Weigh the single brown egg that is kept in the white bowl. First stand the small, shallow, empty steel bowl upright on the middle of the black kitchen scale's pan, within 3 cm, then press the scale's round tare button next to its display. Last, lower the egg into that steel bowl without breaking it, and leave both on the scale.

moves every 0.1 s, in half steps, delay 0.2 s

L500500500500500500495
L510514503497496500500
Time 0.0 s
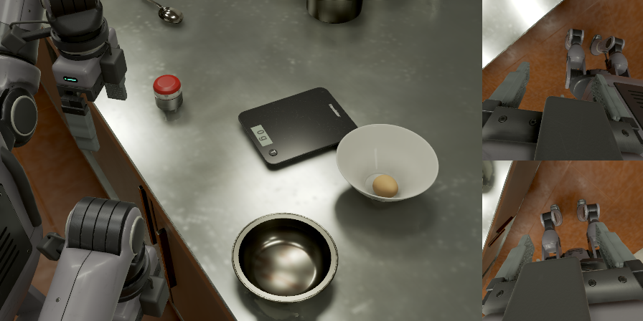C548 R463677335500600500476500403094e445635267 L446654405500600500476500403094e418611470

L525534507491488498487
L541556512484480498500
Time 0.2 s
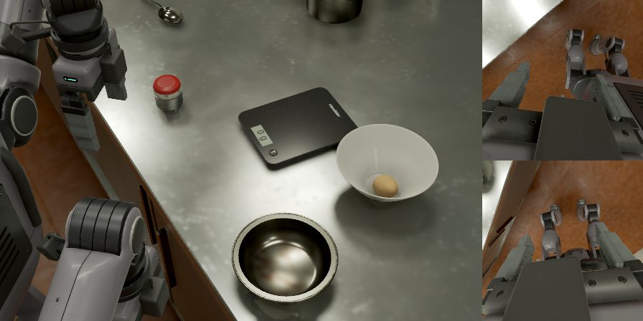C548 R463677335500600500476500403094e445635267 L447655405500600500477500403094e419611471

L558574517480476497492
L565584521478472495500
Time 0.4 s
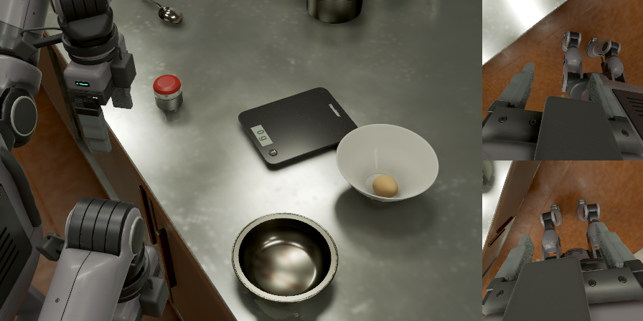C548 R463677335500600500476500403094e445635267 L451660406501600494483494402081e421618474

L568588520478470495491
L564584520480472497500
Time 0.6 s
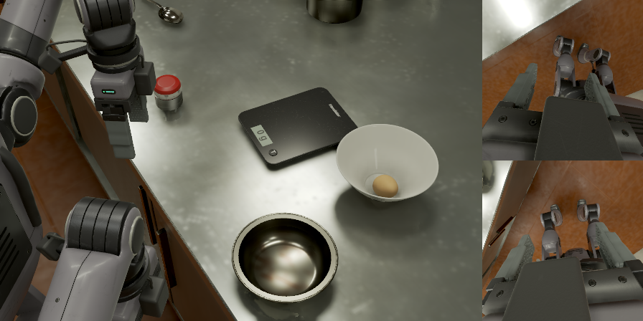C548 R463677335500600500476500403094e445635267 L458669408503599486493486401073e424630479

L559580516480474497500e533688500
L559578516480472497492
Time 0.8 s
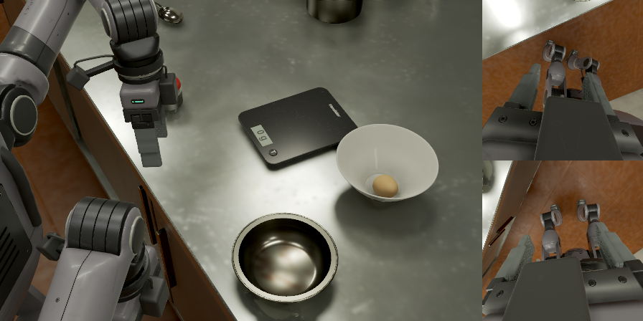C548 R463677335500600500476500403094e445635267 L465678410506597478503478402064e428647482

L562582518480470497500e486648476
L565586521480470497492e465604480
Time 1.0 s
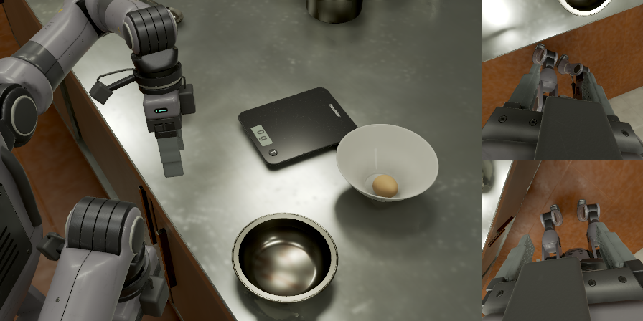C548 R463677336500600500476500403094e445635267 L471686411509595471512470405056e430667480

L567588522480470497500e455580482
L567588525479468494492e456572478
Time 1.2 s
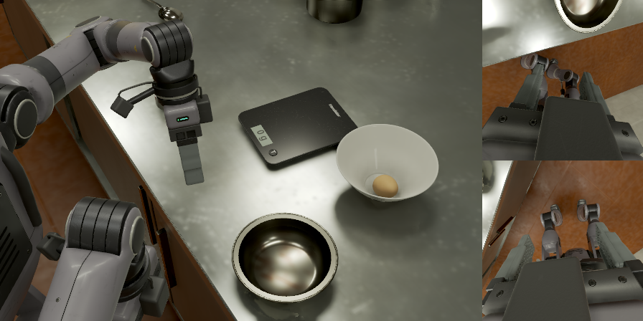C548 R463677335500600500476500403094e445635267 L478695413513593465522462410048e427679478

L567586525479468494500e461566475
L561578523481472495496
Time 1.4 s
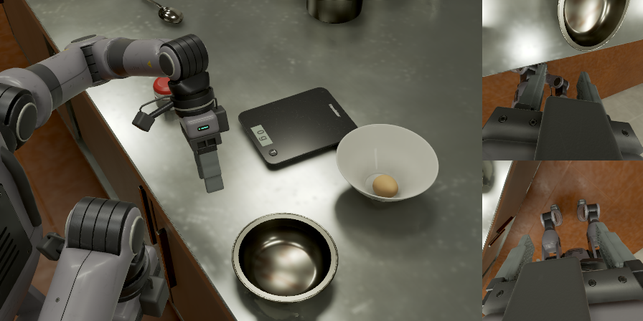C548 R463677335500600500476500403094e445635267 L485704415519589459531455416040e422687475

L549562516485478496500
L534542512490486497500
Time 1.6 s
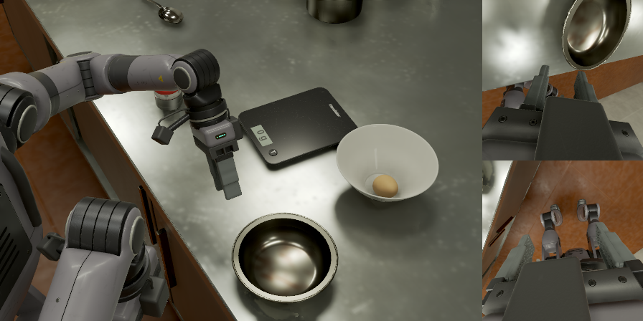C548 R463677336500600500476500403094e445635267 L492712417525586454539448424036e419693473

L517520508
L505506504498496499500
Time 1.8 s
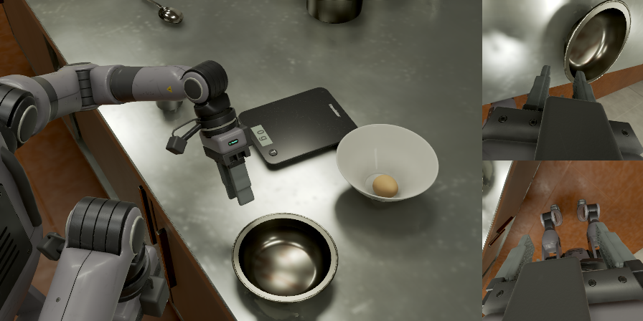C548 R463677335500600500476500403094e445635267 L495717418528583452542445428036e418695471

L500500500500498500500
hold
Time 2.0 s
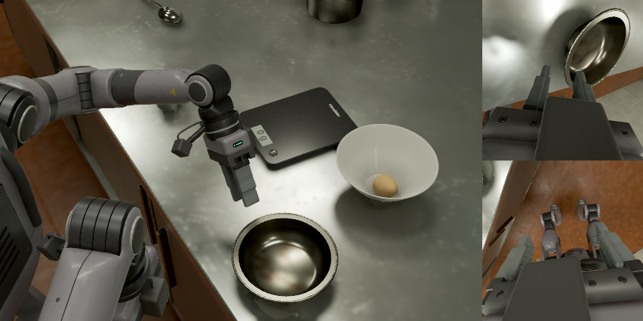C548 R463677335500600500476500403094e445635267 L496718419529583452543444429036e417696471

L504502495
L512516481
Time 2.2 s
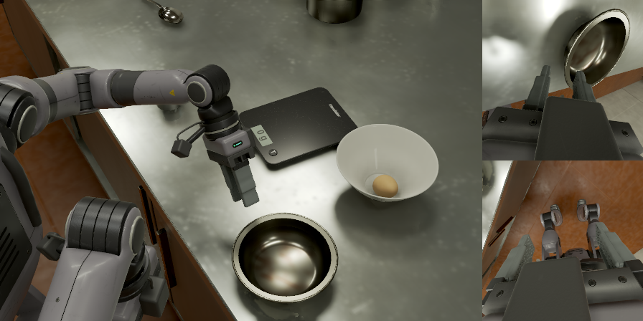C548 R463677335500600500476500403094e445635267 L496718419529583452543444429036e417696471

L519528469
L522540466
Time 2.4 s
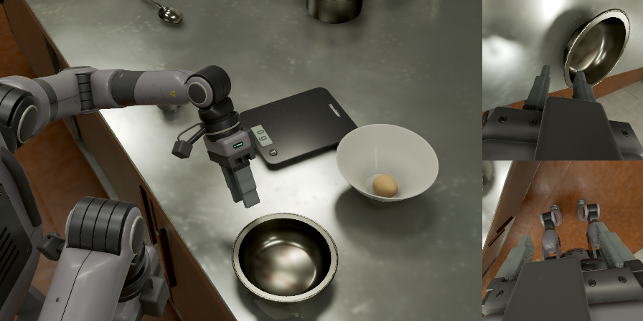C548 R463677335500600500476500403094e445635267 L497719417529583452543444429036e419696470

L519544469
L514540476
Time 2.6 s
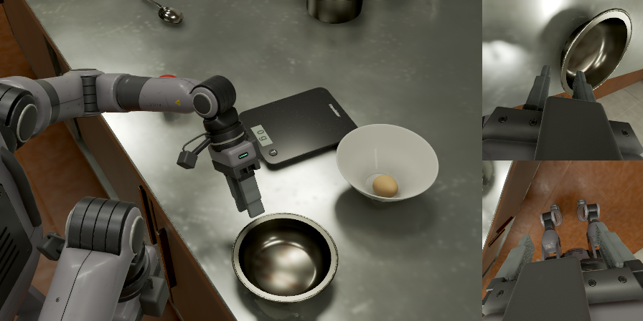C548 R463677335500600500476500403094e445635267 L499723413529583452543444429036e421697469

L510528485501500498500
L505514494
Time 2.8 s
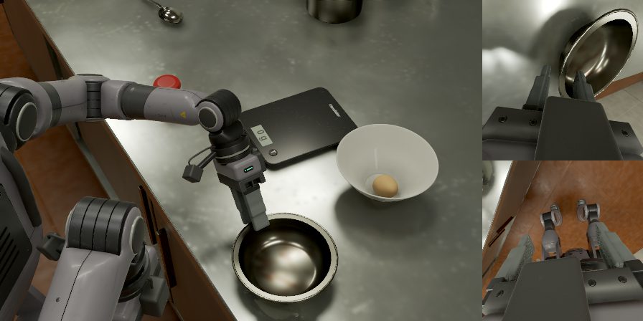C548 R463677336500600500476500403094e445635267 L501728411529583452543444429036e422699467

hold
L500500500
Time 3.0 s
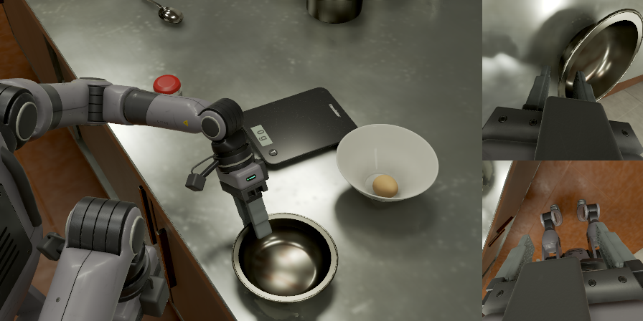C548 R463677335500600500476500403094e445635267 L502729410529583452543444429036e423700467

L498500499500500500464
hold
hold
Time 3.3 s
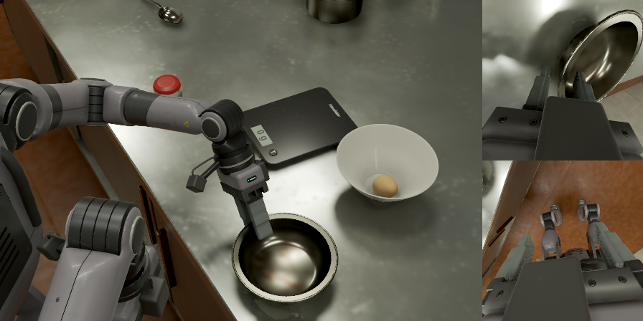C548 R463677335500600500476500403094e445635267 L502729410529583452543444429036e423700467

hold
hold
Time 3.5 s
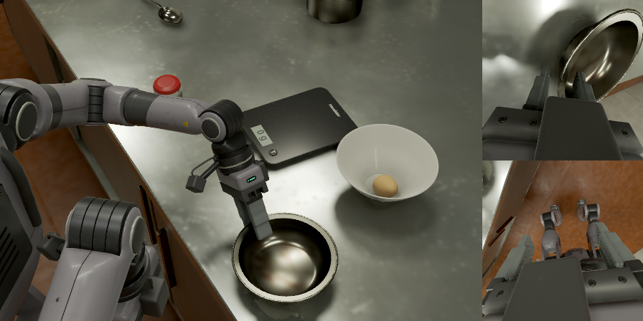C548 R463677335500600500476500403094e445635267 L502729410529583452543444429036e423700467

hold
hold
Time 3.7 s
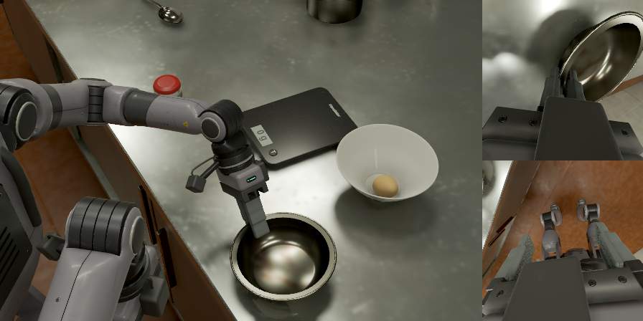C548 R463677335500600500476500403094e445635267 L502729409529583452543444429012e423700467

hold
L493484515500492500500e489498504
L485464532500482500500e474492513
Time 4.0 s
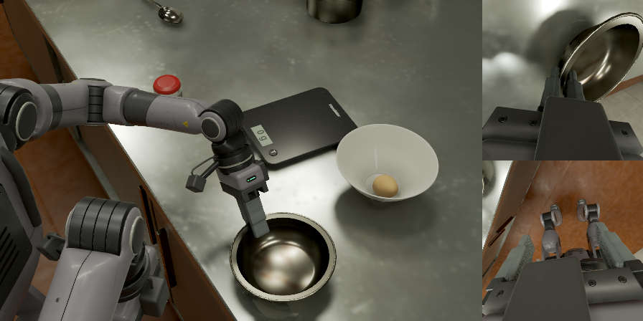C548 R463677335500600500476500403094e445635267 L502729409529583452543444429012e423700467

L479448552500474500500e461486520
L476448565500470500500e451488517
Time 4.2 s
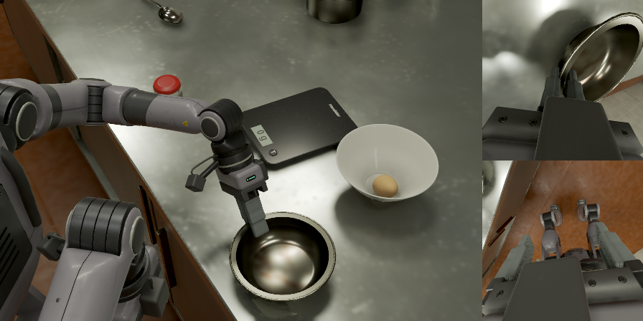C548 R463677335500600500476500403094e445635267 L501727412531583453546444431012e420699468

L479460565500466500500
L483476560500464500500
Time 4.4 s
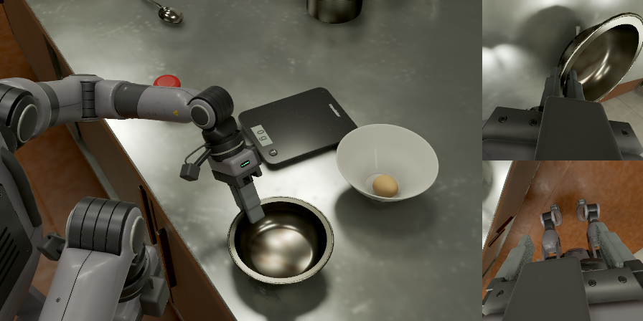C548 R463677335500600500476500403094e445635267 L498722418535583457553444436012e415698470

L486486566500462500500
L487490571500462500500
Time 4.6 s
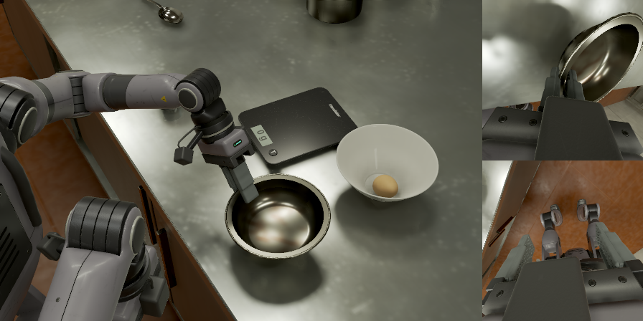C548 R463677335500600500476500403094e445635267 L496718425541583462561444443012e410698470

L489492575500464500500
L493494576501464498500
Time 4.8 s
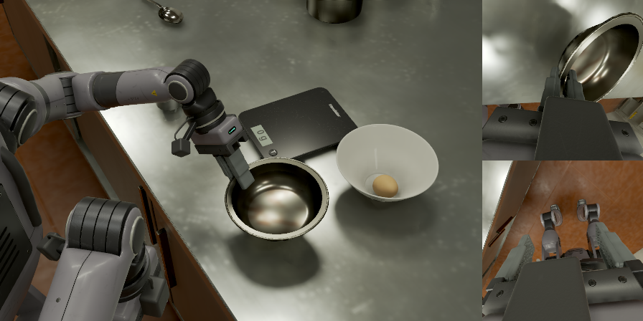C548 R463677335500600500476500403094e445635267 L495717432545583468568444452012e405699469

L500496574501462498500
L507496572500462500500e493510492
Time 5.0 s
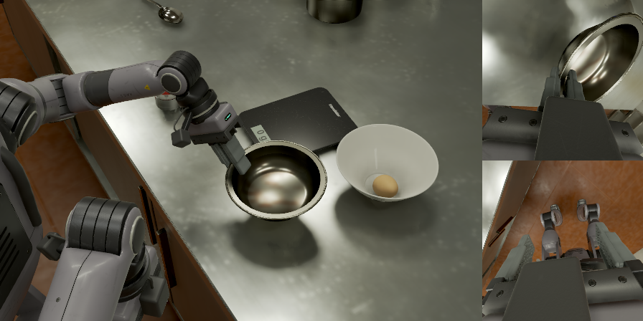C548 R463677335500600500476500403094e445635267 L494716440549583474574444462012e402700469

L517496572500462500500
L524498570500464500500
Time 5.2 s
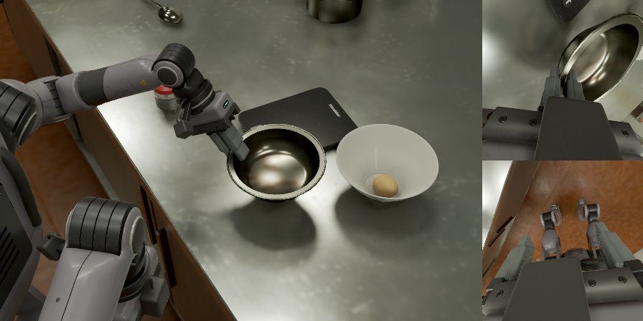C548 R463677335500600500476500403094e445635267 L494715448553583482578444472012e401701468

L531498568501464498500
L533500564501464498500
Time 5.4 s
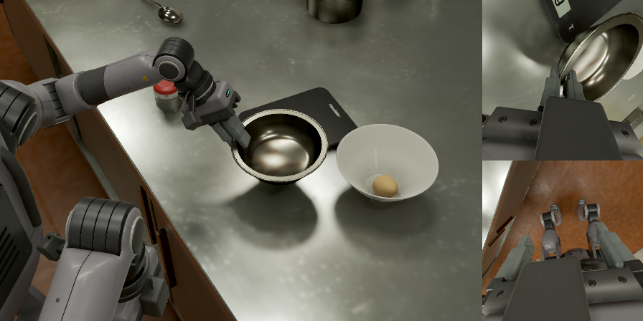C548 R463677335500600500476500403094e445635267 L496715456554583489582445484012e402701468

L533502559501462498500
L532506556501464498500
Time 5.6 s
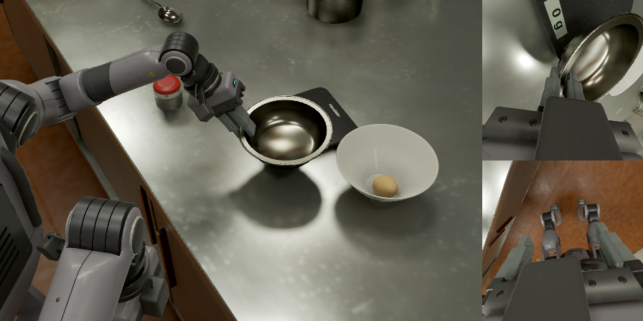C548 R463677335500600500476500403094e445635267 L500715463555583496583444495012e405700469

L537516557501468498500
L541524561500472500500e536496500
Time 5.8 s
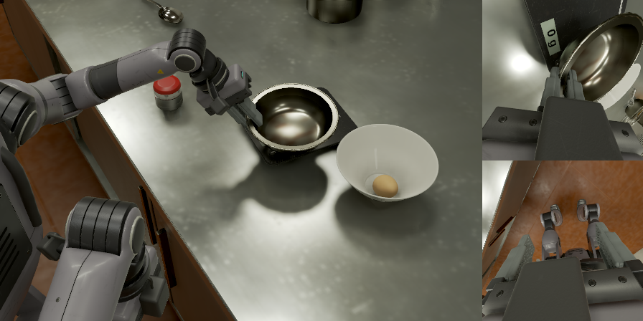C548 R463677336500600500476500403094e445635267 L503716469555583504583444506012e408699469

L537526550500480500500e532500498
L527524534501486498500
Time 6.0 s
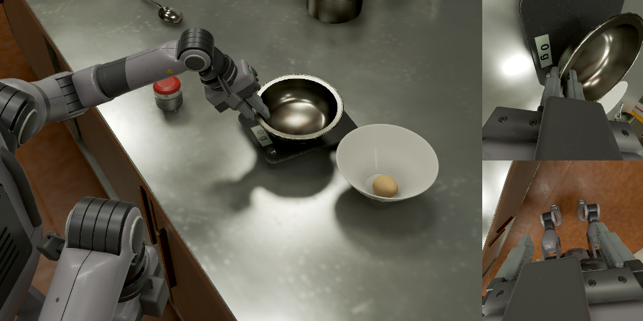C548 R463677335500600500476500403094e445634267 L507718475554583510582445516012e411698470

L513514516
L503504505
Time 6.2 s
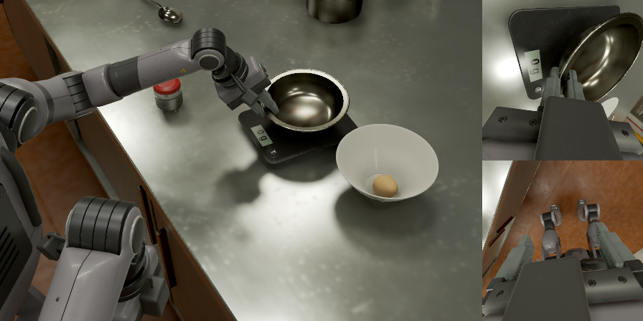C548 R463677336500600500476500403094e445635267 L511721480553583514581445521012e414698470

hold
hold
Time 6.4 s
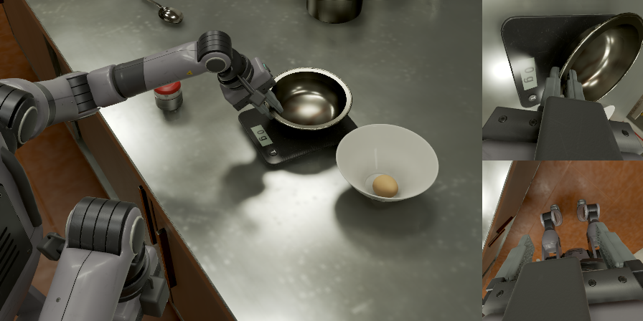C548 R463677336500600500476500403094e445635267 L512722482554583515580444523012e414699469

L501500498
L502502497
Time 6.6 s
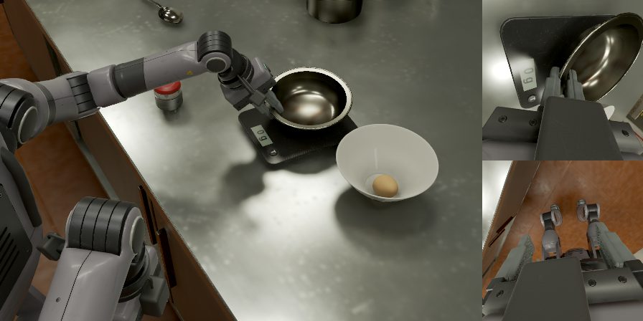C548 R463677336500600500476500403094e445635267 L512722482554583515580444523012e414699469

L505504494
L505506494
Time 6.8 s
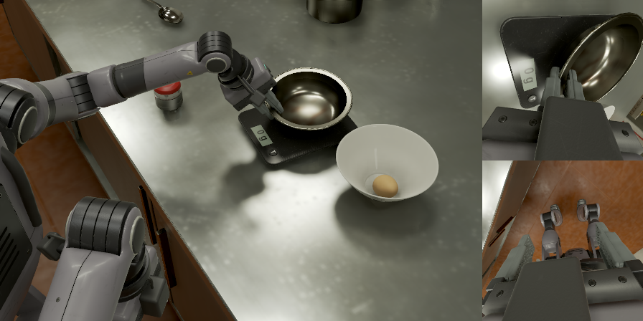C548 R463677335500600500476500403094e445635267 L512722481554583515580444522012e414699469

L505508494
L502508494
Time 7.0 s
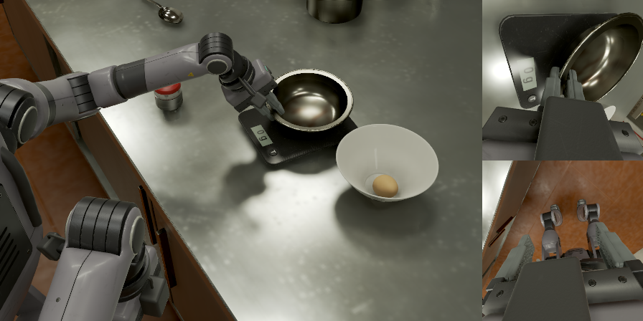C548 R463677335500600500476500403094e445635267 L513723481554583515580444522012e415699469

L501510498
L500510500
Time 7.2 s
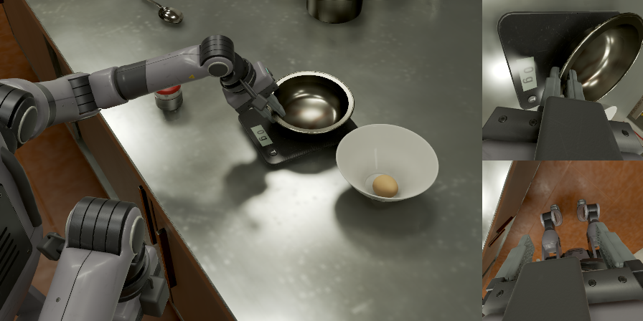C548 R463677336500600500476500403094e445635267 L513724480554583515580444523012e415699469

L500500500
hold
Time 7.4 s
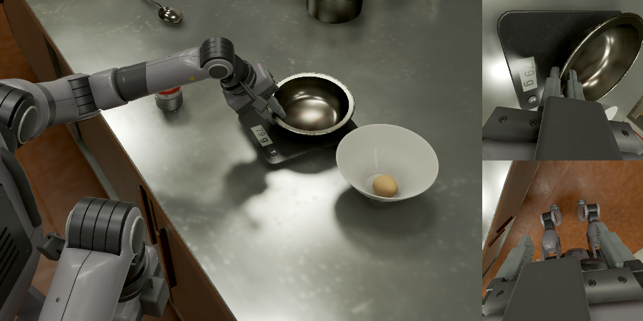C548 R463677335500600500476500403094e445635267 L514724480555582515579443523012e414700469

L500498500
hold
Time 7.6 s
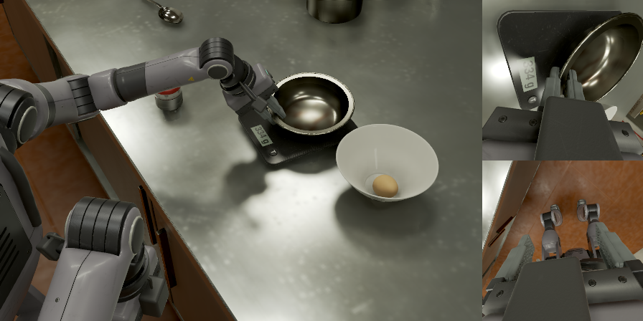C548 R463677336500600500476500403094e445635267 L514724480554583515580444523012e415699469

hold
hold
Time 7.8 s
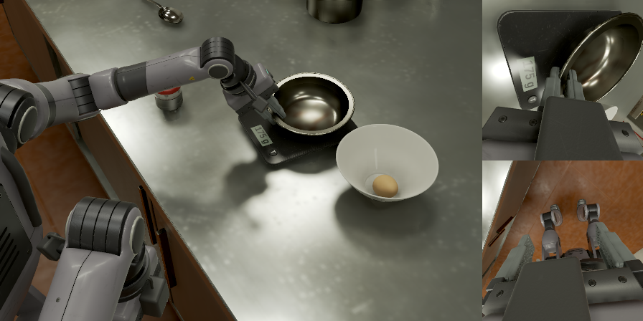C548 R463677335500600500476500403094e445635267 L513724480554583515580444523012e415699469

L500500500500500500520
hold
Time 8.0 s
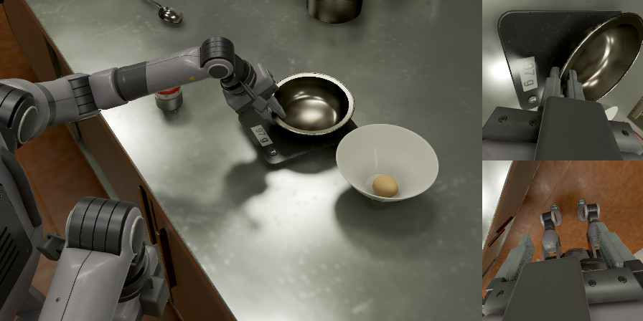C548 R463677335500600500476500403094e445635267 L513724480554583515580444523012e415699469

hold
hold
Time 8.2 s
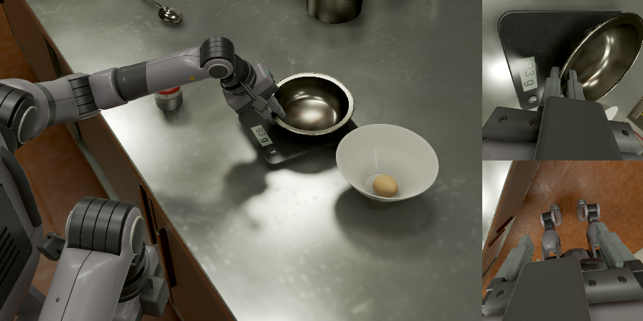C548 R463677335500600500476500403094e445635267 L513724480554583515580444523012e415699469

hold
hold
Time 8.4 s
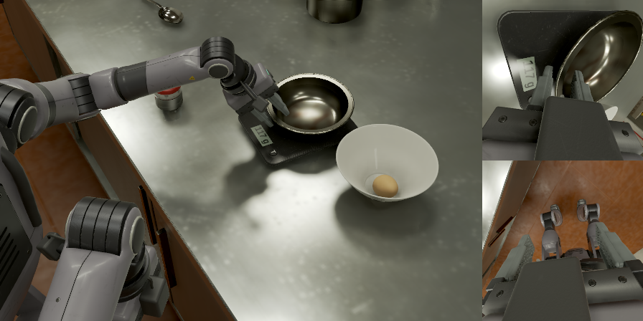C548 R463677335500600500476500403094e445635267 L513724480554583515580444523032e415699469

hold
L490486497500502503500
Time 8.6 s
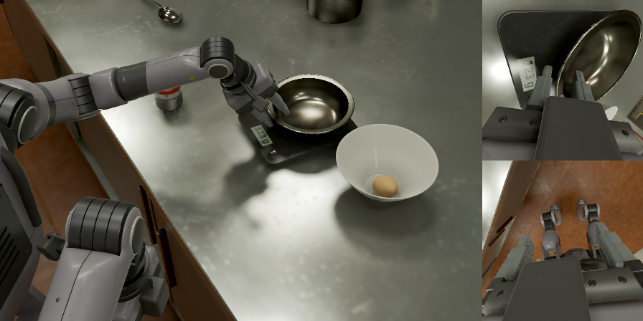C548 R463677335500600500476500403094e445635267 L513724480554583515580444523032e415699469

L478466493501508506500
L470454486503516510497
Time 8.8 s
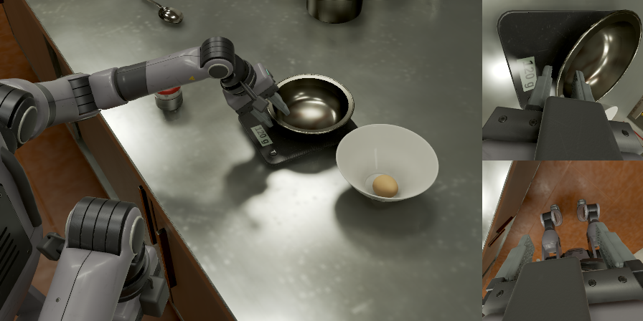C548 R463677336500600500476500403094e445635267 L513723480553583515580445522032e414699469

L471454479503522515500
L480468477504528518500
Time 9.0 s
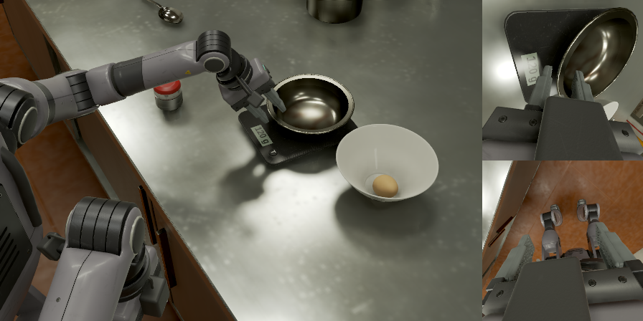C548 R463677335500600500476500403094e445635267 L509718478551585513583447517032e413697471

L493486477502530520500
L503498477502530520500
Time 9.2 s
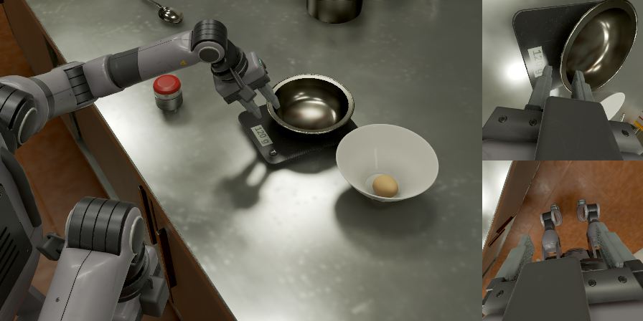C548 R463677335500600500476500403094e445635267 L507714476547588510588452508032e414693473

L506502477504530518500
L504504475505532519500
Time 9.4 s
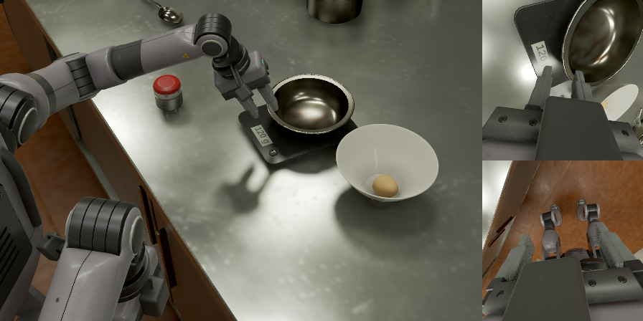C548 R463677336500600500476500403094e445635267 L507714473541591506591459497032e417689475

L504502475504532521482
L506502477502530520500
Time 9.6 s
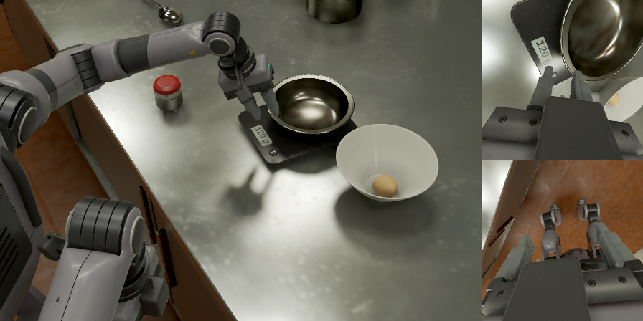C548 R463677335500600500476500403094e445635267 L508715471535594503593466486029e420685477

L506502477504530518497e533462506
L505504478504532518500e536464503
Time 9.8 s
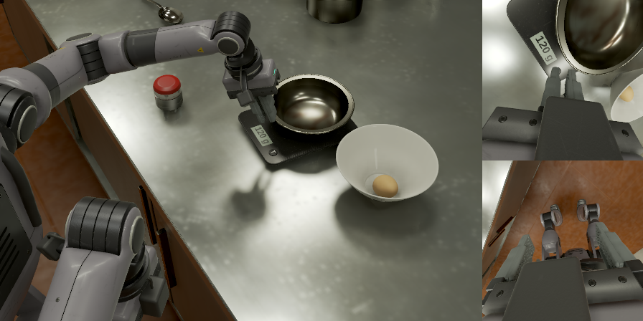C548 R463677335500600500476500403094e445635267 L508715468528596501593473475011e424680478

L505504481502532520500
L502506484502530520500
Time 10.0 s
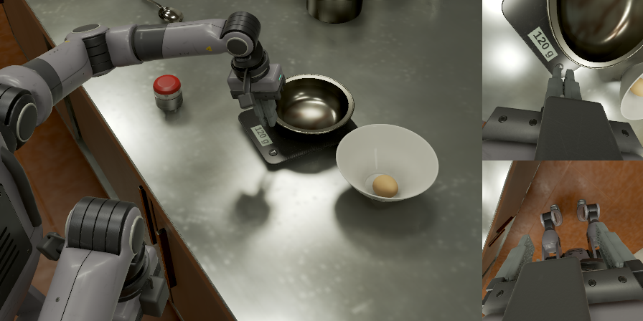C548 R463677335500600500476500403094e445635267 L509716466521598500591480463006e427676478

L500506487504530518494
L504522485504528518500
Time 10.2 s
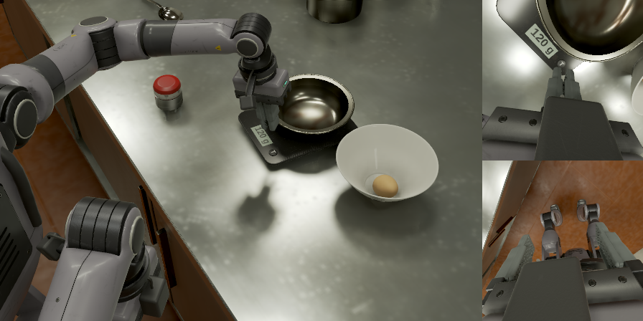C548 R463677335500600500476500403094e445635267 L509716464514599499587487453006e431673478

L508540483502526517500
L508550486503522512500
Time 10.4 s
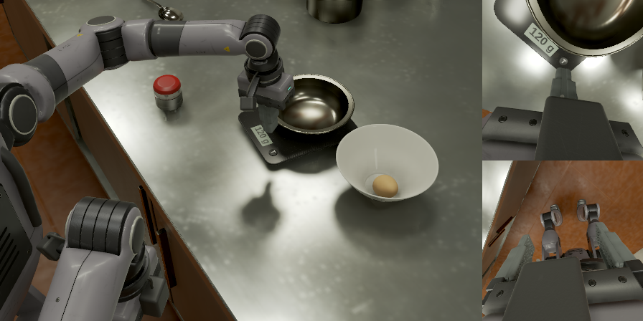C548 R463677335500600500476500403094e445635267 L509718463507600499583494444000e435675476

L504548495502514507500
L502532501502506504500
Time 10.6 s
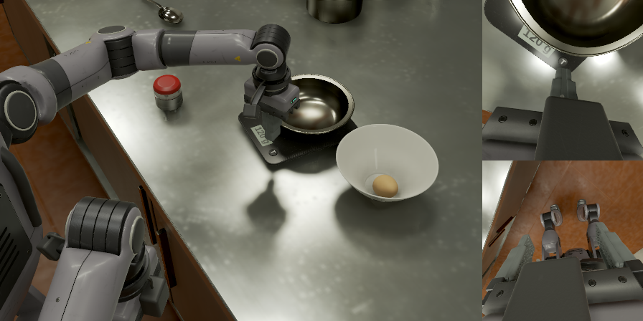C548 R463677335500600500476500403094e445635267 L510723461502600500578498437000e439678473

hold
hold
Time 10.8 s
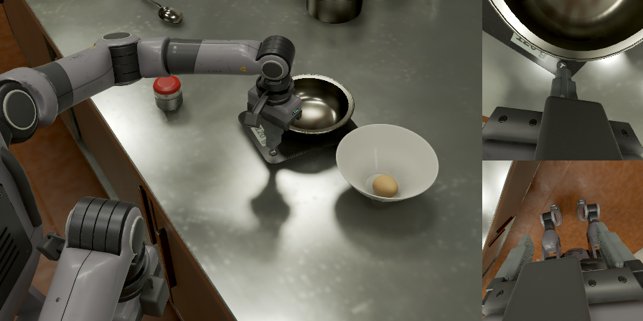C548 R463677336500600500476500403094e445635267 L510727461500600500576500435000e439679472

hold
L500500500
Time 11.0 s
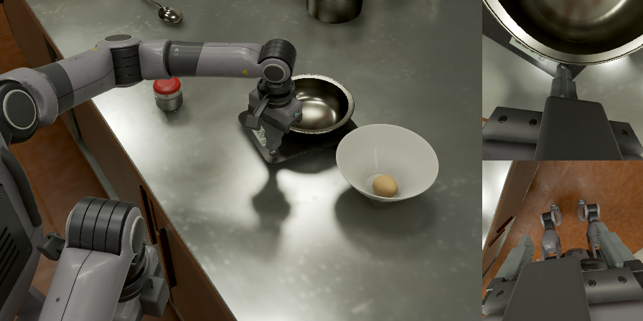C548 R463677335500600500476500403094e445635267 L510727461500600501576500435000e440680472

L500506500
L500508500
L500510500
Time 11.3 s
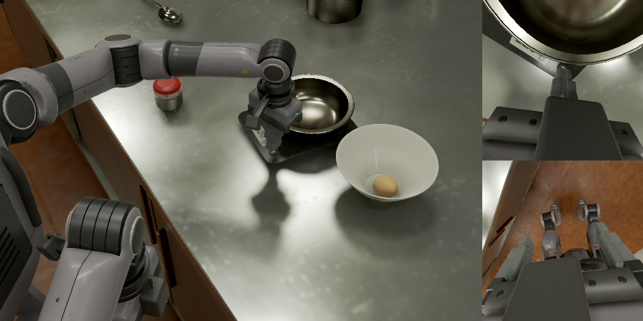C548 R463677335500600500476500403094e445635267 L510728461500600501576500435000e439680472

L500510500
L500510500
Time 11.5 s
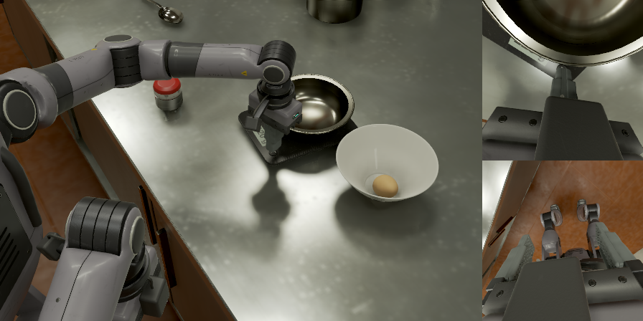C548 R463677335500600500476500403094e445635267 L510729461500600501576500435000e439680472

L500510500
L500512500
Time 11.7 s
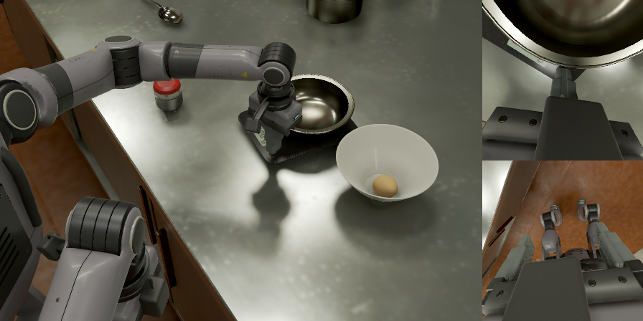C548 R463677335500600500476500403094e445635267 L510730461500600501576500435000e439680472

L500512500
L499512502
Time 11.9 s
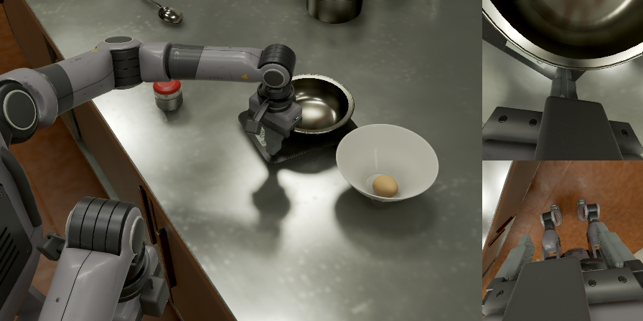C548 R463677335500600500476500403094e445635267 L510731461500600501576500435000e439681472

L499512502
L500512500
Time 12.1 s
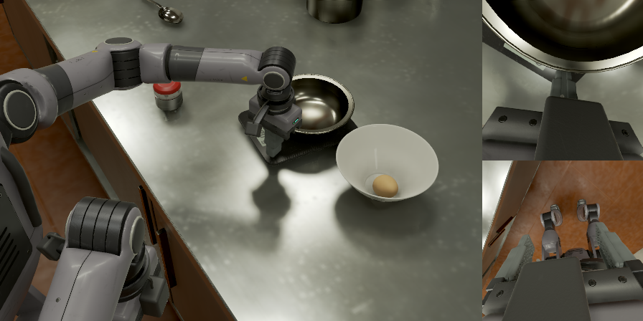C548 R463677335500600500476500403094e445635267 L510732461500600500576500435000e439681472

L500514500
L500500500
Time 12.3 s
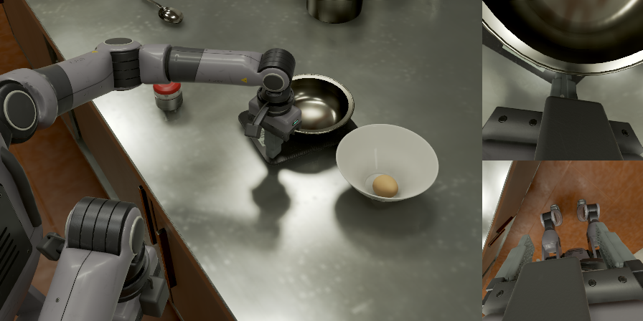C548 R463677335500600500476500403094e445635267 L510733461500600501576500435000e439681472

hold
hold
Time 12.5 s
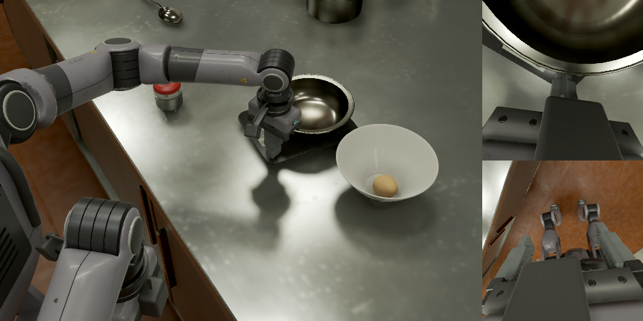C548 R463677335500600500476500403094e445635267 L510733461500600501576500435000e439681472

hold
hold
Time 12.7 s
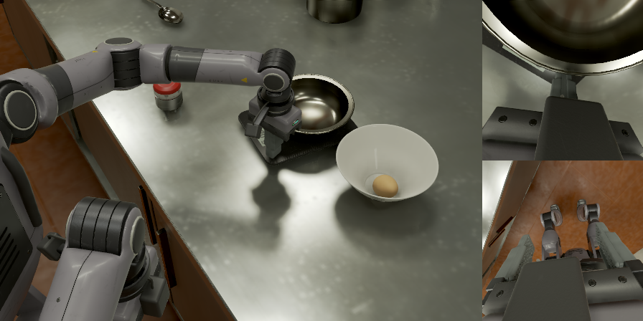C548 R463677335500600500476500403094e445635267 L510733461500600501576500435000e439681472

hold
L498478499
L498452496498496499500
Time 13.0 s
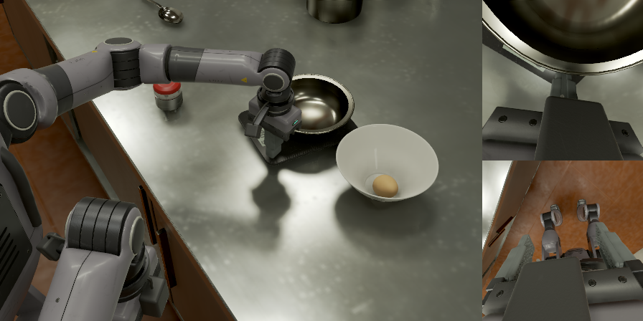C548 R463677335500600500476500403094e445635267 L510733461500600501576500435000e439681472

L499424494498492496500
L502410491499490494510
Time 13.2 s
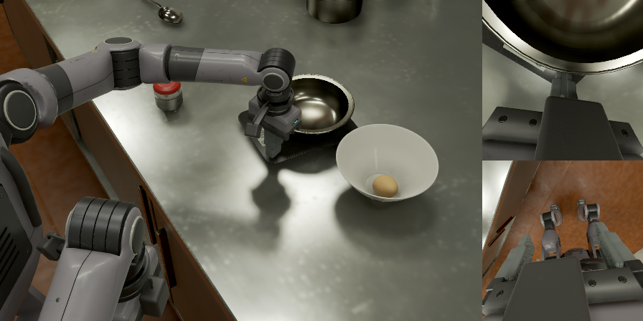C548 R463677336500600500476500403094e445635267 L510730461500600500576500435000e439679473

L519416482501486493508
L538434471501482493518e539494480
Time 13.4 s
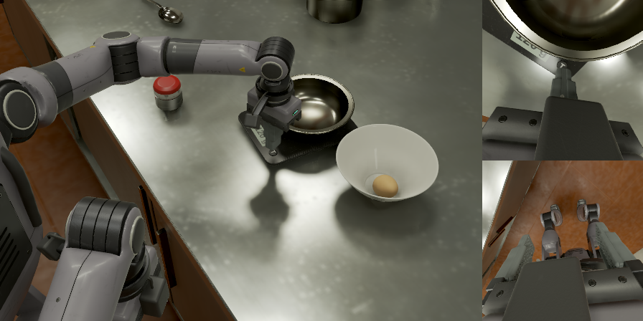C548 R463677335500600500476500403094e445635267 L510721460502600500578498438000e439676474

L559464457499476492500e554508464
L575484450500472487522
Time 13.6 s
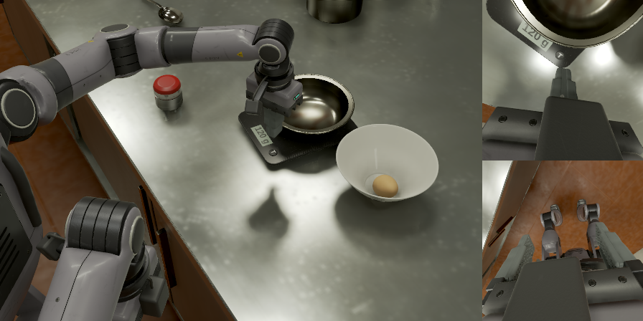C548 R463677335500600500476500403094e445635267 L512713458505600500582496442010e443675472

L586496446500470487500
L590498444500468484511
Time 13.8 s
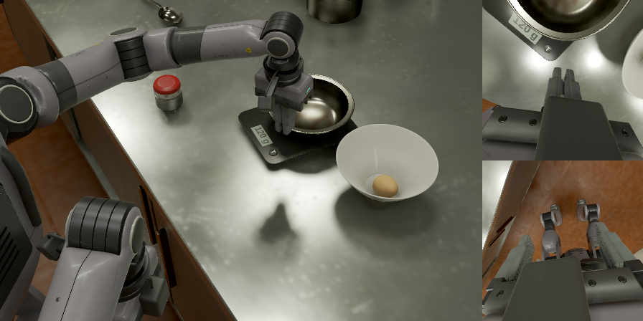C548 R463677336500600500476500403094e445635267 L519709453508600500587493450017e449677467

L591500442500468484500
L590500444501468486512
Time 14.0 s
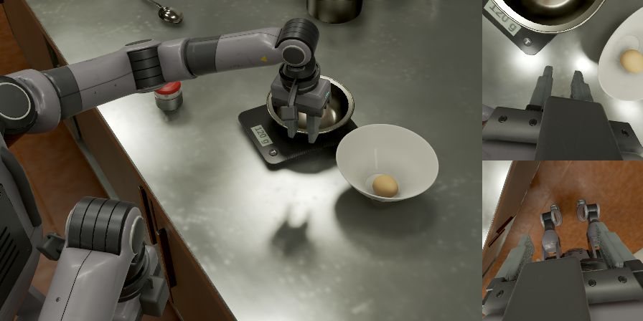C548 R463677336500600500476500403094e445635267 L529709448513599501591489461041e457678460

L589498445501470486500
L584498449501472486505
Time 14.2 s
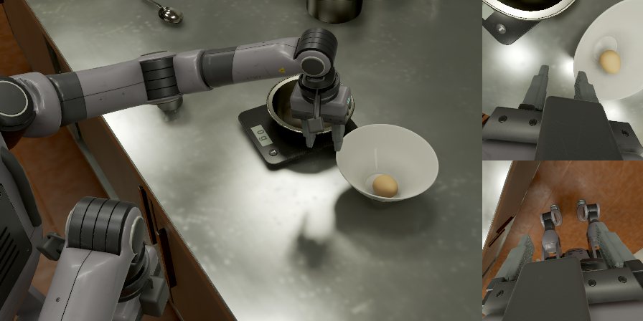C548 R463677336500600500476500403094e445635267 L538709442518598503595484472053e463678452

L564500461500478487500
L544500473500484490500
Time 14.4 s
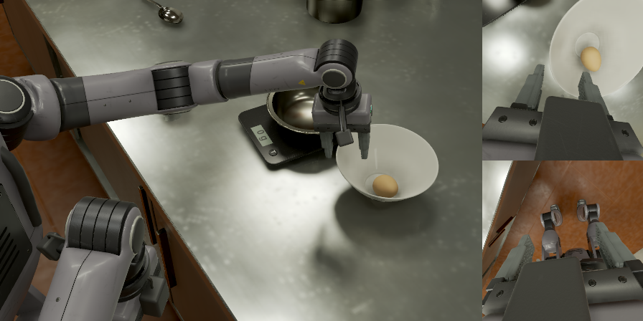C548 R463677335500600500476500403094e445635267 L547708436522597505596479482058e469676444

L523502487
L509502495
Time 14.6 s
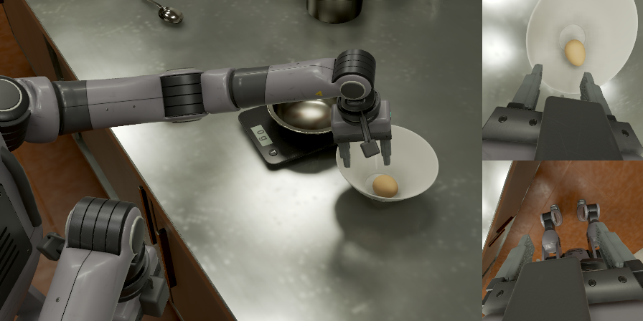C548 R463677335500600500476500403094e445635267 L554708432525597507596476490058e472674440

hold
hold
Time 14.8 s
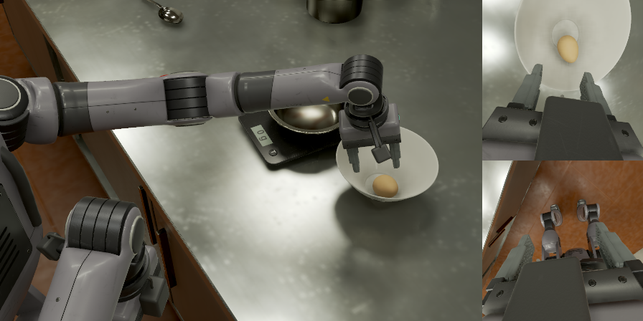C548 R463677335500600500476500403094e445635267 L555708431526596507596475492058e473674439

L503510505498508499500
L509520512497516498500
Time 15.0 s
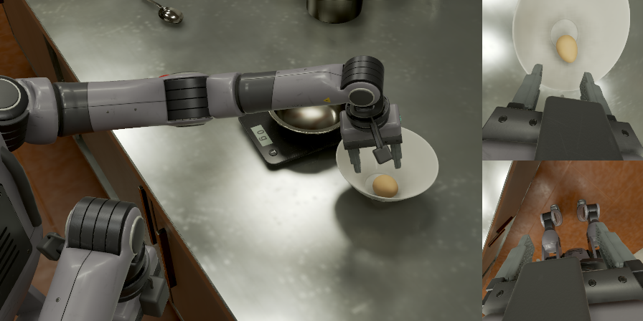C548 R463677335500600500476500403094e445635267 L556708431526596507596474492058e473674439

L514530518497524495500
L517534521495530493500e492512507
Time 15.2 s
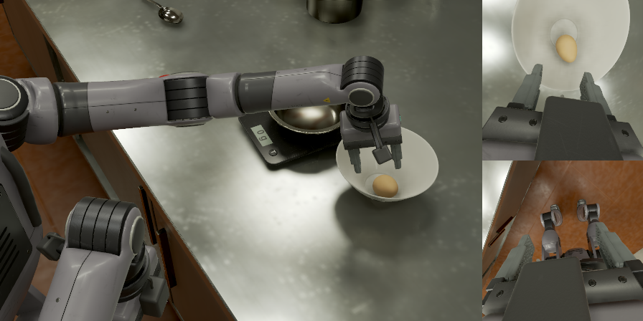C548 R463677335500600500476500403094e445635267 L556709431527596506596474488058e472674440

L518538522493532492500e495512503
L518540519493532492500
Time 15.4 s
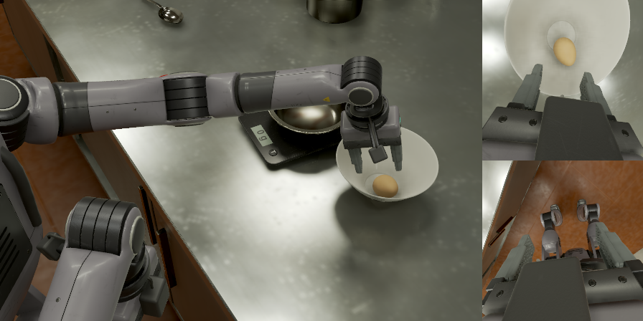C548 R463677335500600500476500403094e445635267 L558712433530596502594471479058e471675440

L519542512497524495500
L518546506498514496500
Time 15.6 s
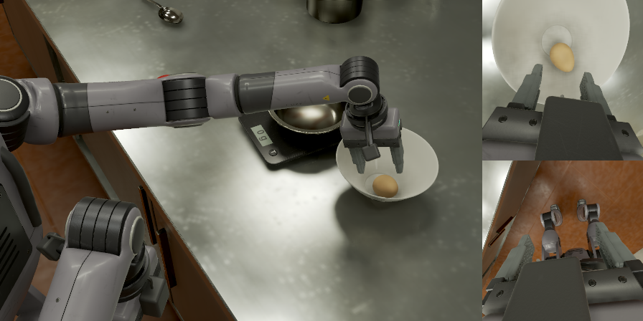C548 R463677335500600500476500403094e445635267 L560717436532595496590468469058e471676440

L516540500
L511530499
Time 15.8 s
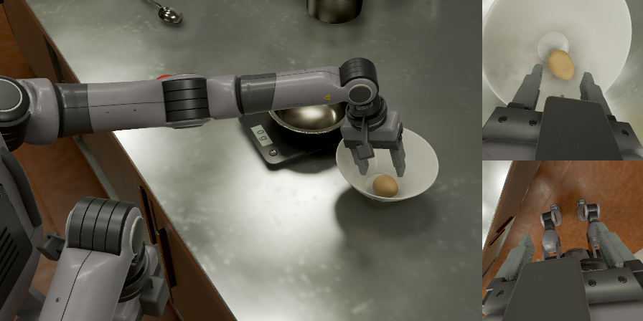C548 R463677336500600500476500403094e445635267 L562721437533594492586467462058e472676438

L510524497
L507520498
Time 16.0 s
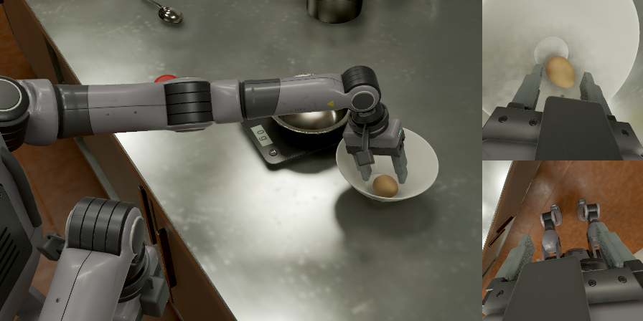C548 R463677336500600500476500403094e445635267 L563725437534594491586466461058e473675436

L504512498
hold
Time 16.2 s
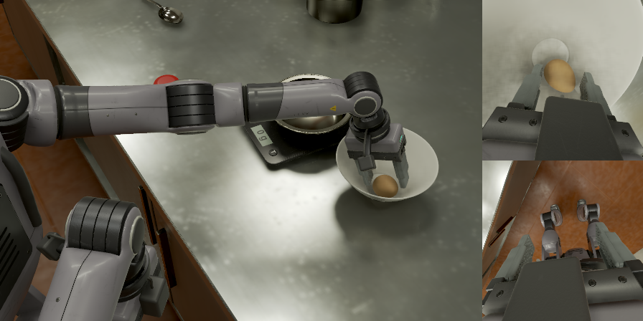C548 R463677335500600500476500403094e445635267 L564728437534594491586466462058e474675434

hold
L499500502500500500497
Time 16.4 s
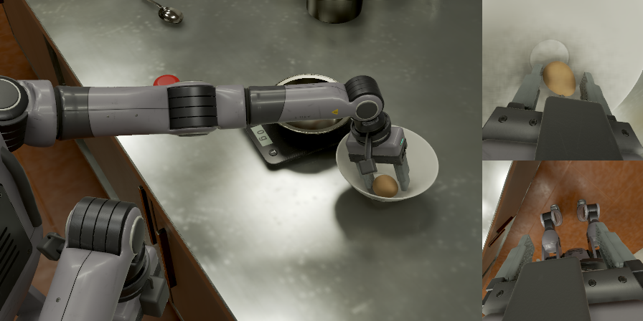C548 R463677335500600500476500403094e445635267 L565729436534594491586466462058e474674434

hold
hold
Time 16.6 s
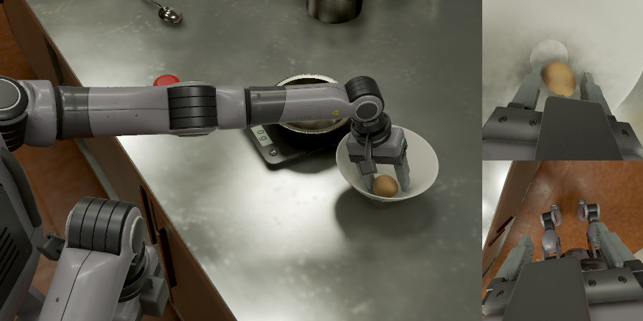C548 R463677335500600500476500403094e445635267 L565729436534594492586466462058e474675434

hold
L500500500500500500497
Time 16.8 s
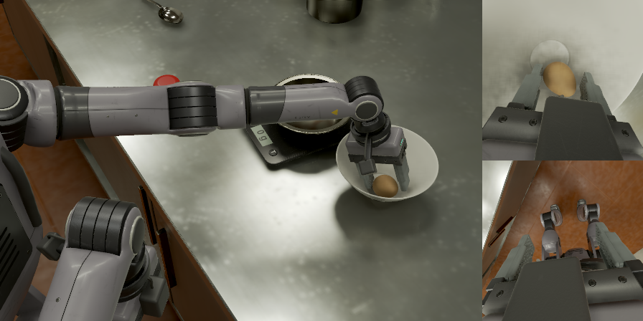C548 R463677335500600500476500403094e445635267 L565729437534594492586466462055e474675434

hold
L500500500500500500497
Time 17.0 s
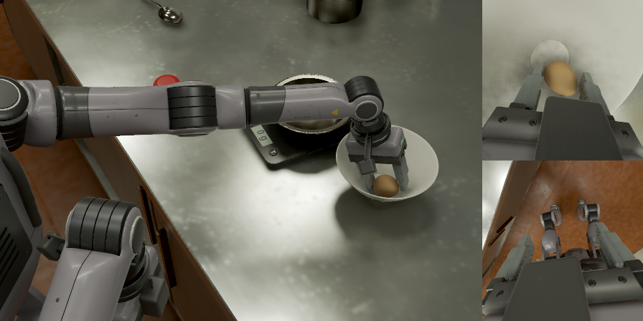C548 R463677335500600500476500403094e445635267 L565729437534594492586466462052e474675434

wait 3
L500474503502500501500
L498446506
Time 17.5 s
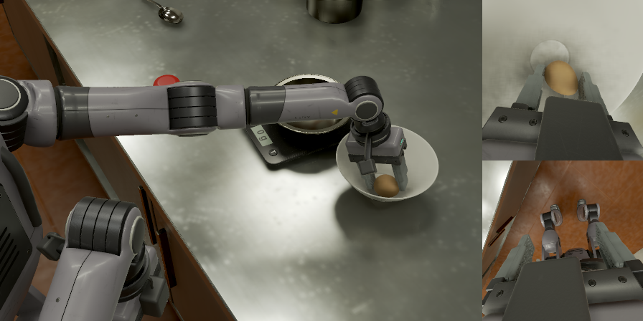C548 R463677335500600500476500403094e445635267 L565729437534594491586466462052e474675434

L494416511502500501500
L488404516500500503500
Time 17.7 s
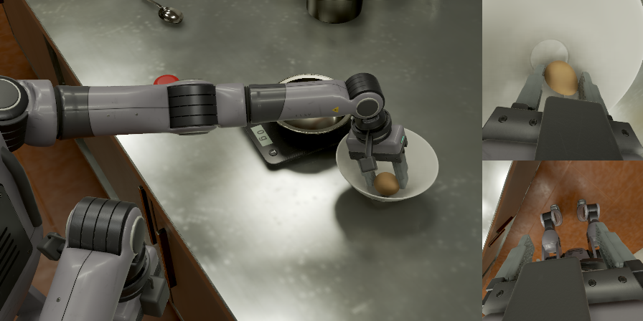C548 R463677335500600500476500403094e445635267 L564724437533594492586466461052e474673435

L476408534502500507500
L461428556506500512500
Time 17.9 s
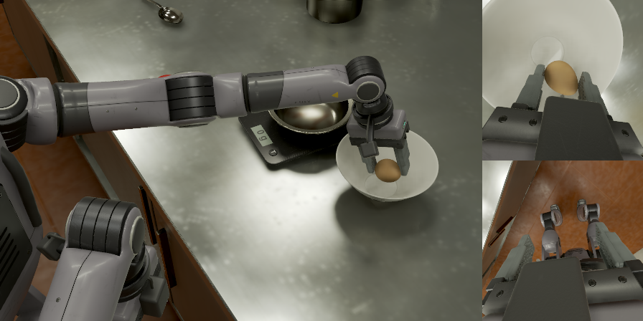C548 R463677336500600500476500403094e445635267 L563714439532594493586467461052e474670438

L446462578509500517500
L438490588511500521500
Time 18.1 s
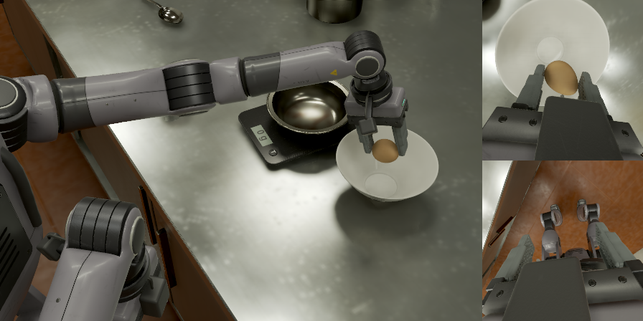C548 R463677335500600500476500403094e445635267 L559705445529596495587472461052e473667442

L433506595511500521500
L433510595511500521500e476502534
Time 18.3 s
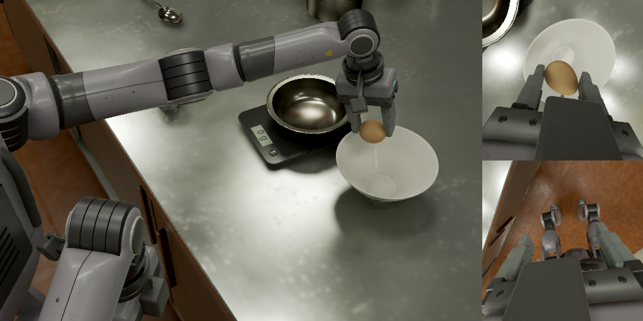C548 R463677335500600500476500403094e445635267 L553704454521598499589480459052e471666446

L431512594511500521500
L433514592511498521500
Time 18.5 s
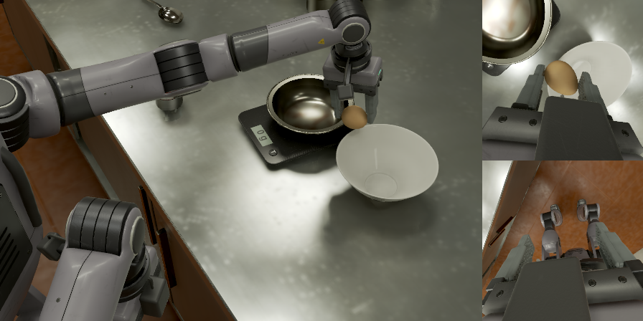C548 R463677336500600500476500403094e445635267 L546705464514599503590489459052e468666450

L439528584512498520500
L449548572512500517500
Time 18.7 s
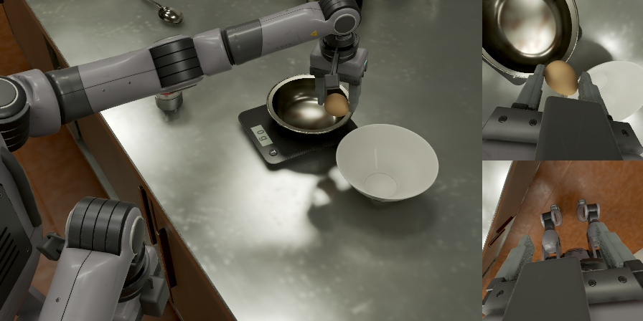C548 R463677335500600500476500403094e445635267 L538707474506600507591497459052e466665454

L466562547507500513500
L480564525504500508500
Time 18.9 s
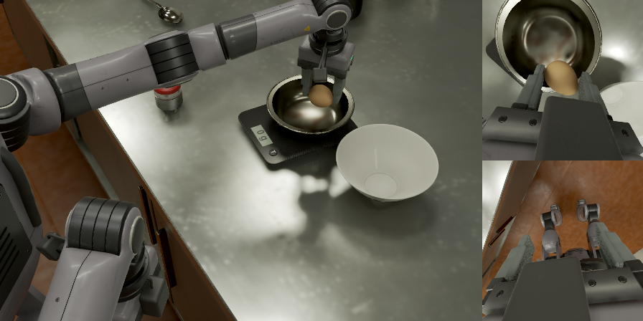C548 R463677335500600500476500403094e445635267 L533712482500599512591505459052e464666456

L493554509
L496540505502500501500
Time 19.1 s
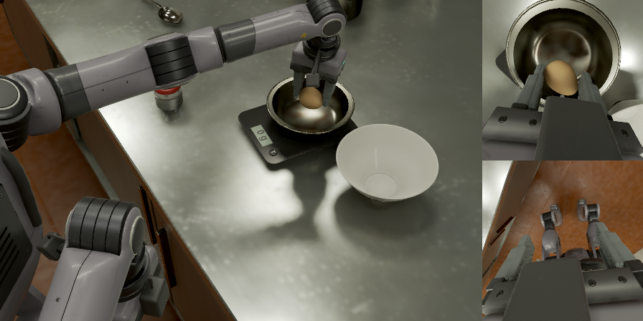C548 R463677336500600500476500403094e445635267 L531719485496599513591509459052e464668456

L500522500
hold
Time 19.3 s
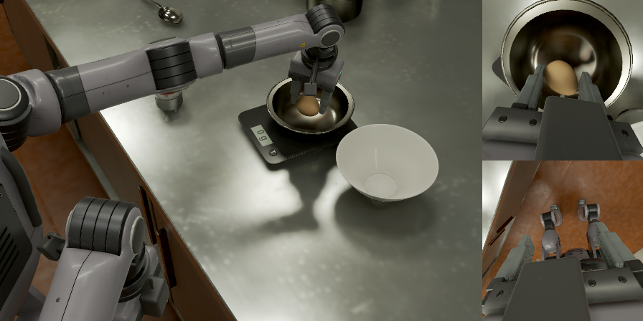C548 R463677336500600500476500403094e445635267 L530723486496599513591509459052e464670455

hold
hold
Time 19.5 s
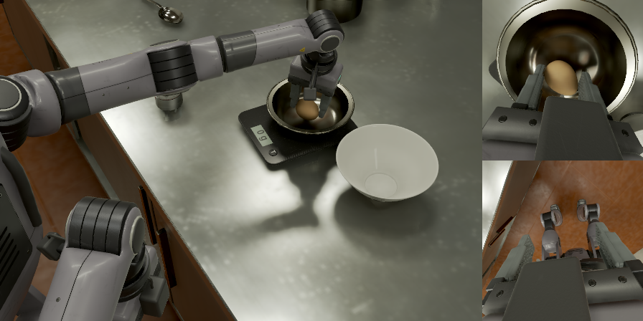C548 R463677335500600500476500403094e445635267 L530724486496599513591510459052e464670455

hold
L500500500
L500502500
L500504500
L500506500
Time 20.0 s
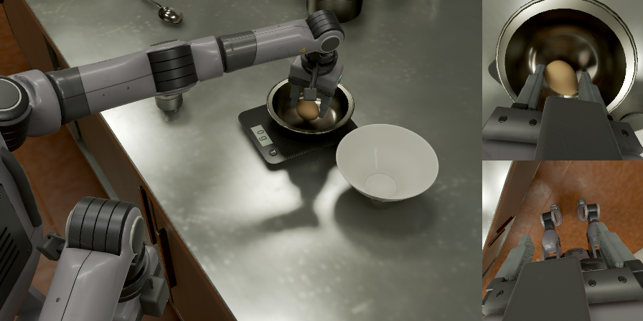C548 R463677335500600500476500403094e445635267 L530724486496599513591509459052e464670455

L500506500
L500508500
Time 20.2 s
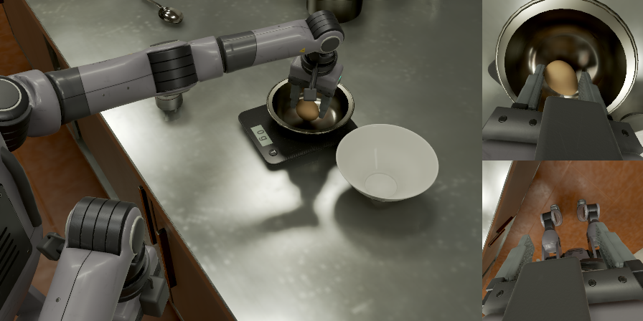C548 R463677335500600500476500403094e445635267 L530725486496599513591509459052e464670455

L500510500
L500512500
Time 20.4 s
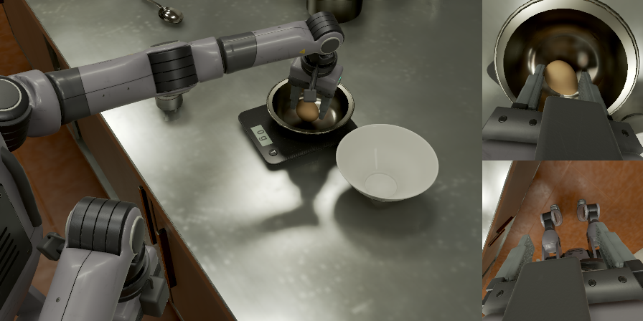C548 R463677335500600500476500403094e445635267 L530726486496599513591509459052e465670454

L500500500
hold
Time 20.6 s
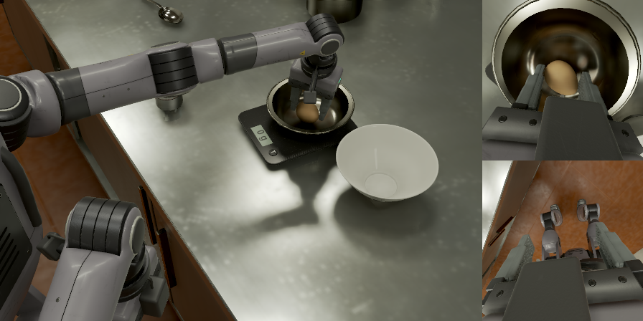C548 R463677335500600500476500403094e445635267 L530726486496599513591509459052e465670454

hold
hold
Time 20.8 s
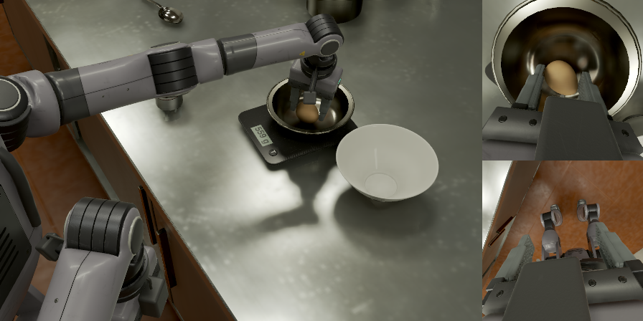C548 R463677335500600500476500403094e445635267 L530726485496599513591509459052e465670454

hold
hold
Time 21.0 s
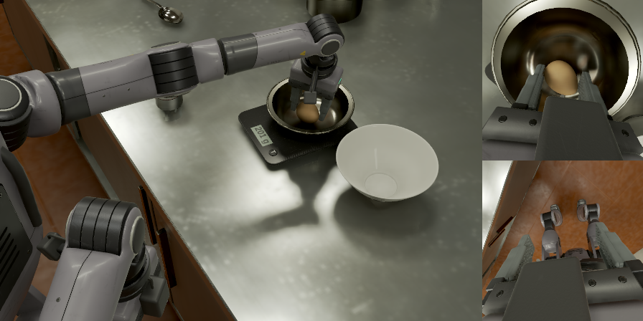C548 R463677335500600500476500403094e445635267 L530726486496599513591509459052e465670454

L500500500500500500516
hold
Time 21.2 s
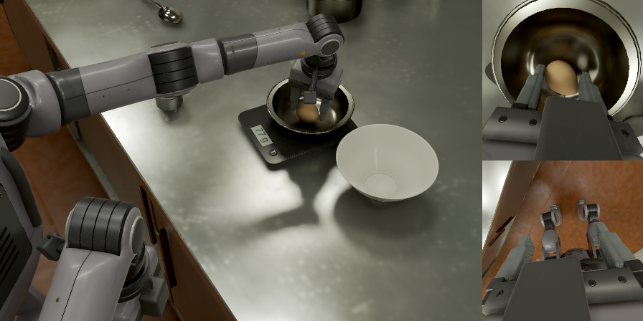C548 R463677335500600500476500403094e445635267 L530726486496599513591509459052e465670454

hold
hold
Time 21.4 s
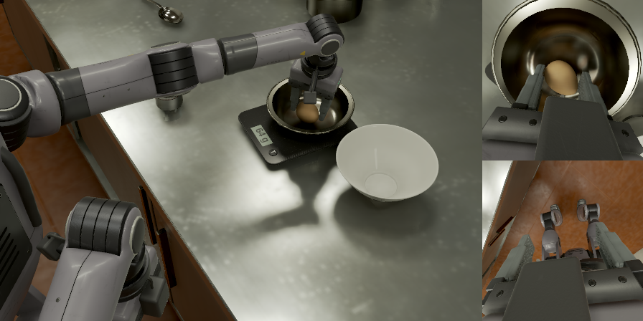C548 R463677335500600500476500403094e445635267 L530726486496599513591509459052e465670454

L500498500
L500484500
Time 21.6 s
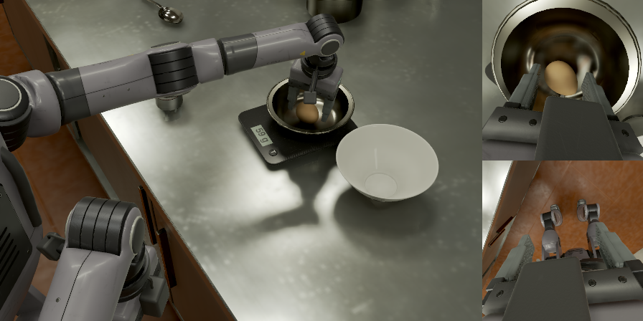C548 R463677335500600500476500403094e445635267 L530726486496599513591509459068e465670454

L500464500
L498440499
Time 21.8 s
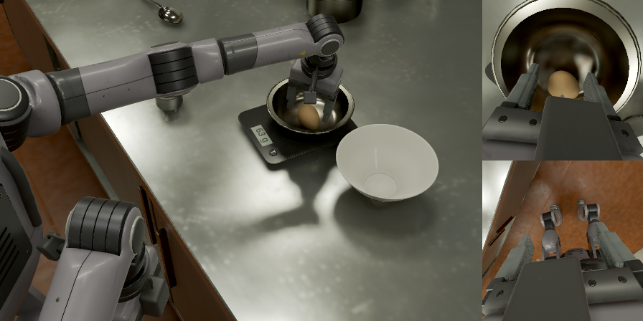C548 R463677335500600500476500403094e445635267 L530726485496599513591510459068e465670454

L495422496
L485414490
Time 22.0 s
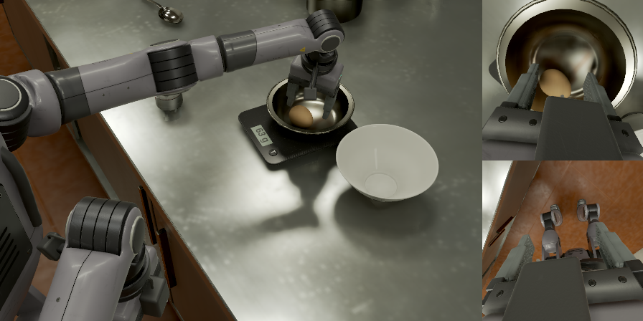C548 R463677336500600500476500403094e445635267 L530721485496599513591510459068e464668456

L475414483
L465422480
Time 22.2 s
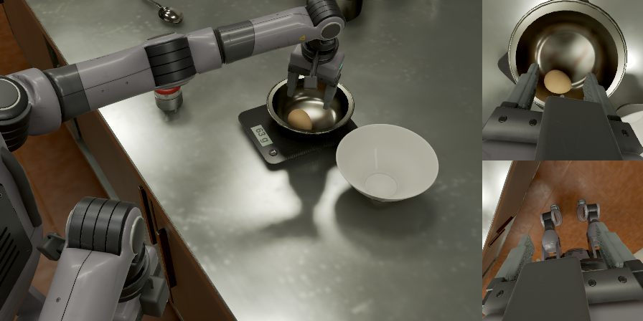C548 R463677335500600500476500403094e445635267 L529712485496599513591509459068e462666459

L462430477
L465446480
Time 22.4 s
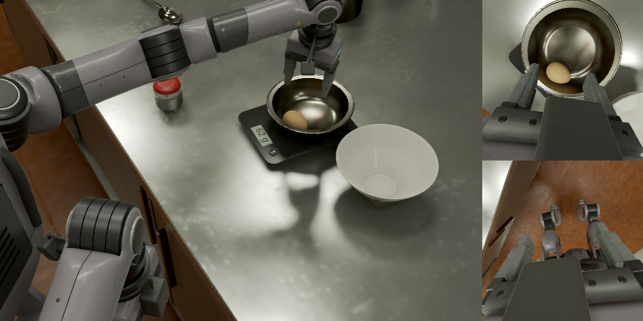C548 R463677335500600500476500403094e445635267 L526703483496599514591509459068e459665463

L474462485e478484521
L486482492
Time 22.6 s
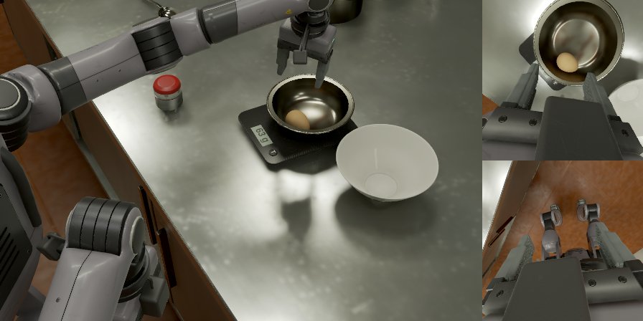C548 R463677335500600500476500403094e445635267 L522696481496599514591509459068e456664466

L495494496
hold
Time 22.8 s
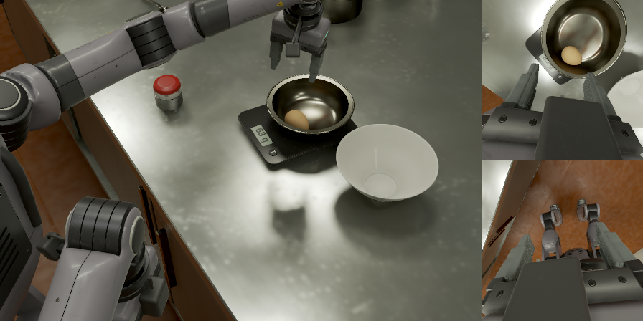C548 R463677335500600500476500403094e445634267 L520693479496599514591510459068e454662467

hold
hold
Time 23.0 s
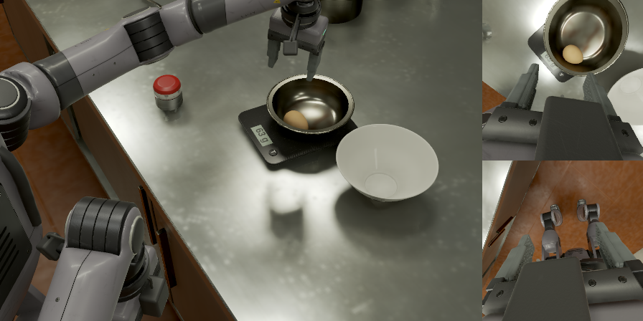C548 R463677336500600500476500403094e445635267 L519693479496599514591510459068e454662467

hold
hold
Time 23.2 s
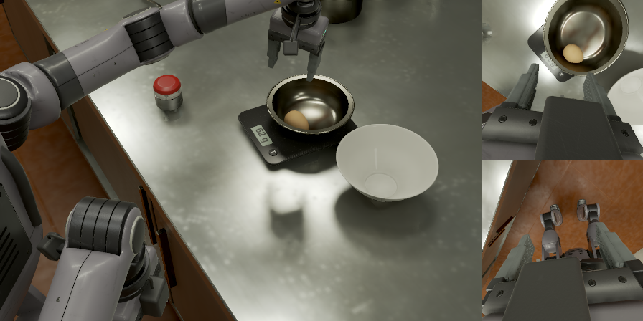C548 R463677336500600500476500403094e445635267 L519693479496599513591510459068e454662467

hold
hold
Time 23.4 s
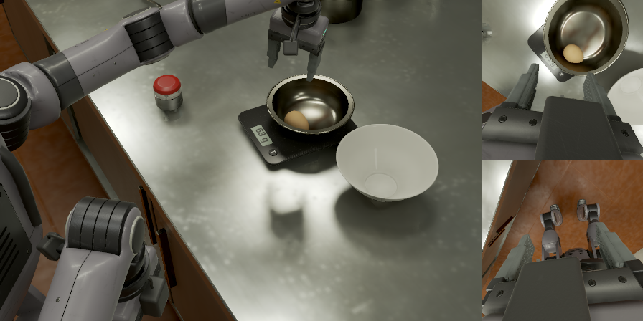C548 R463677335500600500476500403094e445634267 L519693479496599513591510459068e454662467

hold
hold
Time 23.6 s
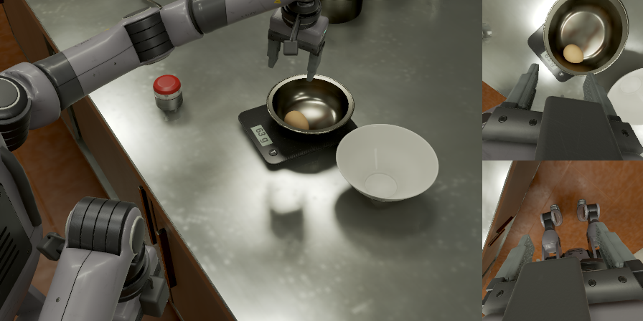C548 R463677335500600500476500403094e445634267 L519693479496599513591510459068e454662467

hold
hold
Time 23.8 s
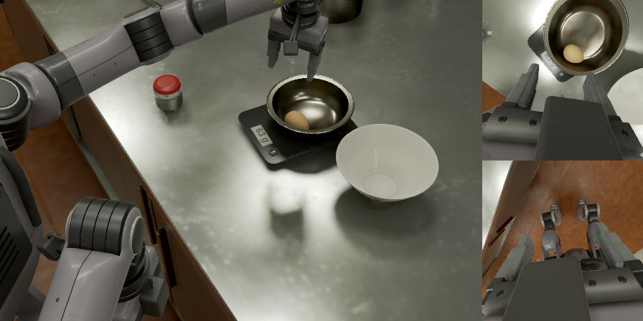C548 R463677335500600500476500403094e445634267 L519693479496599513591510459068e454662467

hold
hold
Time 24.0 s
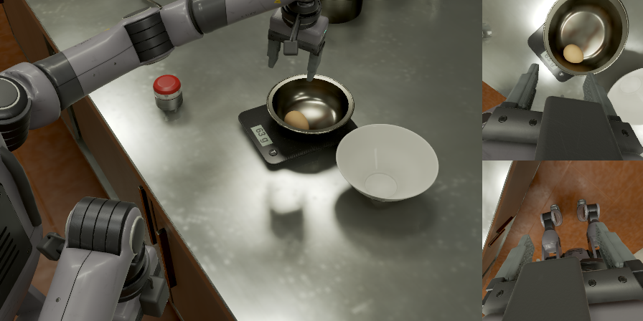C548 R463677335500600500476500403094e445634267 L519693479496599513591510459068e454662467

done
